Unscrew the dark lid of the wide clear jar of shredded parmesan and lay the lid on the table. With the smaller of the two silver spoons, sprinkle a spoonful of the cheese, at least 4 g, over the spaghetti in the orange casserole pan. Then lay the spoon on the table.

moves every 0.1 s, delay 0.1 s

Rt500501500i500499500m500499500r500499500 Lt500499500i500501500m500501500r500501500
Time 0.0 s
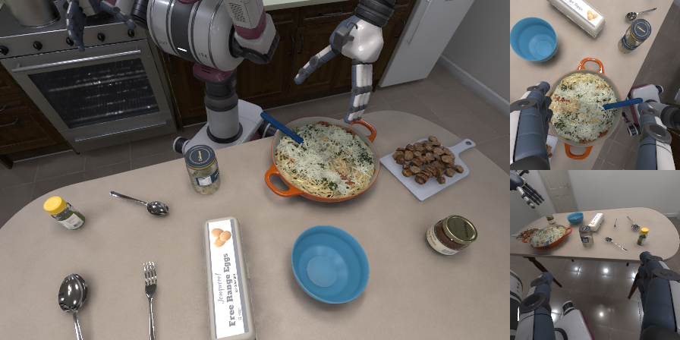C554 R399588433550544425415507448126t500425645i523574647m500574647r477574647e321584535 L541587365468592479433493574126t500576645i523426647m500426647r477426647e489539413

R503501497t500509500i500491500m500491500r500491500 L497501498499503499500t500491500i500509500m500509500r500509500
R508503492t500512500i500488500m500488500r500488500 L493502496498507498500t500488500i500512500m500512500r500512500
R517506482498500499500t500507500i500498500m500498500r500498500 L485504491496515495500t500489500i500511500m500511500r500511500
R527509471497500499500t500506502i500499501m500499501r500499501 L477506486494525491500t500492500i500504500m500504500r500504500
R535513464496500499500t500499499i500497499m500497499r500497499e510466452 L469507482493532489500t500494500i500504500m500504500r500504500e479504504
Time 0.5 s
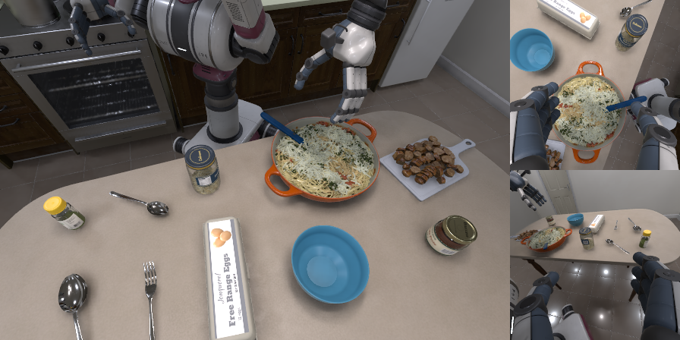C554 R405590425550542424415507447114t500435646i523566647m500566647r477566647e322577526 L535589362470594481450502587106t500563646i523439647m500439647r477439647e485539415

R540515460495500498500t500501499i500497499m500497499r500497499e514469441 L465508480493537488500t500499500i500500499m500500499r500500499e477506503
R542516458494500497500t500501498i500498499m500498499r500498499e514482431 L464509479493539489500t500498501i500505500m500505500r500505500e479506504
R543515458493500497500t500506501i500498501m500498501r500498501e512506421 L464509479493539489500t500500499i500503500m500503500r500503500e482505504
R544514458493499497500t500516502i500492501m500492501r500492501e510534412 L464509479494539489500t500498500e483505504
R543514457492500496500t500502500i500498500m500498500r500498500e514556412 L462509480495540490500t500487501i500507501m500507501r500507501e484506503
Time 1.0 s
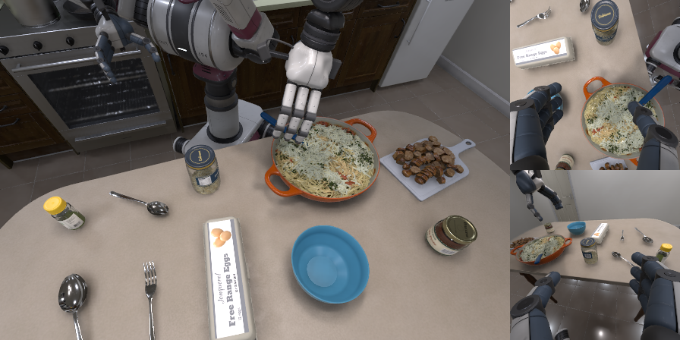C554 R425597406551534421416504446105t500438646i523561647m500561647r477561647e327570498 L518593352478596486512517598100t500560646i523443647m500443647r477443647e476541417

R542516457492500496500t500506500i500496500m500496500r500496500e521569418 L461511483495540491500t500499499i500501500m500501500r500501500e484506504
R542518458492500496500t500493498i500503499m500503499r500503499e529578428 L462512486496540491500t500496500i500502500m500502500r500502500e484506505
R539524460492501497500e536587440 L462513491497540492500t500504499i500497500m500497500r500497500e484506506
R536532462493501497500t500494499e541594455 L461514494497540492500e488501510
R531541466494501497500i500502500m500502500r500502500e543599474 L461516499498540493500e499491517
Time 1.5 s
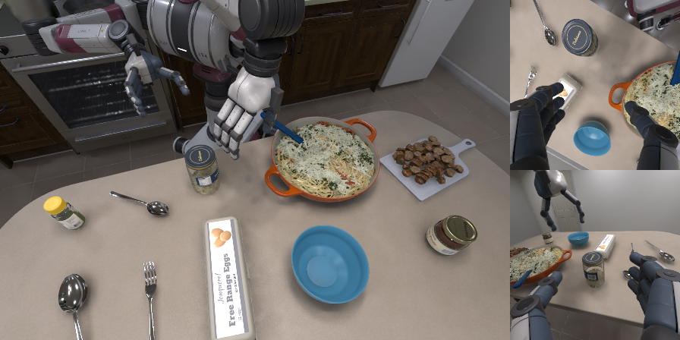C554 R446607383553522418416501446103t500439645i523559647m500559647r477559647e338603458 L498599345487599492577516562094t500557646i523445647m500445647r477445647e467544419

R526548472494501497500e543601492 L461516503499541493500e508484520
R519551480495501498500e544600510 L463516507499540494500e511484518
R511550487e551603527 L465517509500538494500e507489515
R505543492498501499500e551589535 L468517511501537495500e507491512
R502532496e538559530 L470516514502536495500e504494510
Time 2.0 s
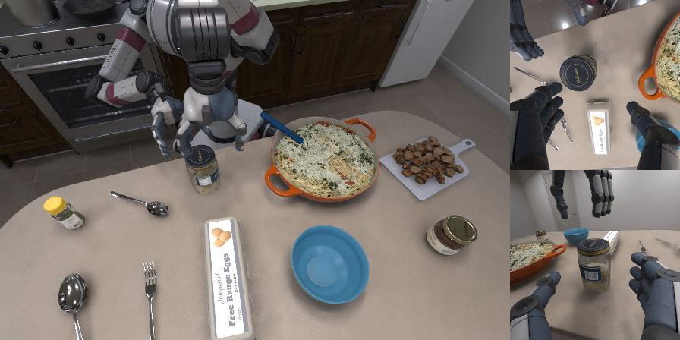C554 R456631372554515417416500446106t500437645i523561647m500561647r477561647e361654455 L478608349496600497600504494097t500558645i523443647m500443647r477443647e469539428

R501519498e521529519 L475513513501530496500e500496508
R500508500e509511509 L482510509501521498500e497499505
R500503500e503503503 L490506505501512499500
Re501501500 L496503502501505500500
L499501500
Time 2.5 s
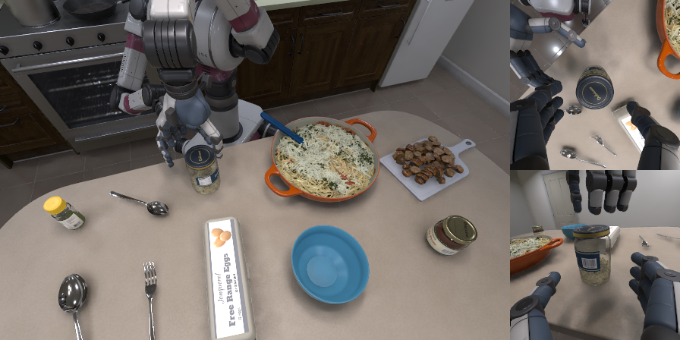C554 R457638371553514416416500446106t500437645i523561647m500561647r477561647e372670463 L469614354500600500589500454097t500558645i523443647m500443647r477443647e469537431

hold
hold
hold
R502501498t500505500i500497500m500497500r500497500 L500502500t500495499i500502499m500502499r500502499
R505502494t500507500i500495500m500495500r500495500e509502499 L500504500t500493499i500503499m500503499r500503499
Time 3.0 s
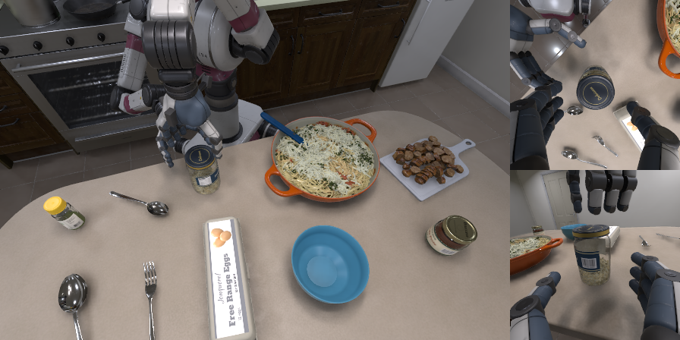C554 R457638371553514416416500446106t500437645i523561647m500561647r477561647e372670463 L469614354500600500589500454097t500558645i523443647m500444647r477444647e469537431

R509505488t500505500i500495500m500495500r500495500e517504497 L500507501t500495500i500504500m500504500r500504500
R513507484i500495500m500495500r500495500e522504496 L501510501i500505500m500505500r500505500
R515507480i500495500m500495500r500495500e524502493 L501513501
R516506478t500501500e524499491 L501513500t500499500
R516506478t500503500e521496489 L500513500t500497500i500502500m500502500r500502500
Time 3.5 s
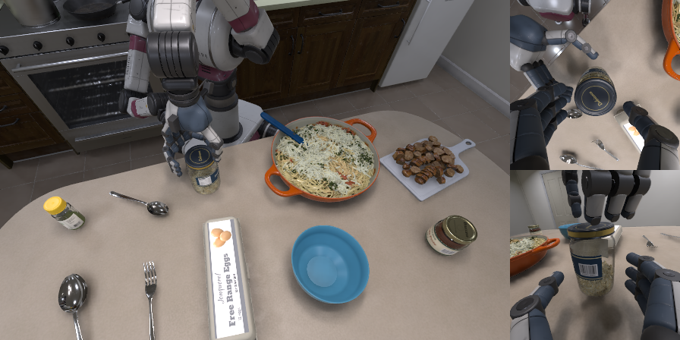C554 R463641363553514417416500446093t500443645i523554647m500554647r477554647e381671461 L469619354500600500589500454085t500553645i523450647m500450647r477450647e468538430

R514504480t500502500e517494489 L500512500t500499500i500501500m500501500r500501500
R510502485t500503500i500497500m500497500r500497500e512495491 L500509501t500497500i500503500m500503500r500503500
R506501491i500499500m500499500r500499500e507496495 L499505500t500499500i500500501m500500501r500500501
R503501496t500504500i500498500m500498500r500498500e503498498 L499502500i500499500m500499500r500499500
R501500499t500501500i500501500m500501500r500501500e501499499 Lt500501500i500499500m500499500r500499500
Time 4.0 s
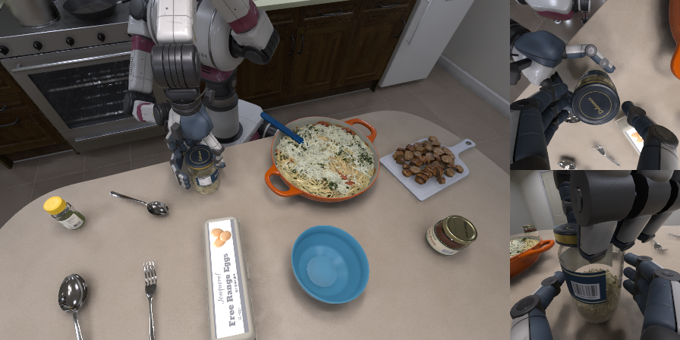C554 R468643355553514416416500446088t500446645i523551647m500551647r477551647e388669456 L469623354500600500589500454082t500551645i523451647m500451647r477451647e467539429

Re501500500
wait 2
Rt500505500i500495500m500495500r500495500 Lt500494500i500505500m500505500r500505500
hold
Ri500495500m500495500r500495500 Lt500495500i500505500m500505500r500505500
Rt500503500i500495500m500495500r500495500 Lt500502500i500505500m500505500r500505500
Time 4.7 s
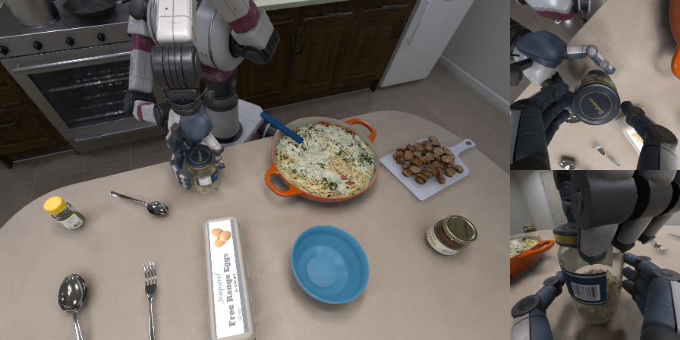C554 R468643354553514416416500446082t500449645i523548647m500548647r477548647e389669456 L469624354500600500589500454076t500548645i523454647m500454647r477454647e467539429

Ri500495500m500495500r500495500 Li500505500m500505500r500505500
Rt500502500i500495500m500495500r500495500 Li500505500m500499500r500505500
Rt500498500i500499500m500500501r500495500 Li500505500r500505500
Rt500505500i500498500m500498500r500498500 Li500505500m500498500r500505500
Rt500517499i500493500m500492500r500493500 Li500505500r500505500
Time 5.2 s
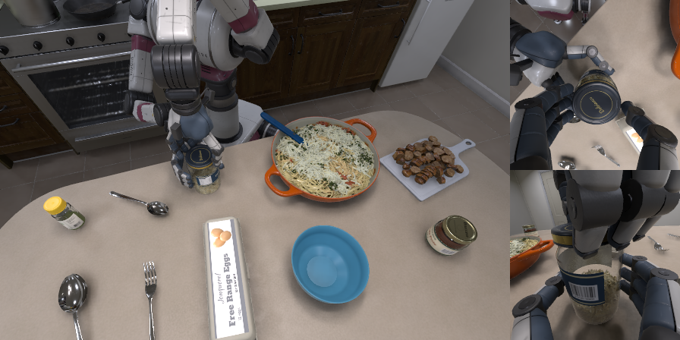C554 R468643354553514416416500446076t500450645i523544647m500544647r477543647e389669456 L469623354500600500589500454076t500550645i523461647m500456647r477461647e467539429

Rt500529496i500487499m500486498r500488499 Li500505500r500505500
Rt500529496i500485499m500485499r500486499 Li500501500r500505500
Rt500529495i500483498m500483498r500483498 Lt500494500i500502500m500502500r500502500
Rm500482498 Lt500482499i500508499m500508500r500507499
Rm500483498 Lt500472496i500513497m500513498r500513497
Lt500471495i500516497m500514499r500516497
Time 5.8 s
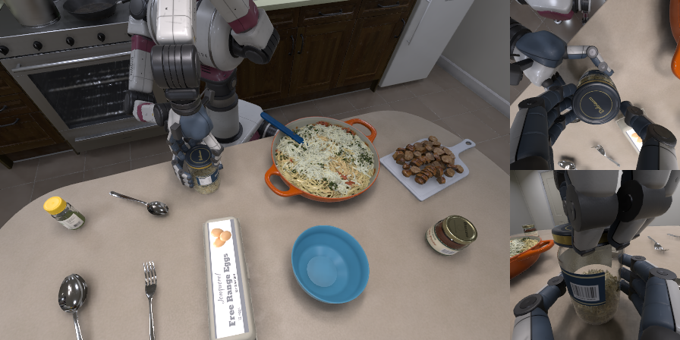C554 R468643354553514416416500446070t500454645i523542647m500542647r477542647e389669456 L469624354500600500589500454070t500546645i523465647m500458647r477465647e467539429

Lt500471494i500518496m500515498r500518496
hold
Lt500471495
Li500517497
hold
L500499500500497500500
L500499500500493500500e503498500
L500500500500487500500e504498500
L500500500500480500500
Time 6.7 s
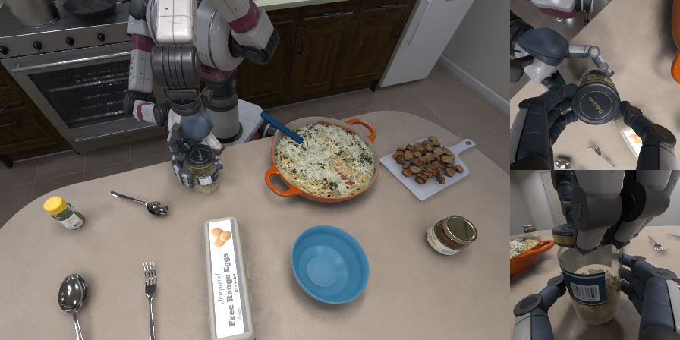C554 R468643354553514416416500446070t500454645i523542647m500542647r477542647e389669456 L469623354500600500592500461070t500545645i523465647m500458646r477465647e468539429

L500500499500472500500e499501500
L499499499500465500500e502499499
L500499499500460500500e504498499
L500499499500457500500e500500500
L500500499500455500500e499501500
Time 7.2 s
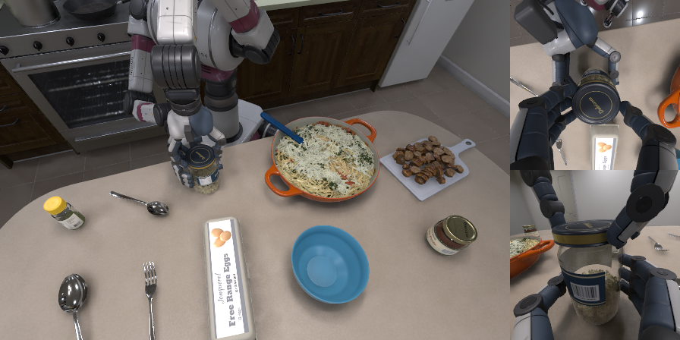C554 R468643354553514416416500446070t500454645i523542647m500542647r477542647e388669456 L469623354500600500596500526070t500546645i523465647m500458646r477465647e468538429

L500499499500455500500e500500500
L501499499500455500500e498501500
L501500499500455500500e499501500
L500500500500455500500e502499500
L500499500500455500500e503498500
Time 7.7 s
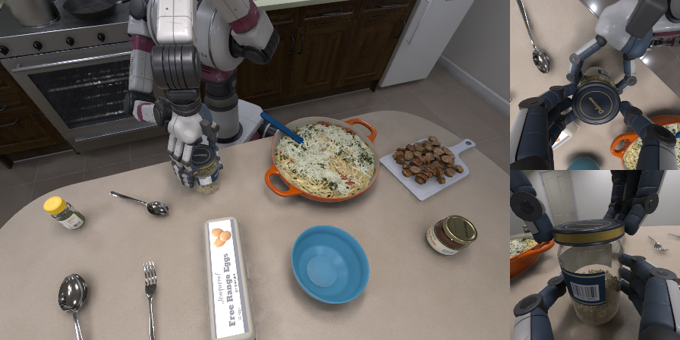C554 R468643354553514416416500446070t500454645i523542647m500542647r477542647e389669456 L469623354500600500554500584070t500546645i523465647m500458646r477466647e468539428

L501499499500455500500e499500500
L500500500500455500500e499501500
L500500500499455500500e501499501
L501499500499455500500e499500501
L501499500500455500500e499501500
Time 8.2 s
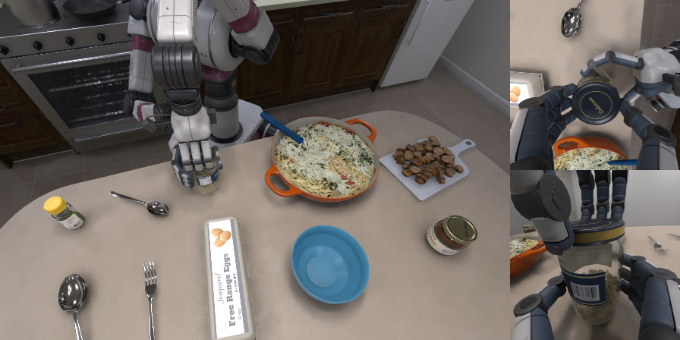C554 R468643354553514416416500446070t500454645i523542647m500542647r477542647e389669456 L469623354500600500475500597070t500546645i523465647m500458646r477466647e468539429

L500499500500456500500e501500500
L500499499500456500500e503498500
L501498500500455500500e499500501
L501498501500455500500e498500501
L500498500500456500500e501499502
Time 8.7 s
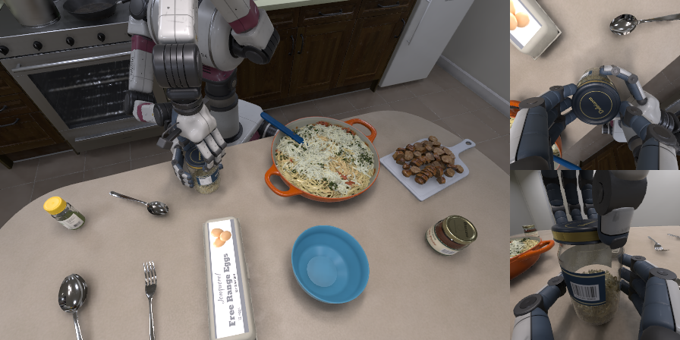C554 R468643354553514416416500446070t500454645i523542647m500542647r477542647e389669456 L470623354500600500412500548070t500546645i523465647m500458646r477466647e468539429

Rt500529495i500483498r500483498 L500497500499458500500e503498501
L501499500500462500500e500500501
L500500500500468500500e498501501
L500500500500475499500e501499500
L500500500500483499500
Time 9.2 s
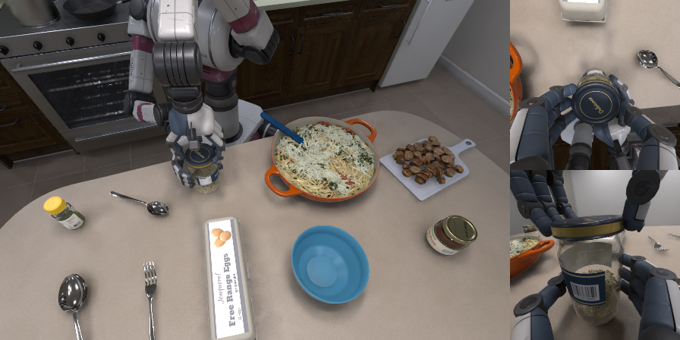C554 R468643354553514416416500446070t500454645i523542647m500542647r477542647e389669456 L469622354500600500402500482070t500546645i523465647m500458646r477466647e468538429

L500500500500490500500
hold
L500500500500499500500
hold
hold
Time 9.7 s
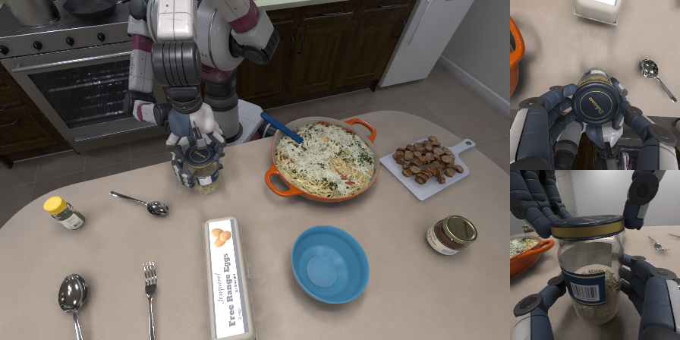C554 R468643354553514416416500446070t500454645i523542647m500542647r477542647e389669456 L470622354500600500405500469070t500546645i523465647m500458646r477466647e468538429

hold
L500498500
L500495499
L499486497
L497479493500502500500
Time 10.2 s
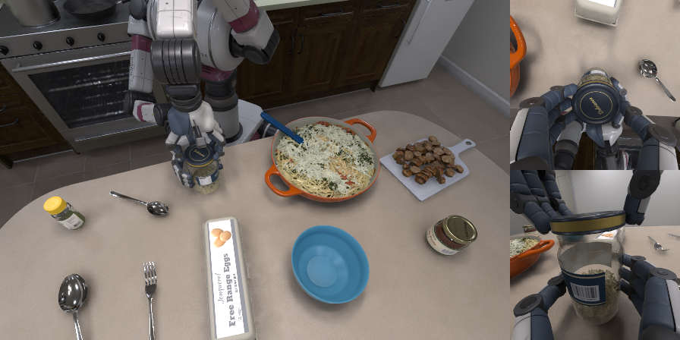C554 R468643354553514416416500446070t500454645i523542647m500542647r477542647e389669456 L469621354500600500405500470069t500545645i523466647m500458646r477465647e468538430

L492477481500512500500
L487481468500523500500
L484491463500530500500
L484499464500533500500
L486502467500534500500
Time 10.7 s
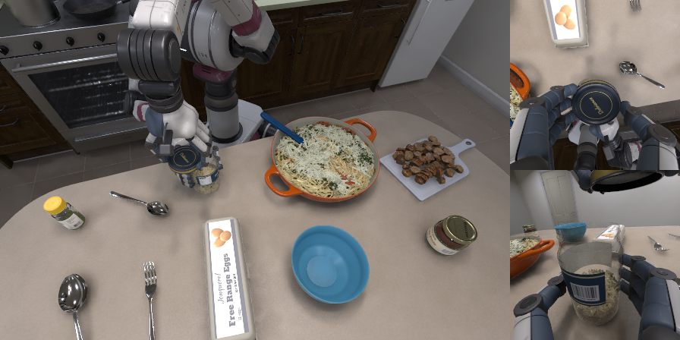C554 R468643355553514416416500446070t500454645i523542647m500542647r477542647e389669456 L463612341501600500400501504069t500545645i523466647m500459646r477465647e472540420

L487503469500534501500
L487503471500535501500
L488503472499535501500
L488504472499534500500
L488506472500534500500
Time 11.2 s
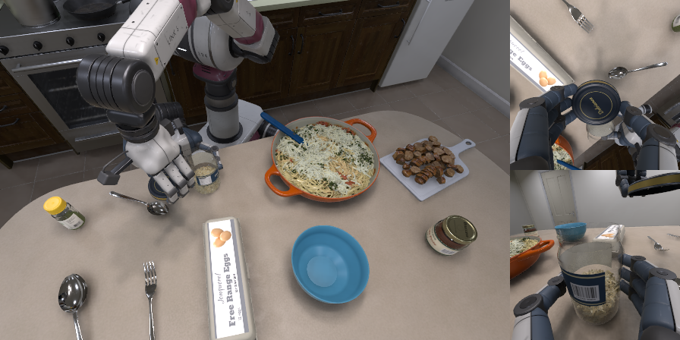C554 R468643354553514416416500446070t500454645i523542647m500542647r477542647e389669456 L456613325500600500422500562069t500545645i523466647m500459646r477465647e477551403

L488511474500535500500
L490516476500535501500
L492522480500534501500
L494529484500534500500
L495535490499534500500
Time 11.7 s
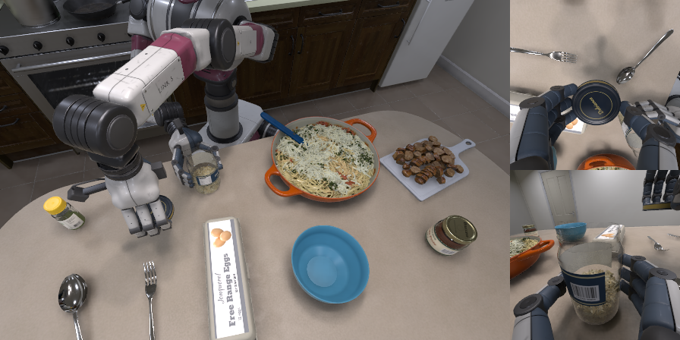C554 R468643354553514416416500446070t500454645i523542647m500542647r477542647e389669456 L451622313500600501474499597069t500545645i523466647m500459646r477465647e478572387

L497539496499532501500
L499543499500526501500
L500546499500518500500
L500541499500510500500
L500529500
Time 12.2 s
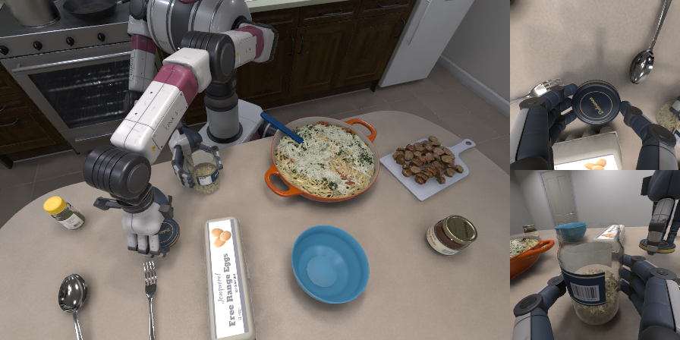C554 R468643354553514416416500446070t500454645i523542647m500542647r477542647e389669456 L450644311500600501520499598069t500545645i523466647m500459646r477465647e477578385

L500518500499500500500
L500512500
L500507500
L500503500
hold
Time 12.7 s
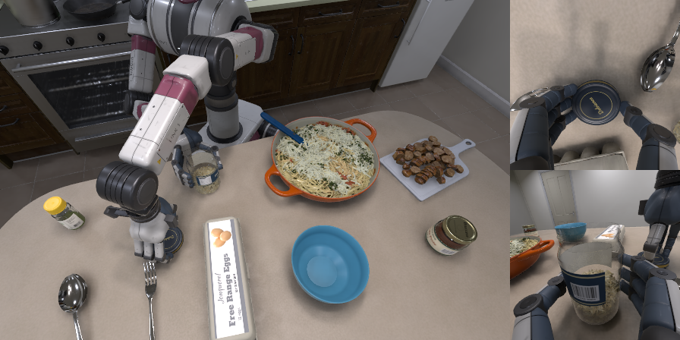C554 R468643354553514416416500446070t500454645i523542647m500542647r477542647e389669456 L450652311500600500521500598069t500545645i523466647m500459646r477466647e477580385

hold
L500501500t500478497i500512498m500511499r500514497
L500500500t500492500i500504500m500504500r500505500
Lt500501500i500499500m500499500r500499500
Lt500502500i500498500m500498500r500498500
Lt500503500i500497500m500497500r500497500
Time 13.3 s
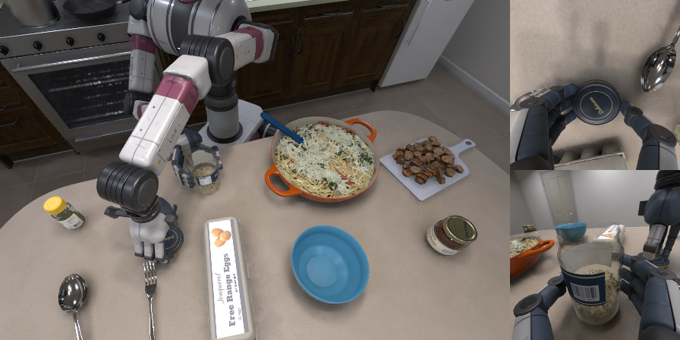C554 R468643354553514416416500446070t500454645i523542647m500542647r477542647e389669456 L450652311500600500521500598071t500547645i523465647m500458646r477465647e477580385

Lt500503500i500496500m500496500r500496500
Lt500507500i500485499m500493500r500485499
Lt500505500i500488500m500495500r500488500
L500497500t500501500
L500494500t500498500r500498500
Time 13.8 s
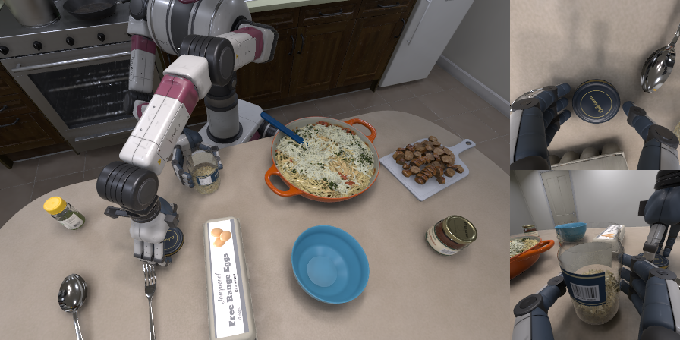C554 R468643354553514416416500446070t500454645i523542647m500542647r477542647e389669456 L450652311500600500521500598084t500553645i523453647m500451647r477453647e477580385

L500489500
L500486500
L500487500
L500492500
L500497500
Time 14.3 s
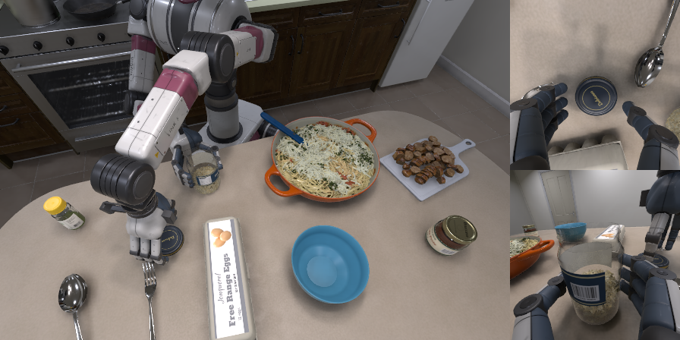C554 R468643354553514416416500446070t500454645i523542647m500542647r477542647e389669456 L450646311500600500521500598083t500551645i523451647m500451646r477451647e477578385

hold
hold
L498497502t500491500i500508500m500509500r500508500
L496494504500501500500t500487500i500511500m500512500r500511500
L491490509499502499500i500511500m500512500r500512500
L486487513499502498500i500512500m500512500r500512500
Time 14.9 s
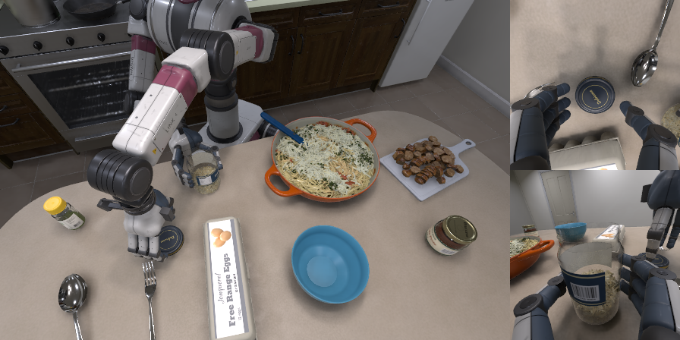C554 R468643354553514416416500446070t500454645i523542647m500542647r477542647e389669456 L449644312500600500522500598066t500543645i523459647m500459647r477459647e476575387

L482486517499502498500t500493500i500512500m500512500r500512500
L480489519499503498500t500489500i500512500m500512500r500512500
L478492521499503498500t500488500i500513500m500512500r500512500
L477494521499503498500t500488500i500512500m500511500r500512500
L477497521499503498500t500488500i500506500m500505500r500506500
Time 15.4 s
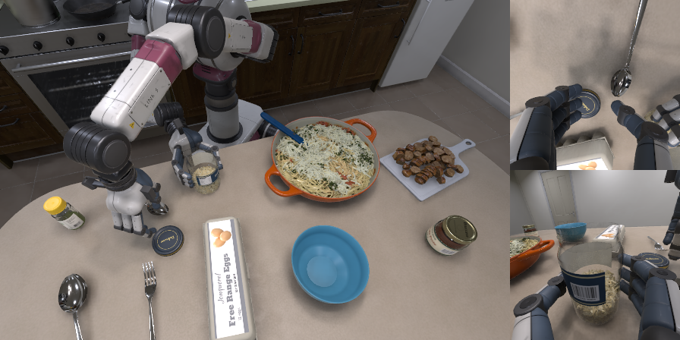C554 R468643354553514416416500446070t500454645i523542647m500542647r477542647e389669456 L440639321503600497526502597039t500532645i523474647m500475647r477474647e471568393

L478499521499503499500t500498500m500501500r500501500
L478503521499503499500t500493498i500505499m500505499r500505499
L479505520499502498500t500496500i500502500m500503500r500502500
L482508517499502498500t500494498i500503499m500502499r500503499
L486508514499502499500t500489496i500506498m500505498r500506498
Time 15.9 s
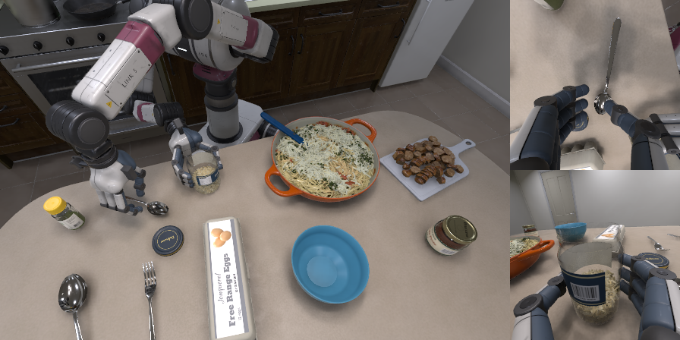C554 R468643354553514416416500446070t500454645i523542647m500542647r477542647e389669456 L428639333507600495531503595020t500521644i523483647m500483646r477483647e462562403

L490509510500502499500t500499500i500501500m500501500r500501500
L492508507t500497500i500502500m500502500r500502500
L494508505500501499500t500504502i500497501m500497501r500497501
L496507505t500503502
L497505503m500498501
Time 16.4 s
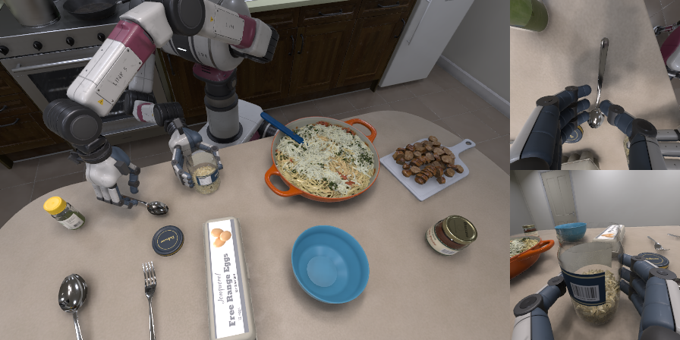C554 R468643354553514416416500446070t500454645i523542647m500542647r477542647e389669456 L423643337508599494534503594014t500516643i523485646m500485646r477485646e459563405

L498503501
Li500499500
hold
hold
L500502501500501500500
L500505502
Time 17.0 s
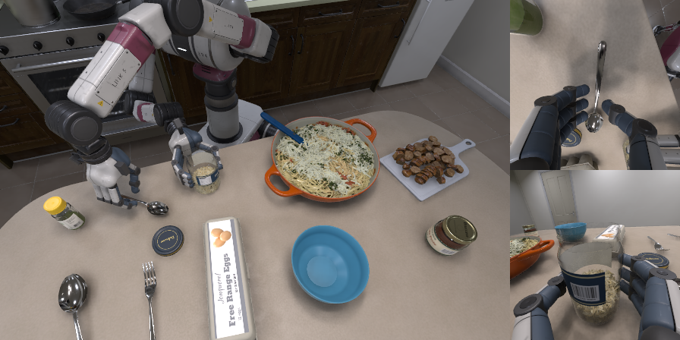C554 R468643354553514416416500446070t500454645i523542647m500542647r477542647e389669456 L423645338509599494534503594019t500519645i523483647m500483647r477483646e458563406

L500510502500501500500
L501513502500502500500
L501513501
L500509500
L500506500
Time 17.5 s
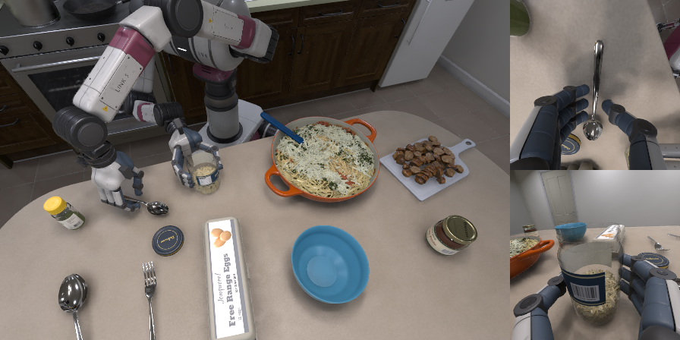C554 R468643354553514416416500446070t500454645i523542647m500542647r477542647e389669456 L423650339508599493536503593019t500519645i523483647m500483647r477483646e458564405

L500504500
hold
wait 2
Lt500494500i500505500m500505500r500505500
hold
Lt500494500i500505500m500505500r500505500
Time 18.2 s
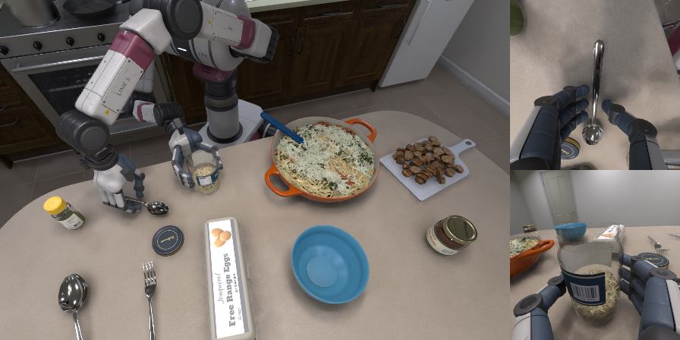C554 R468643354553514416416500446070t500454645i523542647m500542647r477542647e389669456 L423652339508599493536503593017t500518645i523483647m500484647r477484647e458564405

Lt500494500i500505500m500505500r500505500
Lt500494500i500505500m500505500r500505500
Lt500494500i500505500m500506500r500505500
Lt500498499i500501499m500501499r500501499
Lt500495498i500502499m500502499r500502499
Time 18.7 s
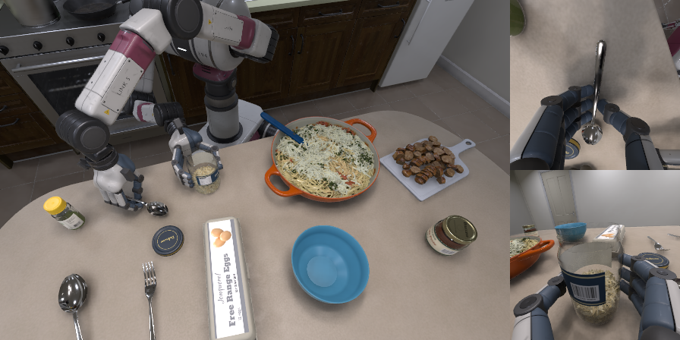C554 R468643354553514416416500446070t500454645i523542647m500542647r477542647e389669456 L423651339508599493536503593004t500512646i523489647m500490647r477490647e458564405

Lt500492496i500503498m500504498r500503498
Lt500491496i500504499
Li500505498m500505498r500504498
hold
hold
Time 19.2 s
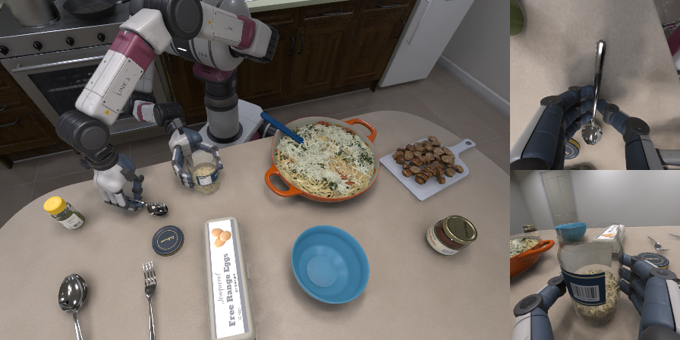C554 R468643354553514416416500446070t500454645i523542647m500542647r477542647e389669456 L423652339508599493536503593003t500511645i523489647m500490647r477490646e458564405

R500497500 L500497500
R500491501e503493502 L500490501499500500500e501494504
R501482501499500500500e505484505 L500481501e503489506
R501476502e505475507 L500474501e505488505
R501473502e504471506 L501473501499500500500e506488504
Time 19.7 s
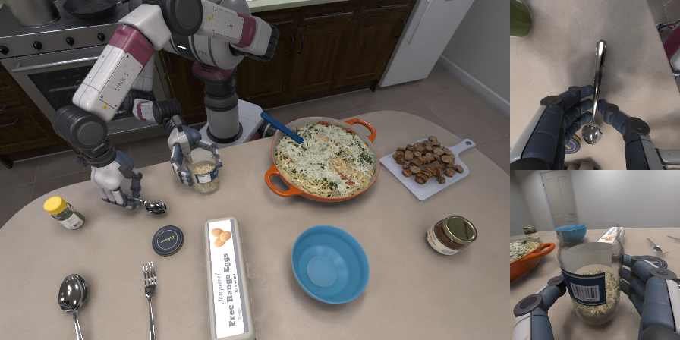C554 R468637355553513416416499446070t500454645i523542647m500542647r477542647e390663458 L423646339508599492536504593003t500511645i523490646m500490647r477490646e459561407

R500473500500500501500e504471505 L500473499e506487503
R500476499e503472504 L500476500e505490502
R499479500e502474505 L500480500e504491501
R499481500e502475505 L500482500e503492501
R499481499e502475505 L500481499e503492500
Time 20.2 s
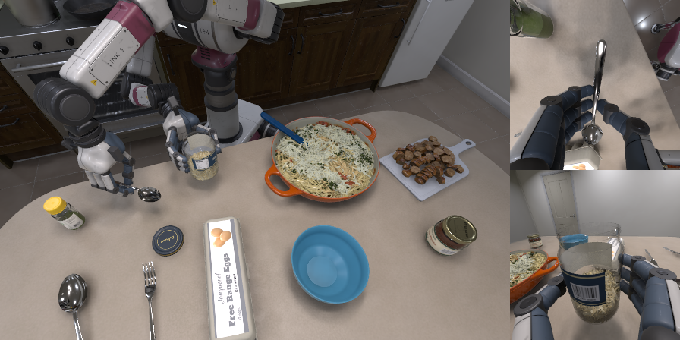C554 R468625355553513416416498446070t500454645i523542647m500542647r477542647e391651459 L423634339508599492536505593003t500511645i523490646m500490647r477490646e461556408

R500481499501500499500e502475504 L500481500e502491500
R500481500e502476504 L500482500e502491500
R500482500e502477504 L500483500e502491499
R499482500e501477503 L500482499500500500500e502491499
R500482500e501478503 L500482500501500500500e501491499
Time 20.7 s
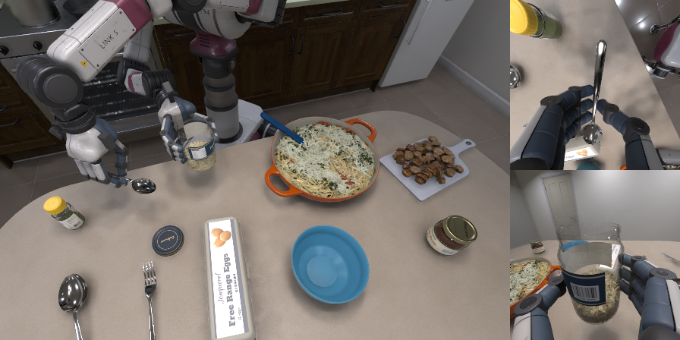C554 R468615355553513416416499446070t500454645i523542647m500542647r477542647e392638462 L423624339508599492536505593003t500511645i523490646m500490647r477490646e463551408

R500482500e502478503 L499483500e501490499
R500483499501500500500e503478503 L500484500e501488499
R499486499e502480504 L500487500e500487499
R500492500e502488503 L500492500e500492499
hold
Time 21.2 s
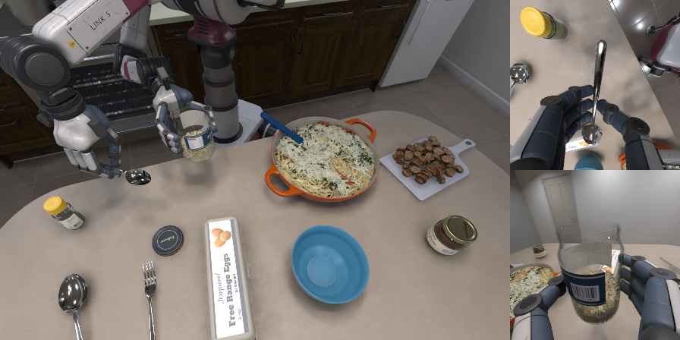C554 R468606354553514417416500446070t500454645i523542647m500542647r477542647e393627463 L423615339508599493536504593003t500511645i523490646m500490647r477490646e463545407

L500500500
hold
hold
hold
R500498500 L500498500
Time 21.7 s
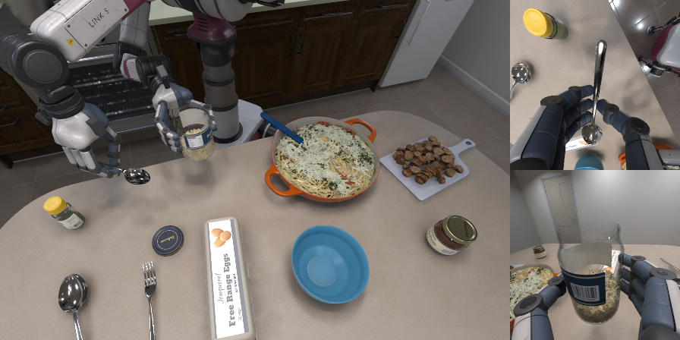C554 R468606354553514417416500446070t500454645i523542647m500542647r477542647e394626464 L423615339508599493536504593003t500511645i523490646m500490647r477490646e463544407

R500498500499499501500 L500497500
R500497500497497503500 L501494501
R499498500496496505500 L501492501
R499498500496495506500 L502488502
R499499500496495506500 L505482504
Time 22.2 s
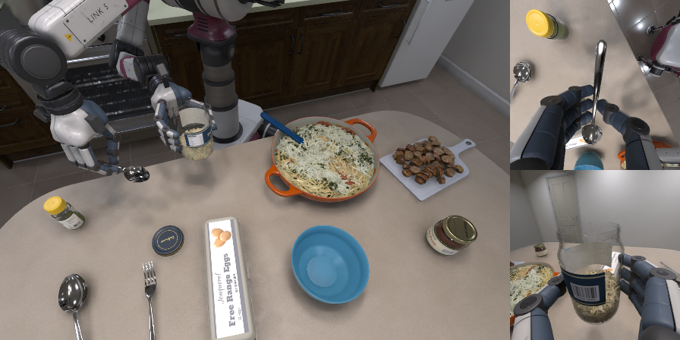C554 R468605354555514418418495443070t500454645i523542647m500542647r477542647e391624462 L423613339508599493536504593003t500511645i523490646m500490647r477490646e463543408

R499498500495494506500 L510469508501502499500
R500498501494494506500 L514457512503505499500
R500499500494494506500 L517451514507511498500
R500499500495494506500 L518452515510518497500
R499499499495495506500 L519457515512522497500
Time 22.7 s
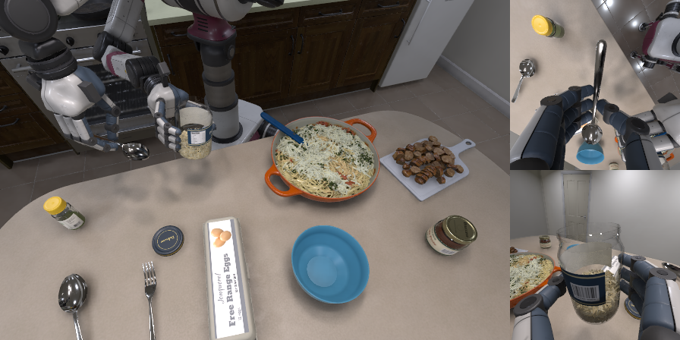C554 R468605355562513423425480437070t500454645i523542647m500542647r477542647e383616459 L429595343509600496544499590003t500511645i523490646m500490647r477490646e468530411

R500498500494495505500 L520461516513523497500
R500499500494494505500 L522465518514524498500
R499499500494494506500 L524470518514524499500
R499499500494494506500 L524475519515524501500
R500499500494495505500 L525479521515524501500
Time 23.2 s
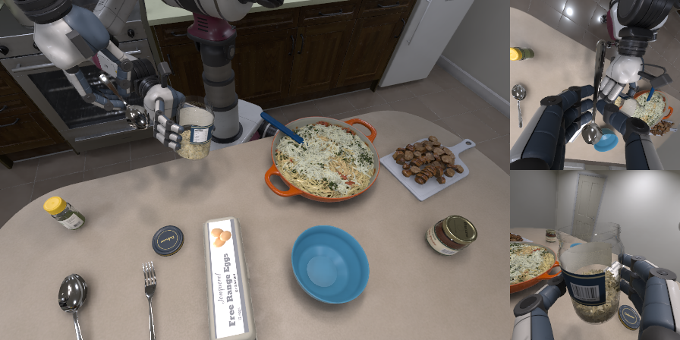C554 R468604354568512428435466432070t500454645i523542647m500542647r477542647e376605456 L440575352515598513576480562003t500511645i523490646m500490647r477490646e475524411

R500498500494495505500 L527481522515524502500
R501498500494494505500 L527484522516523503500
R499498499494495505500 L528486522516523504500i500504499m500506498r500504499
R499499499494495505500 L529489523516523505500
R500500500494495506500 L530490525516522506500
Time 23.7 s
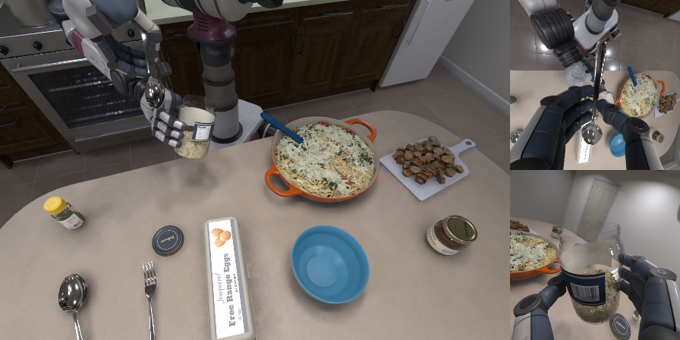C554 R468603354574511433445453431070t500454645i523542647m500542647r477542647e372586451 L454566363520593532595473518003t500511645i523490646m500490647r477490646e485516412

R499498500494494506500 L531491525516521507500
R499499500494494505500 L533493526516520508500
R500499500493495505500 L534495527516520508500
R501499500493495505500 L537497528515519508500
R500498500493495504500 L538502527514517508500
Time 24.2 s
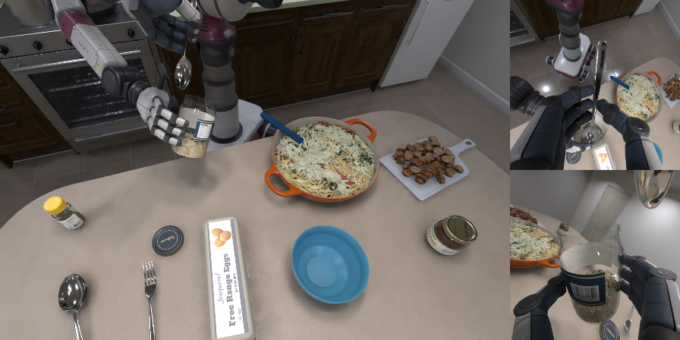C554 R468603354579511440457440433070t500454645i523542647m500542647r477542647e375571448 L471562377524584549596487474003t500511645i523490647m500490647r477490647e501507415

R500498500494495504500 L530512517511512507500
R500499500494496504500 L519521505507507504500
R499499499496497502500 L507521496503503501500
R499499499497498501500 L500514495
L499507497500500500500
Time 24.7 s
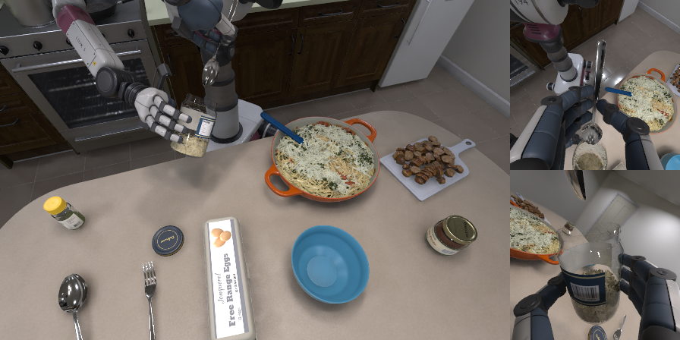C554 R468603354583510445467430437070t500454645i523542647m500542647r477542647e378567447 L484568383527577557589502455003t500511645i523490647m500490647r477490647e514507413

hold
hold
R500500500
hold
hold
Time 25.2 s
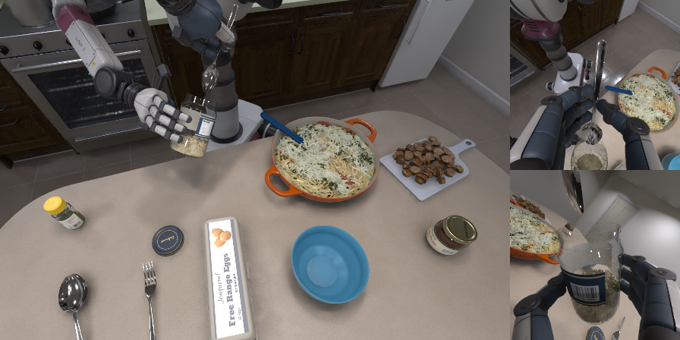C554 R468602354583510446467429437070t500454645i523542647m500542647r477542647e379567447 L484570383527577557589502455003t500511645i523490647m500490647r477490647e513508413

L499501499
L498504497
L497509494499499501500
L496513491
L496516490499498502500
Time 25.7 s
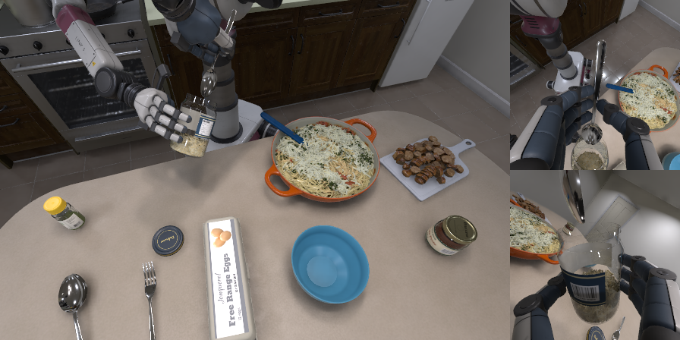C554 R468602354583510446467429437070t500454645i523542647m500542647r477542647e379567447 L483572381526578557590502456003t500511645i523490647m500490647r477490647e513509412

L495517489498498502500
L495518489
L495518490498499502500
L495517491
L496515491498498502500
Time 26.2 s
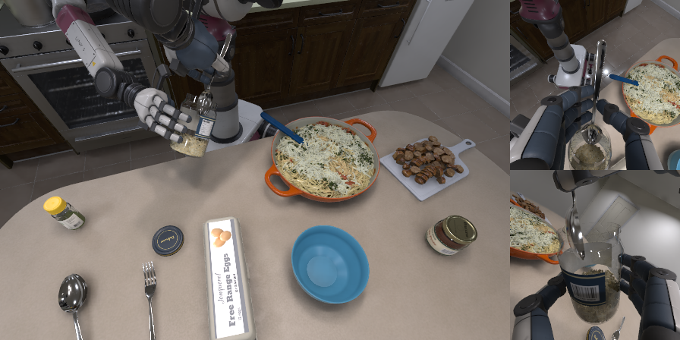C554 R468602354583510446467429437070t500454645i523542647m500542647r477542647e379567447 L480582376522580556591504458003t500511645i523490647m500490647r477490647e510514407

L497511494
L498507496
hold
hold
hold
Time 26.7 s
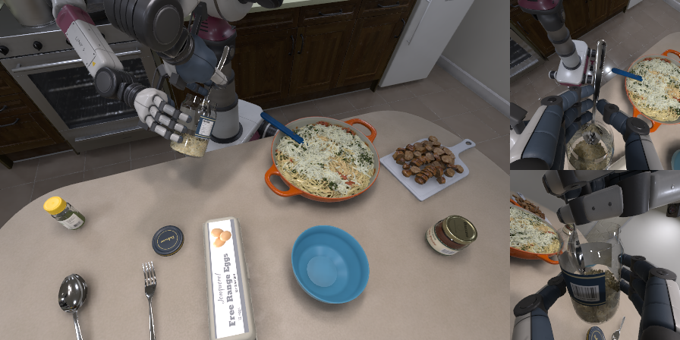C554 R468602354583510446467429437070t500454645i523542647m500542647r477542647e379567447 L479586373520581555591505460003t500511645i523490647m500490647r477490647e509517405

Lt500494497i500503499m500505498r500503499
Lt500498499i500501499m500502499r500501499
Lt500501500i500499500m500499500r500499500
Lt500502500i500498500m500498500r500498500
Lt500503500i500496500m500496500r500496500
Lt500504500i500495500m500496500r500495500
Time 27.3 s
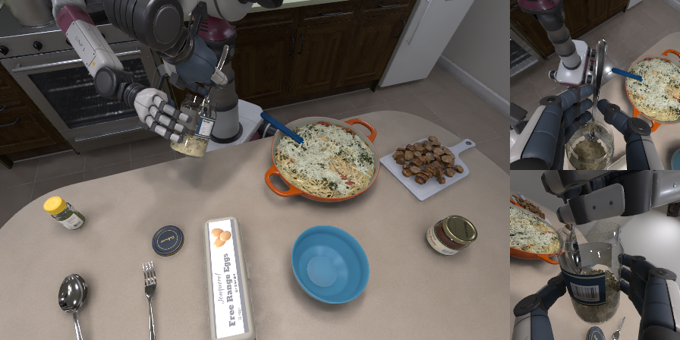C554 R468602354583510446467429437070t500454645i523542647m500542647r477542647e379567447 L479586373520581555591505460008t500513645i523487647m500488647r477488647e509516405

Lt500508500i500493500m500493500r500493500
Li500495500
hold
hold
hold
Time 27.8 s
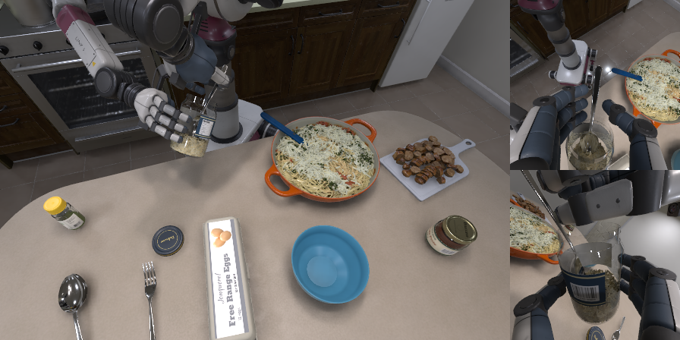C554 R468602354583510446467429437070t500454645i523542647m500542647r477542647e379567447 L479586373520581555591505460021t500520645i523481647m500481647r477481647e509516405

hold
hold
hold
hold
hold
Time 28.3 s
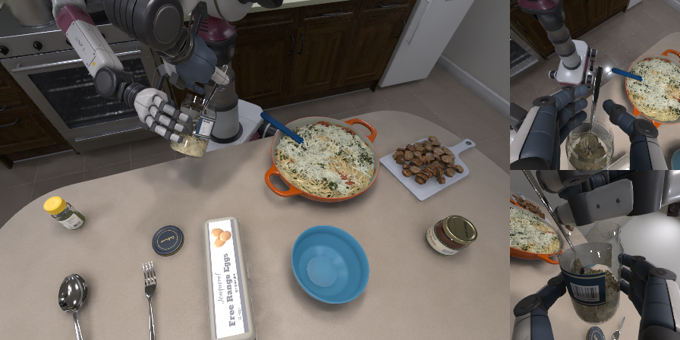C554 R468602354583510446467429437070t500454645i523542647m500542647r477542647e379567447 L479586373520581555591505460022t500521645i523481647m500481647r477481647e509516405

hold
hold
hold
hold
hold
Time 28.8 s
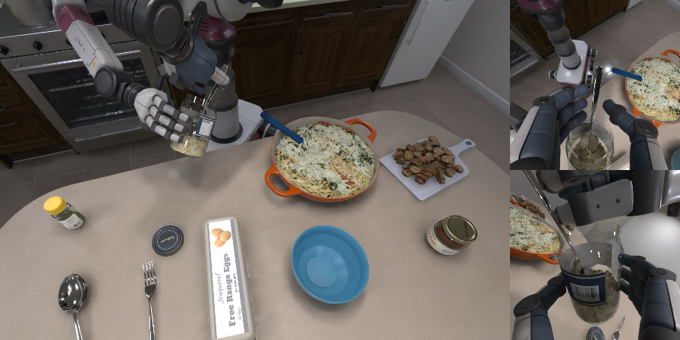C554 R468602354583510446467429437070t500454645i523542647m500542647r477542647e379567447 L479586373520581555591505460022t500521645i523481647m500481647r477481647e509516405

hold
hold
hold
hold
hold
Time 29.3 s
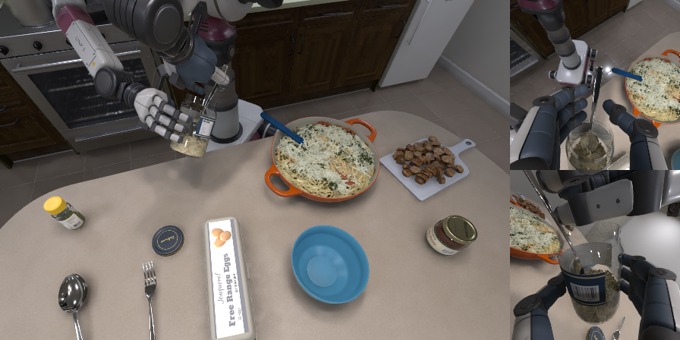C554 R468602354583510446467429437070t500454645i523542647m500542647r477542647e379567447 L479586373520581555591505460022t500521645i523481647m500481647r477481647e509516405

hold
hold
hold
hold
hold
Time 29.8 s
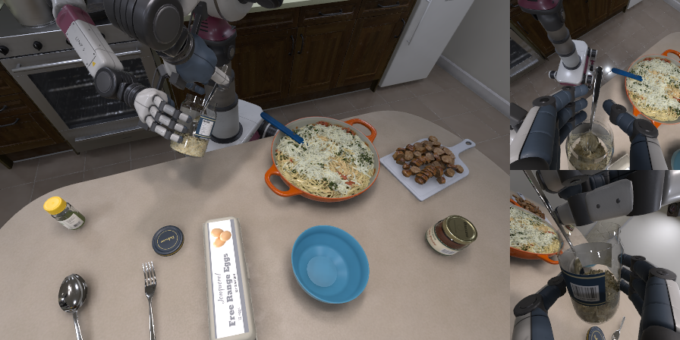C554 R468602354583510446467429437070t500454645i523542647m500542647r477542647e379567447 L479586373520581555591505460022t500521645i523481647m500481647r477481647e509516405

hold
hold
hold
hold
hold
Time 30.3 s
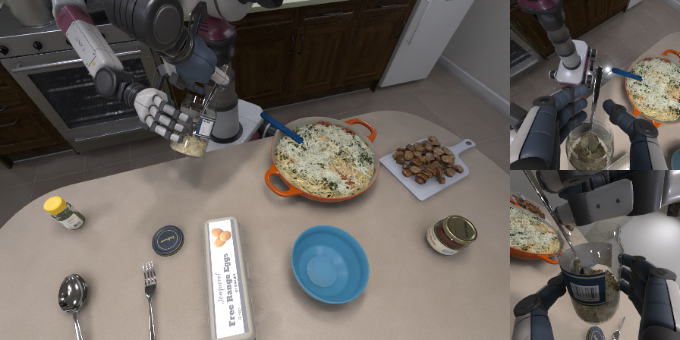C554 R468602354583510446467429437070t500454645i523542647m500542647r477542647e379567447 L479586373520581555591505460022t500521645i523481647m500481647r477481647e509516405

hold
hold
hold
hold
hold
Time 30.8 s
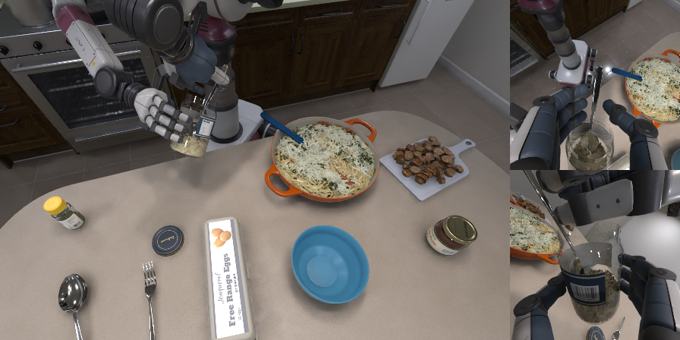C554 R468602354583510446467429437070t500454645i523542647m500542647r477542647e379567447 L479586373520581555591505460022t500521645i523481647m500481647r477481647e509516405

hold
hold
L500496500
L500490499501499501500
L503485497503496506500
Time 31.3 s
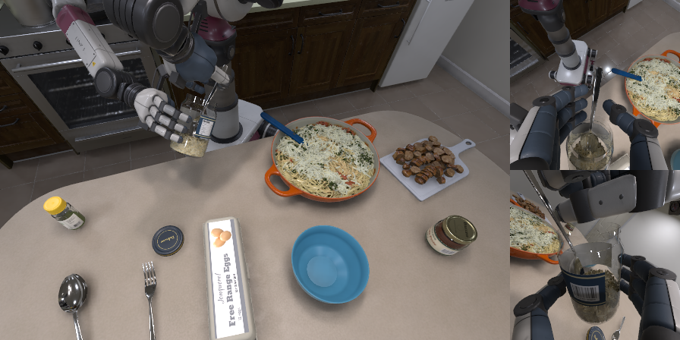C554 R468602354583510446467429437070t500454645i523542647m500542647r477542647e379567447 L479585373520581555591505460022t500521645i523481647m500481647r477481647e509516405

L507484496506491513500
L514490497510487520500
L518499499513484525500
L519504500513482526500
L518506501513481527500
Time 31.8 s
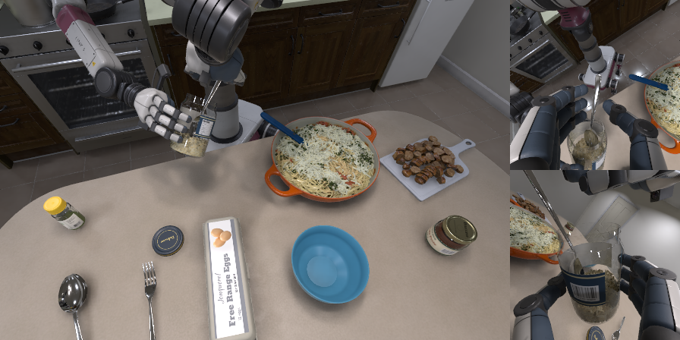C554 R468602354583510446467429437070t500454645i523542647m500542647r477542647e378567447 L484580372483571568591538483022t500521645i523481647m500481647r477481647e525520402

L516507502512481527500
L515509503512482527500
L513510505512482527500
L511512507512481527500
L508514510511480526500
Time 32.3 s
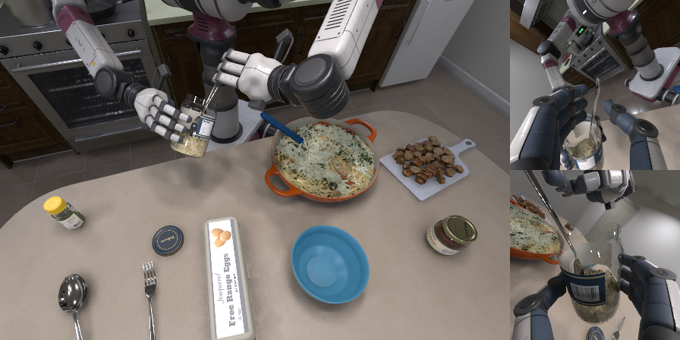C554 R468603354583510446467429437070t500454645i523542647m500542647r477542647e379567447 L490583373433533566561576523022t500521645i523481647m500481647r477481647e554535404

L504515512511481525500
L495512514509484521500
L487509514506488516500
L485504511503493509500
L488501507
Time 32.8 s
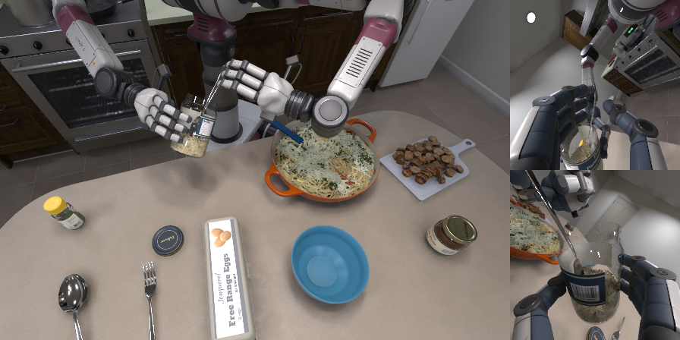C554 R468602354583510446467429437070t500454645i523542647m500542647r477542647e379567447 L488589380411494546520585549022t500521645i523481647m500481647r477481647e575555413

L492499504
L495499502
L497500501
hold
hold
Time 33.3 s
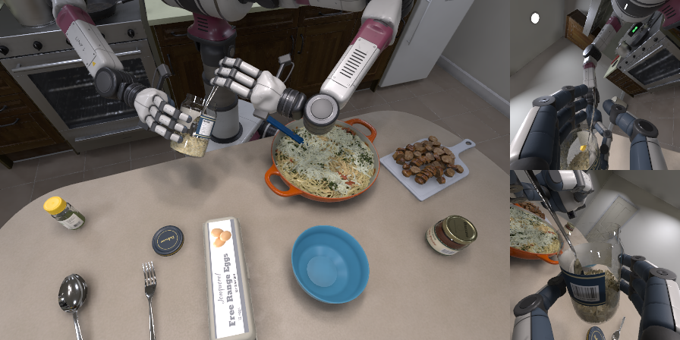C554 R468602354583510446467429437070t500454645i523542647m500542647r477542647e379567447 L485588381411493545518585549022t500521645i523481647m500481647r477481647e576556414

hold
hold
hold
hold
hold
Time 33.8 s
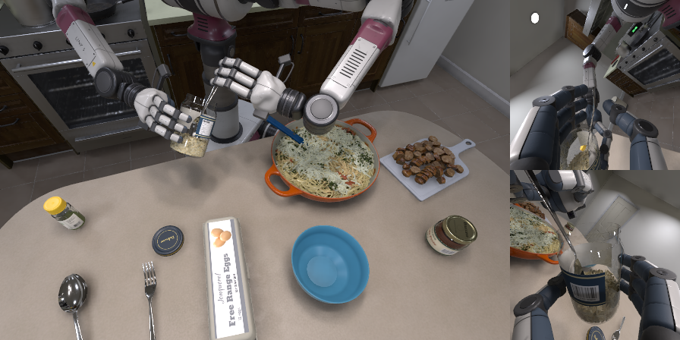C554 R468602354583510446467429437070t500454645i523542647m500542647r477542647e379567447 L485588381411493545518585549022t500521645i523481647m500481647r477481647e576556414

hold
hold
hold
hold
hold
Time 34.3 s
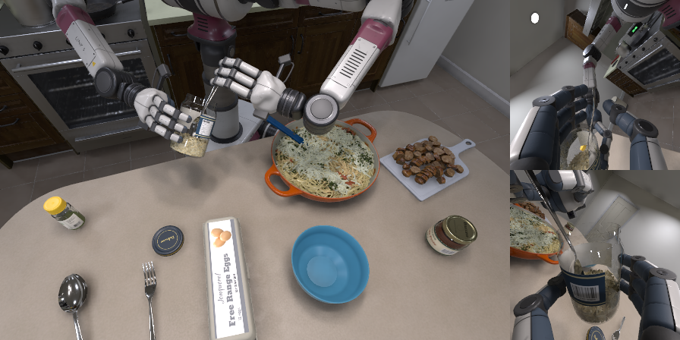C554 R468602354583510446467429437070t500454645i523542647m500542647r477542647e379567447 L485588381411493545518585549022t500521645i523481647m500481647r477481647e576556414

hold
hold
hold
hold
hold
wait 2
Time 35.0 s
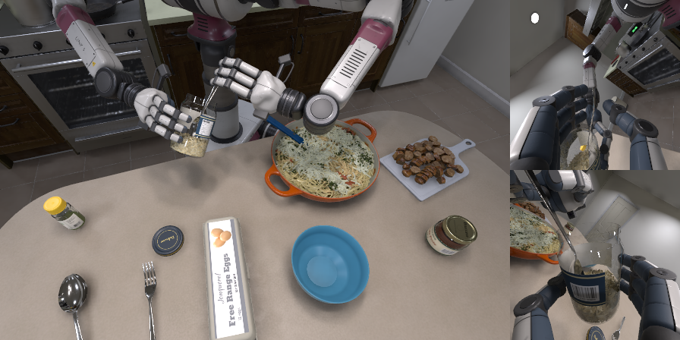C554 R468602354583510446467429437070t500454645i523542647m500542647r477542647e379567447 L485588381411493545519585549022t500521645i523481647m500481647r477481647e576556414

hold
hold
hold
hold
hold
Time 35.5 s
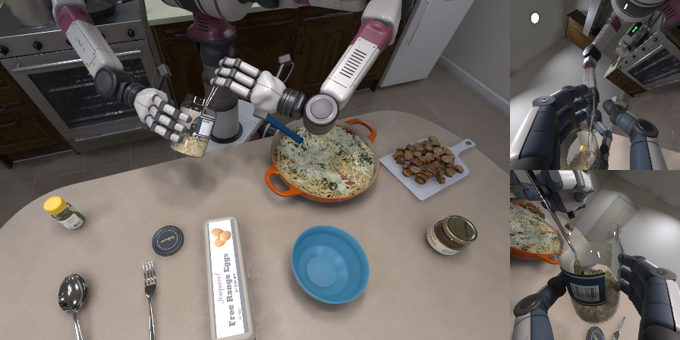C554 R468602354583510446467429437070t500454645i523542647m500542647r477542647e379567447 L485588381411493545518585549022t500521645i523481647m500481647r477481647e576556414

hold
hold
hold
hold
hold
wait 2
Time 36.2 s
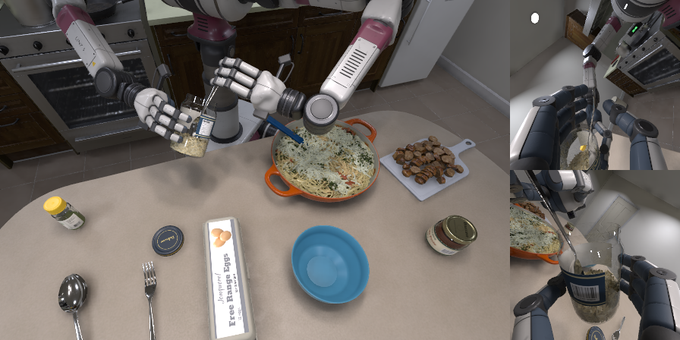C554 R468602354583510446467429437070t500454645i523542647m500542647r477542647e379567447 L485588381411493545518585549022t500521645i523481647m500481647r477481647e576556414

hold
hold
hold
Lt500497500i500502500m500503500r500502500
Lt500494500i500505500m500506500r500505500
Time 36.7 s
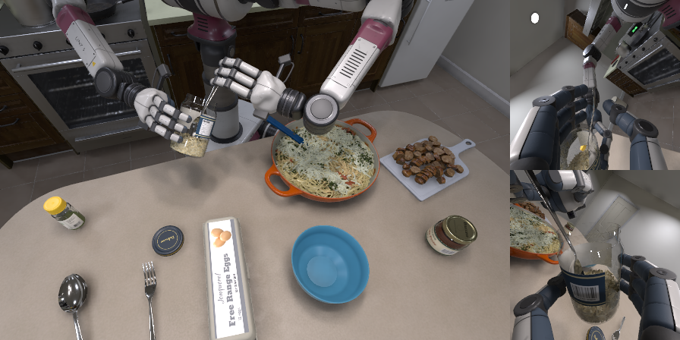C554 R468602354583510446467429437070t500454645i523542647m500542647r477542647e379567447 L485588381411493545518585549022t500521645i523481647m500481647r477481647e576556414

Lt500494500m500506500r500505500
Lt500494500i500505500m500506500r500506500
Lt500494500i500505500m500506500r500506500
Lt500494500i500505500m500506500r500506500
Lt500494500i500505500m500507500r500506500
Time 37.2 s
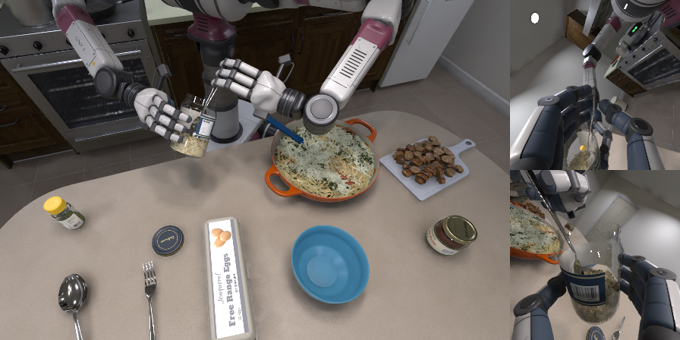C554 R468602354583510446467429437070t500454645i523542647m500542647r477542647e379567447 L485588381411493545518585549008t500514645i523487647m500489647r477488647e576556414

Lt500494500i500505500r500506500
Lt500499499i500505500m500504499r500501499
Lt500496498i500502499r500503498
Lt500486493i500506497m500508496r500508496
Lt500477488i500510495m500512494r500513495
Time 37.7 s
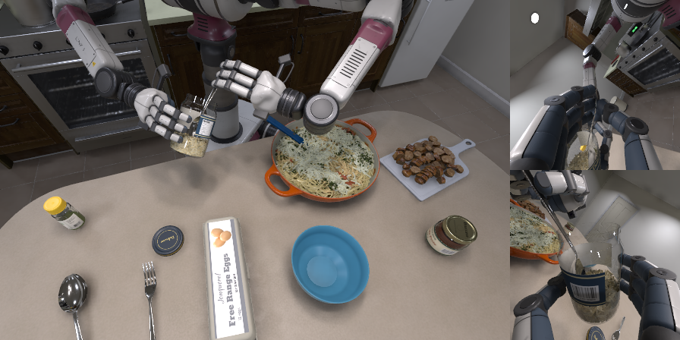C554 R468602354583510446467429437070t500454645i523541647m500542647r477542647e379567447 L485588381411493545518585549000t500511646i523492647m500494647r477492647e576556414

Lt500473484i500513494m500515493r500515493
hold
Lt500475485m500515493
hold
hold
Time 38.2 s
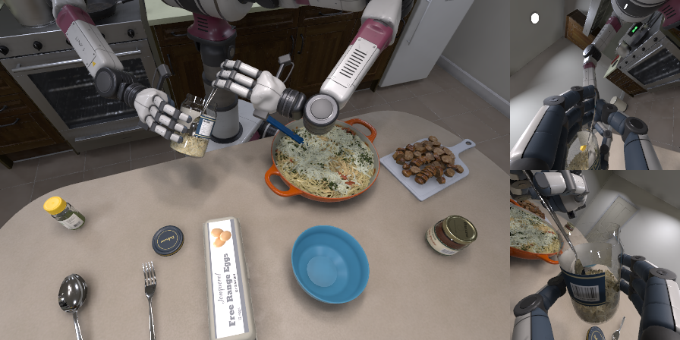C554 R468602354583510446467429437070t500454645i523541647m500542647r477542647e379567447 L485588381411493545518585549000t500508645i523492647m500494647r477492647e576556414

hold
hold
hold
hold
hold
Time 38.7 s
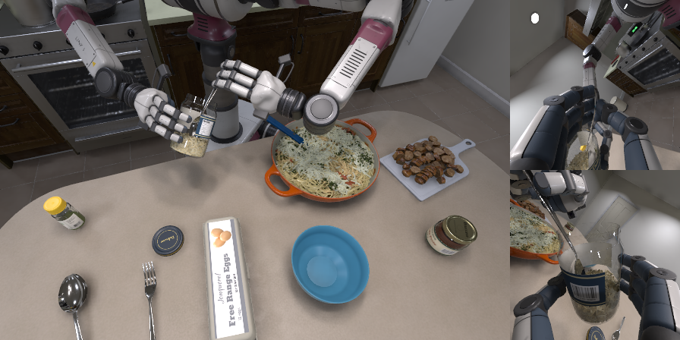C554 R468602354583510446467429437070t500454645i523541647m500542647r477542647e379567447 L485588381411493545518585549000t500508645i523492647m500494647r477492647e576556414

hold
hold
hold
hold
R500500500499500501500 L501498501501500499500
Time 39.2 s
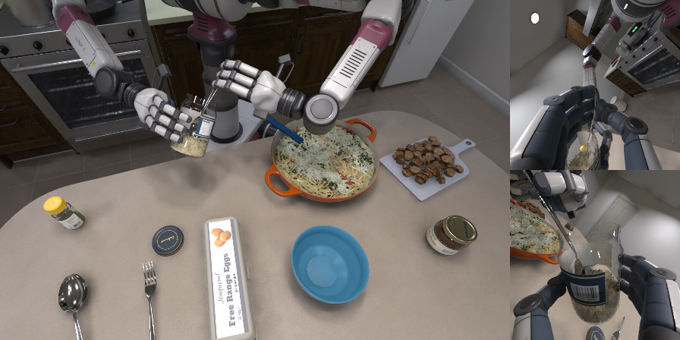C554 R468602354583510446467429437070t500454645i523541647m500542647r477542647e378567447 L485588381411493545518585549000t500508645i523492647m500494647r477492647e576556414

R500500500496500502500 L501495501502499498500e503497504
R500500501492500503500 L502491503503498497500
R500500501489500505500e494511502 L502488505504498496500
R500500500487500507500 L503490505504498497500
R500500500485500507500 L503495504501498498500i500514493r500514494
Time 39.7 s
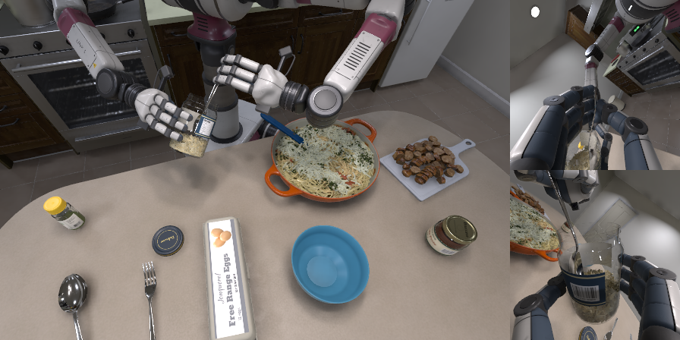C554 R468603354583508444472420447070t500454645i523542647m500542647r477542647e377570448 L486584382410496543521582554000t500508645i523492647m500494647r477493646e580556418

R500499500485500507500 L503505503497499501500
R500500500486500507500 L501513501493500503500
R500500500488500506500 L499517497492500504500
R500500500490500505500 L497517493492500504500
R499500500493500503500 L495515491492500503500
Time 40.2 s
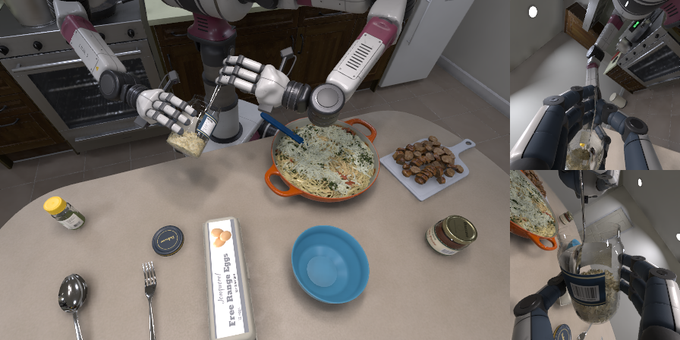C554 R468602354582505443483407467070t500454645i523542647m500542647r477542647e375574448 L486588383409496542518586548000t500508645i523492647m500494647r477493647e581559418

R499500500496500502500 L494514489493500503500
R500500500497500501500 L494514489493500503500
R501500500496500502500e499507501 L495514490492499504500
R500500501496500502500 L497514495489499505500
R500499501496500502500 L500515500487500506500
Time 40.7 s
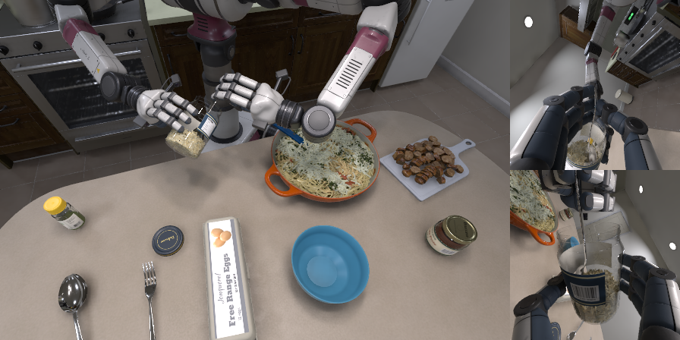C554 R468603354582504443487404475070t500454645i523542647m500542647r477542647e375577449 L483596378409495542512592536000t500508645i523492646m500494647r477493647e573557410

R500499501497500501500 L501515502486500507500
R501500500497500501500 L501515502486500507500
R501500500497500501500 L501514501486499507500
R500499501497500501500 L501514501486499506500
R500499501498500501500 L501513501486500507500
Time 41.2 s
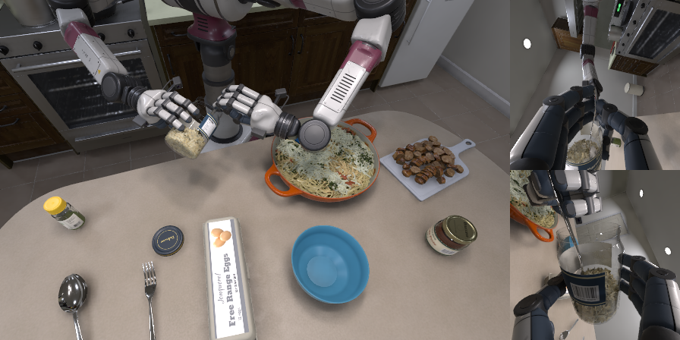C554 R468603354582503442490402481070t500454645i523542647m500542647r477542647e375579449 L484604378410494543500599513000t500508645i523492647m500494647r477493647e571561408

R500500501499500501500 L501511502485500507500
R500500500501499500500 L502509505486500507500
R500499500504500498500 L505505510487500506500
R500498500506500497500 L507501515
R500499500507500496500 L509497518
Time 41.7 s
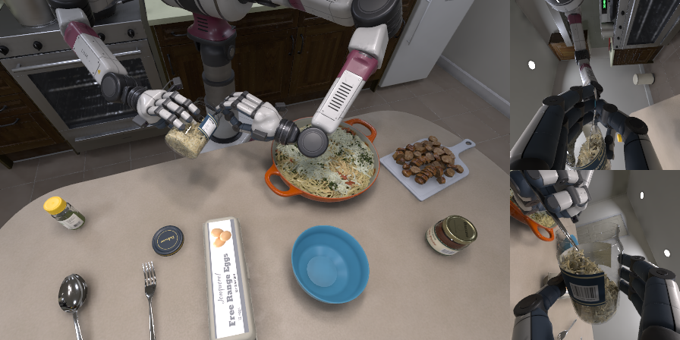C554 R468603354582503442490402482070t500454645i523541647m500542647r477541647e375579449 L485609380411493545487598488000t500508645i523491646m500494647r477493647e571564407

R500500500508500496500 L510494520501500499500
R500500500508500496500 L510492520503500499500
R500499501507500497500 L510491520503500499500
R499500500507500497500 L510490520503501499500
R500500500505500498500 L510489521502501499500
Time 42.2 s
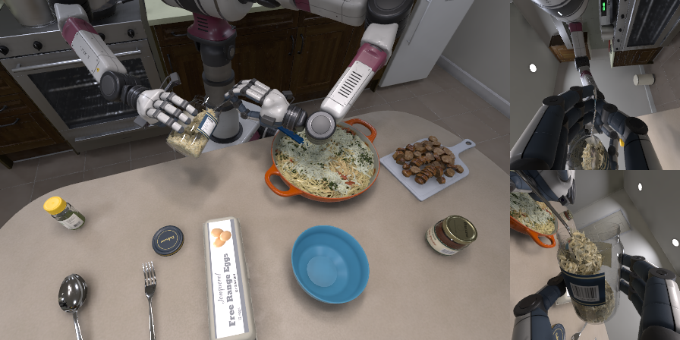C554 R468602354582504443484406469070t500454645i523541647m500542647r477541647e375575449 L490606390410494544488599489000t500508645i523491647m500494647r477493647e583570420

R500499500504500498500 L510490521502500499500t500476486i500515493
R500499500504500498500 L511490521
R500500500504500498500 L510489520
R500500500503500498500 L509489518501501499500
R500500500503500499500 L508490516
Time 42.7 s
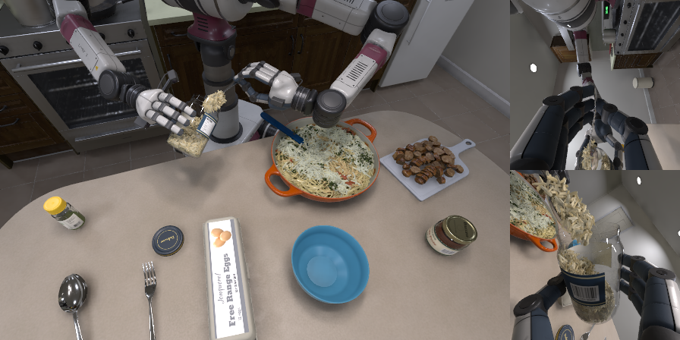C554 R468602354582506443480410461070t500454645i523541647m500542647r477541647e376573448 L496601401410494544489599491000t500508645i523492646m500494647r477493647e592586439

R500500500502500499500 L506492512501500500500
L504495507
R500500500501500500500 L502498503
hold
hold
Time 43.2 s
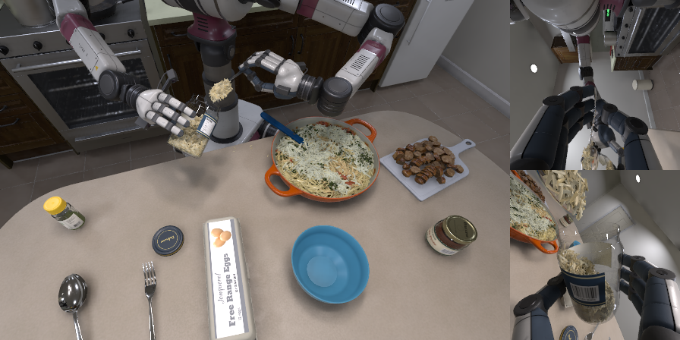C554 R468603354582506444478412459070t500454645i523541647m500542647r477541647e376572448 L499597406410494544490599493000t500508645i523492646m500494647r477493647e594590447

hold
hold
hold
R500503500502501499500 L504499501
R500507501504502497500 L509499502500498500500
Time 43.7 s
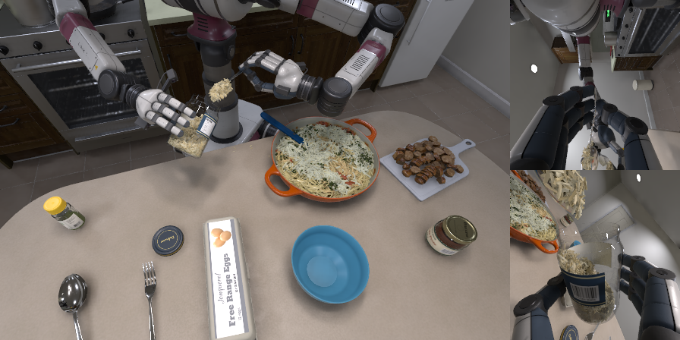C554 R468603354582507444479412458070t500454645i523541647m500542647r477541647e376572448 L499597406410494544490599493000t500508645i523492646m500494647r477493647e594590447

R500512501508504495500e495519503 L517500505500496500500
R500517501512506493500e495525504 L525501507500494501500
R500518501514508491500e495528505 L534503508500492501500
R500517501516509489500e495533507 L540506507500490500500
R501517501516509489500e497543510 L542513505500488500500
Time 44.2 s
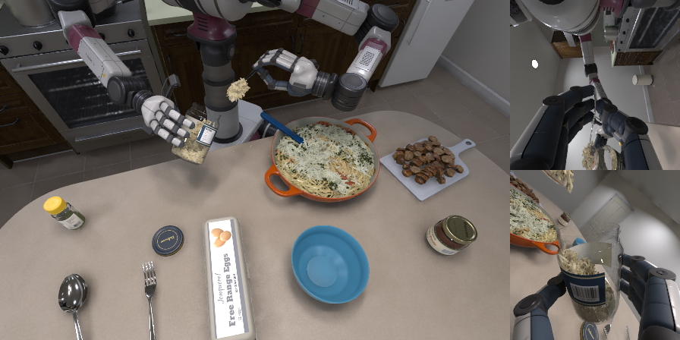C554 R468609354578508438465423447070t500454645i523541647m500542647r477541647e374581450 L509598408407494536490599492000t500508645i523492646m500494647r477493647e596595460

R502515501516509488500 L540519501501487500500
R501515501515509488500 L539524498501486500500
R500515501514509487500 L539526496501486500500
R499515500514509487500 L538525496501486499500
R500515499514510487500 L537524495501487496500
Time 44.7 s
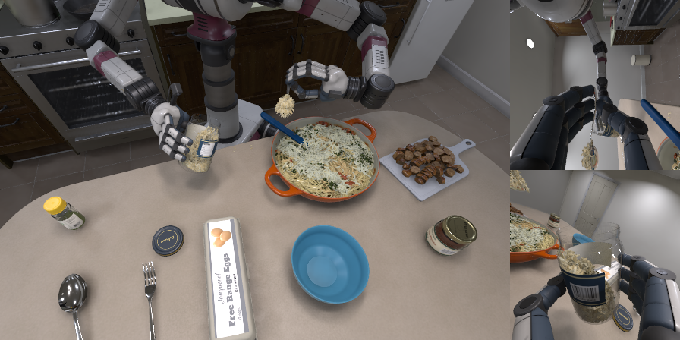C554 R468619355568511428439453436070t500454645i523541647m500542647r477541647e381617461 L532609407401494510493599492000t500508645i523492646m500494647r477493647e594600481

R501515500514510486500 L533521495501489490500
R500516500513510486500 L527516496501491485500
R500517500512510485500 L519510497502495480500
R500520500512510486500 L512505498502498477500
R501525500510508489500 L508502499502500476500e506476502
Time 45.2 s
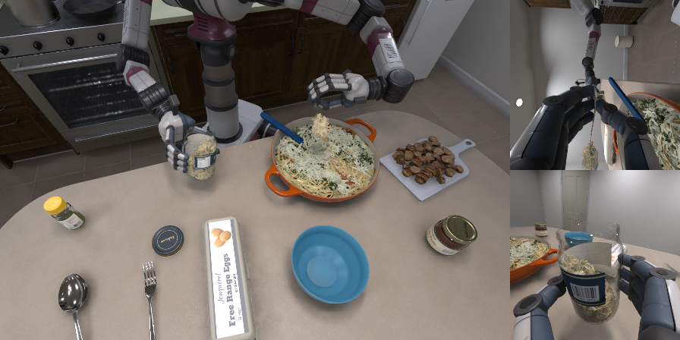C554 R468627354559512420422483440070t500454645i523541647m500542647r477541647e395632469 L546618405401514494514599494000t500508645i523492646m500494647r477493647e595595486

R501528500506506492500 L507501500503500477500
R500526501503504495500 L507501499503500477500
R500521501 L506501499502501477500
R500514500 L506501499502501477500
R500510500 L506501499502501477500
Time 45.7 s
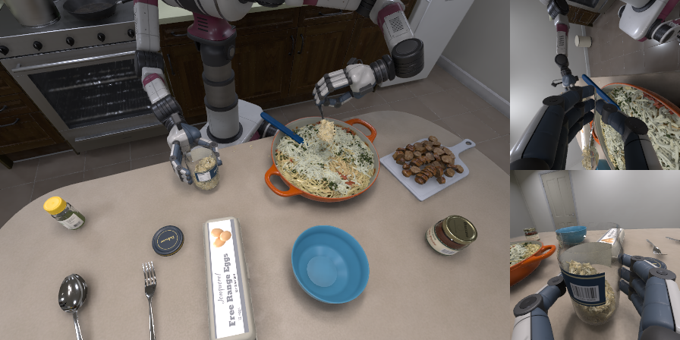C554 R468640355553514416416500446070t500454645i523541647m500542647r477541647e404638475 L550620404416554496554584497000t500508645i523492646m500494647r477493647e598582486

R500505500 L506500499502501477500
R500503500 L506499499502501477500
L506499499502501477500
L506500499502501477500
L506500499503501477500
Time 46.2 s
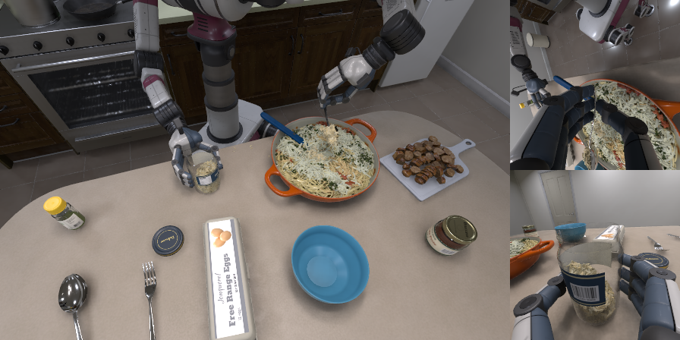C554 R468643354553514416415500447070t500454645i523541647m500542647r477541647e403638475 L554621403446584499584554498000t500508645i523492646m500494647r477493647e599569482

L505500499503501477500
L505500499502501477500
L505500499502501477500
L504500499502501477500
L503501499502502477500
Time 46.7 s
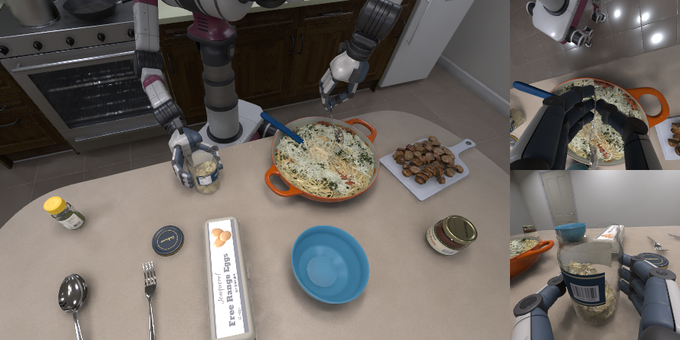C554 R468643354553514416415500447070t500454645i523541647m500542647r477541647e403638475 L558621403485599503599515498000t500508645i523492646m500494647r477493647e600561474

L503501498502502477500
L502501499502502477500
L501501499502501476500
L501501499502501476500
L501501499502502477500t500477487i500515492m500515492r500514493
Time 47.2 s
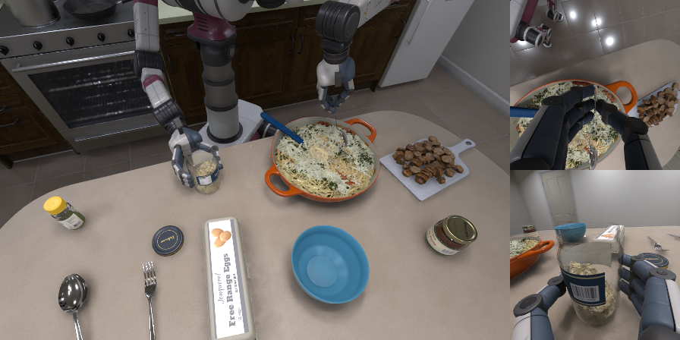C554 R468643354553514416415500447070t500454645i523541647m500542647r477541647e403638475 L561622402528596506596473495000t500508645i523492646m500494647r477493647e598558457

L501501500502502479500
L500501500502502481500
L500501500502501485500e491502472
L500501500501501490500e492494481
L501501500501500493500e494492487
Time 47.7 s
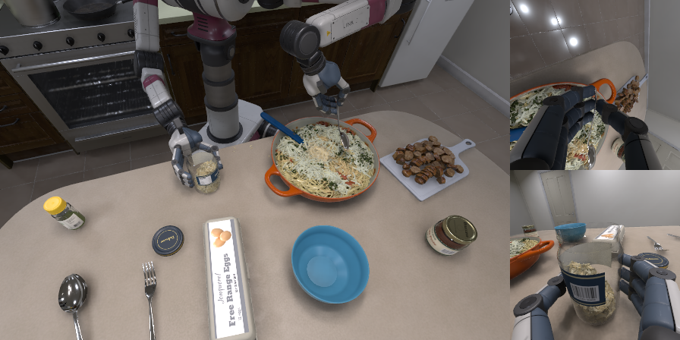C554 R468643354553514416415500447070t500454645i523541647m500542647r477541647e403638475 L562622402560580507580441491000t500508645i523493646m500495647r477492647e593561440

L500500500
hold
hold
hold
hold
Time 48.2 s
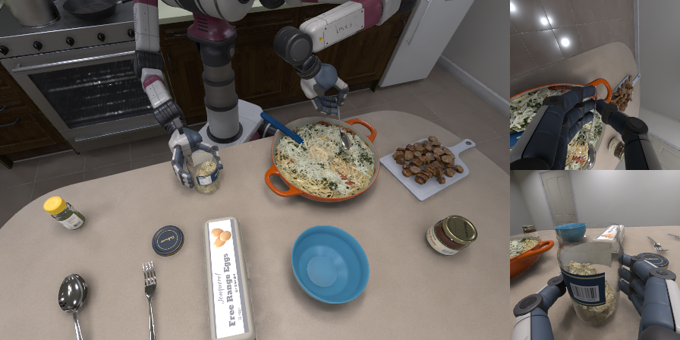C554 R468643354553514416416500447070t500454645i523541647m500542647r477541647e403638475 L562622402565576507576436490000t500508645i523493646m500495647r477492647e592559436

hold
hold
Li500513494m500515493r500516492
hold
hold
hold
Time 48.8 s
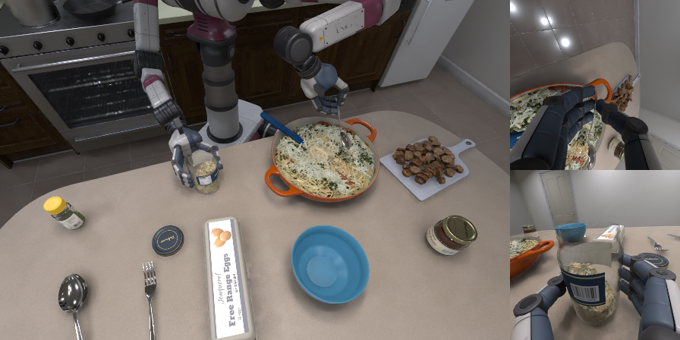C554 R468643354553514416416500447070t500454645i523541647m500542647r477541647e403638475 L562622402565576507576436490000t500508645i523493646m500494647r477492647e592559436

hold
hold
hold
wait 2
R500500500t500520498i500489499m500489499r500489499 L500499500497499502500
Rt500505500i500497500m500497500r500497500 L501498498494498505500
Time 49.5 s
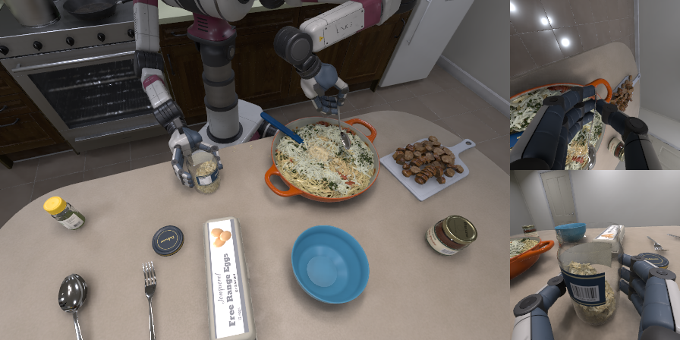C554 R468643354553514416416500447070t500454645i523541647m500542647r477541647e403638475 L562622402565576507576436490000t500508645i523492646m500494647r477492647e592559436

Rt500499500i500501500m500501500r500501500 L503494493490495509500
Rt500498500i500502500m500502500r500502500 L505490487486492514500
Rt500498500i500503500m500503500r500503500 L507487478484490517500
Rt500496500i500506500m500506500r500506500 L509485471484489519500e505484532
Rt500486500i500515500m500514500r500514500 L510485463484489519500
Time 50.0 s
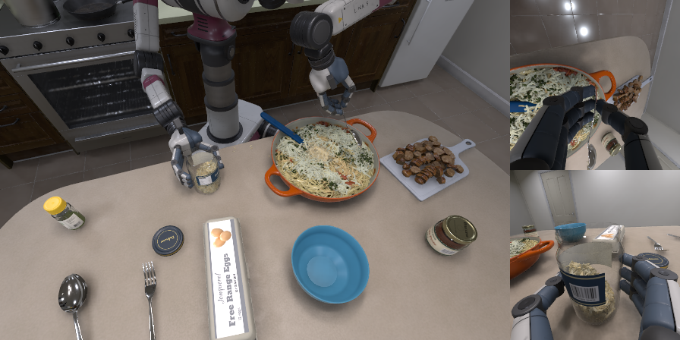C554 R468643354553514416416500446077t500450645i523544647m500545647r477544647e403638475 L563619396548588498587452510000t500508645i523492646m500494647r477493647e595552448

Rt500485500i500517500m500516500r500516500 L512487458485488519500
Ri500512500 L513491454487488519500
L514495451488489519500
R498499503t500498500 L514499448490489519500
R495497507t500500499 L514503446491489519500
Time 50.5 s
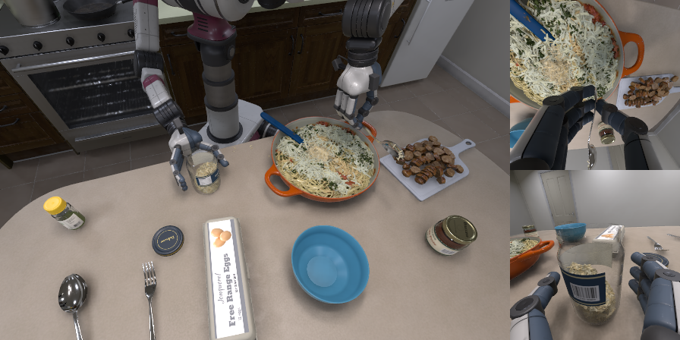C554 R468643354553514416416500446108t500436645i523562647m500561647r477561647e403638475 L568613374517597483592490537000t500508645i523492646m500494647r477493647e596553453

R491495513t500501500 L514506445492490518500
R488492519t500499500 L514508444493490518500
R485488523t500500501 L514511443493490518500
R484485524 L513515444494490517500
R484483523e484508517 L513522446496491517500
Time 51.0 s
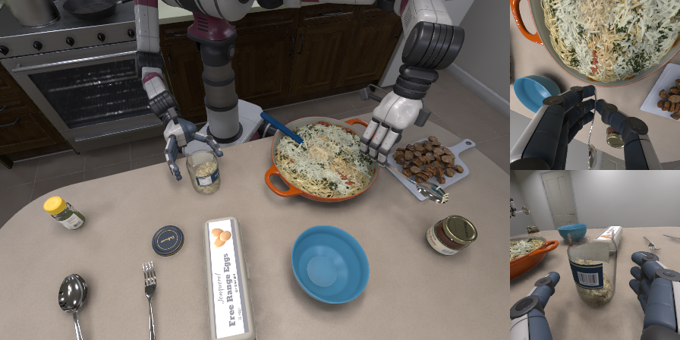C554 R463639362553514416415500447108t500436645i523562647m500562647r477561647e400643483 L574616344487595472581526553000t500508645i523492646m500494647r477493647e593563439

R485481522e485506515 L512530449497492516500
R487480519 L509542457497495511500
R489481516 L506551467498497505500
R493485512 L504551478
R496490507 L502545487
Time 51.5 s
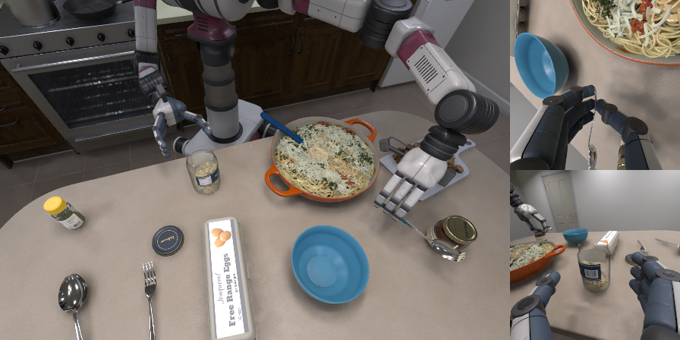C554 R456629373553514416415500447108t500437646i523562647m500562647r477561647e395647491 L579633320469589466565546560000t500508645i523492646m500495647r477493647e581575418

R498495503 L500533493
L500522497
L500514499
L500510500
L499507500
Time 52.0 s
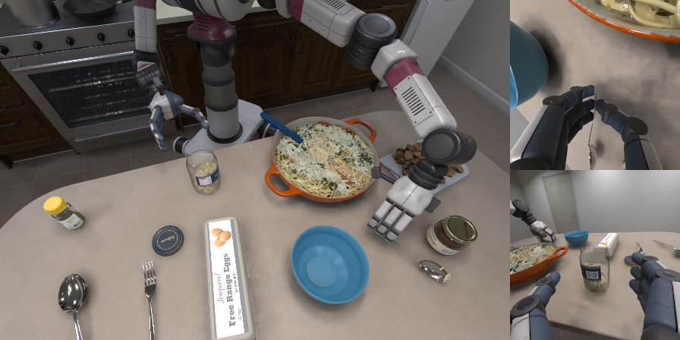C554 R455627375553514416415500447108t500437646i523562647m500562647r477561647e394647492 L580649316469589465565546560000t500508645i523492646m500495647r477493647e574582410

hold
L500501500
hold
hold
hold
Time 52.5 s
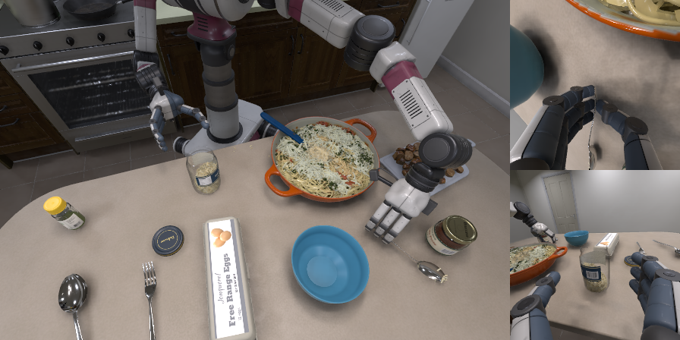C554 R455627375553514416416500447108t500437646i523562647m500562647r477561647e394647492 L580651316469589465565546560000t500508645i523492646m500495647r477493647e573583410

Lt500479489i500512495m500514494r500515493
L500499500t500490496i500506498m500506497r500507497
Lt500501500i500500499m500499500r500499500
L500498500t500502500i500499500m500498500r500498500
L500498500t500502500i500497500m500497500r500497500
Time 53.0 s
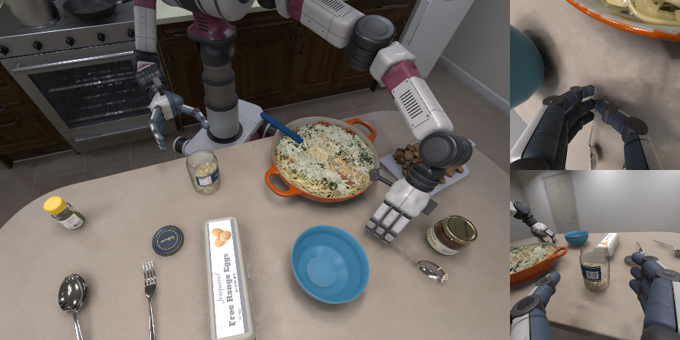C554 R455627375553514416416500447108t500437646i523562647m500562647r477561647e394647492 L580650316469589465565546560000t500510646i523491646m500493647r477492647e573583410

L500498500t500503499i500496500m500496500r500496500
L500498500t500509499i500490500m500489500r500491500
Lt500515499i500485500m500486500r500487500
L500498501t500511500i500490501
L501497502i500496500
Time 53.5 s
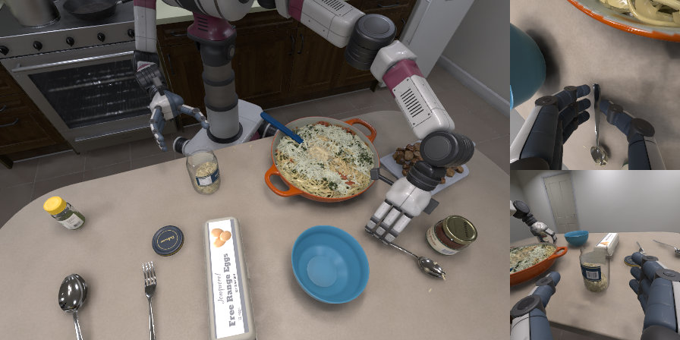C554 R455627375553514416416500447108t500437646i523562647m500562647r477561647e394647492 L580649316469589465565546560017t500518645i523481646m500484647r477483647e573582410

L502494502t500502500
L503490503e505499505
L504485505
L505480506
L506471507
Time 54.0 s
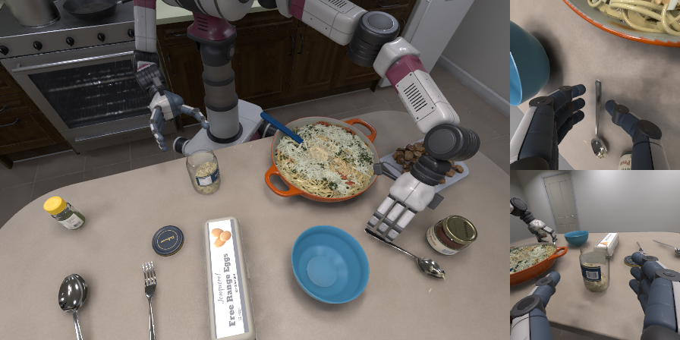C554 R455627375553514416416500447108t500437646i523562647m500562647r477561647e394647492 L581645318469589465565546560030t500525645i523477646m500477647r477477647e576581413

L507463508
L507460508
L506463508
L504473505
L503484503
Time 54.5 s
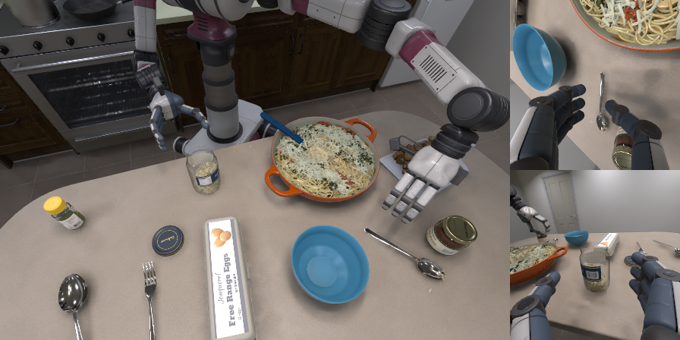C554 R455627375553514416416500447108t500437646i523562647m500562647r477561647e394647492 L585627321470589465565546560030t500525645i523477646m500477647r477477647e582573419

L501493501
hold
hold
hold
hold
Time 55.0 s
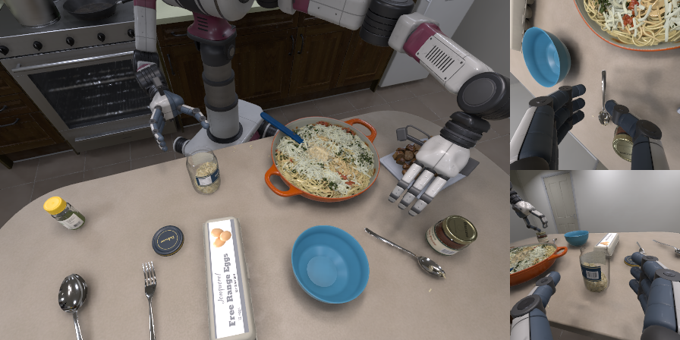C554 R455627375553514416416500447108t500437646i523562647m500562647r477561647e394647492 L585623322469589465565546560030t500525645i523477646m500477647r477477647e582572419

hold
hold
hold
hold
hold
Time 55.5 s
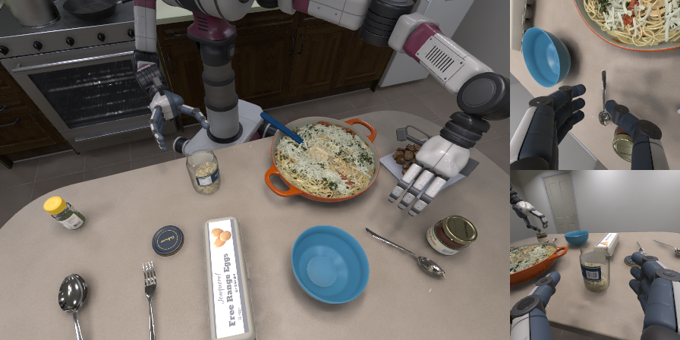C554 R455627375553514416416500447108t500437646i523562647m500562647r477561647e394647492 L585623322469589465565546560030t500525645i523477646m500477647r477477647e582572419

hold
hold
hold
hold
hold
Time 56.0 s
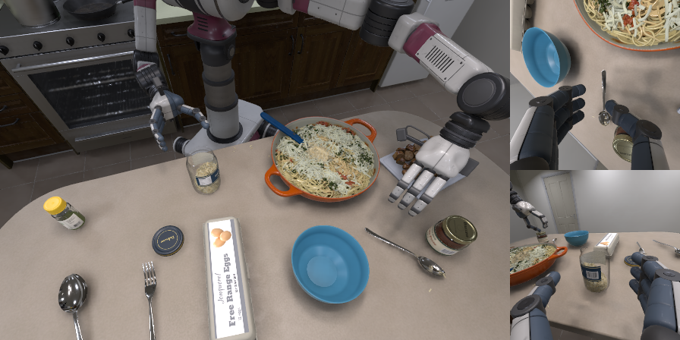C554 R455627375553514416416500447108t500437646i523562647m500562647r477561647e394647492 L585623322469589465565546560030t500525645i523477646m500477647r477477647e582572419

hold
hold
hold
hold
hold
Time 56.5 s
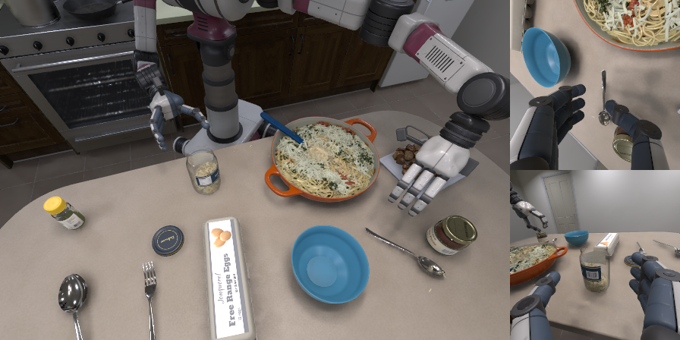C554 R455627375553514416416500447108t500437646i523562647m500562647r477561647e394647492 L585623322469589465565546560030t500525645i523477646m500477647r477477647e582572419

done
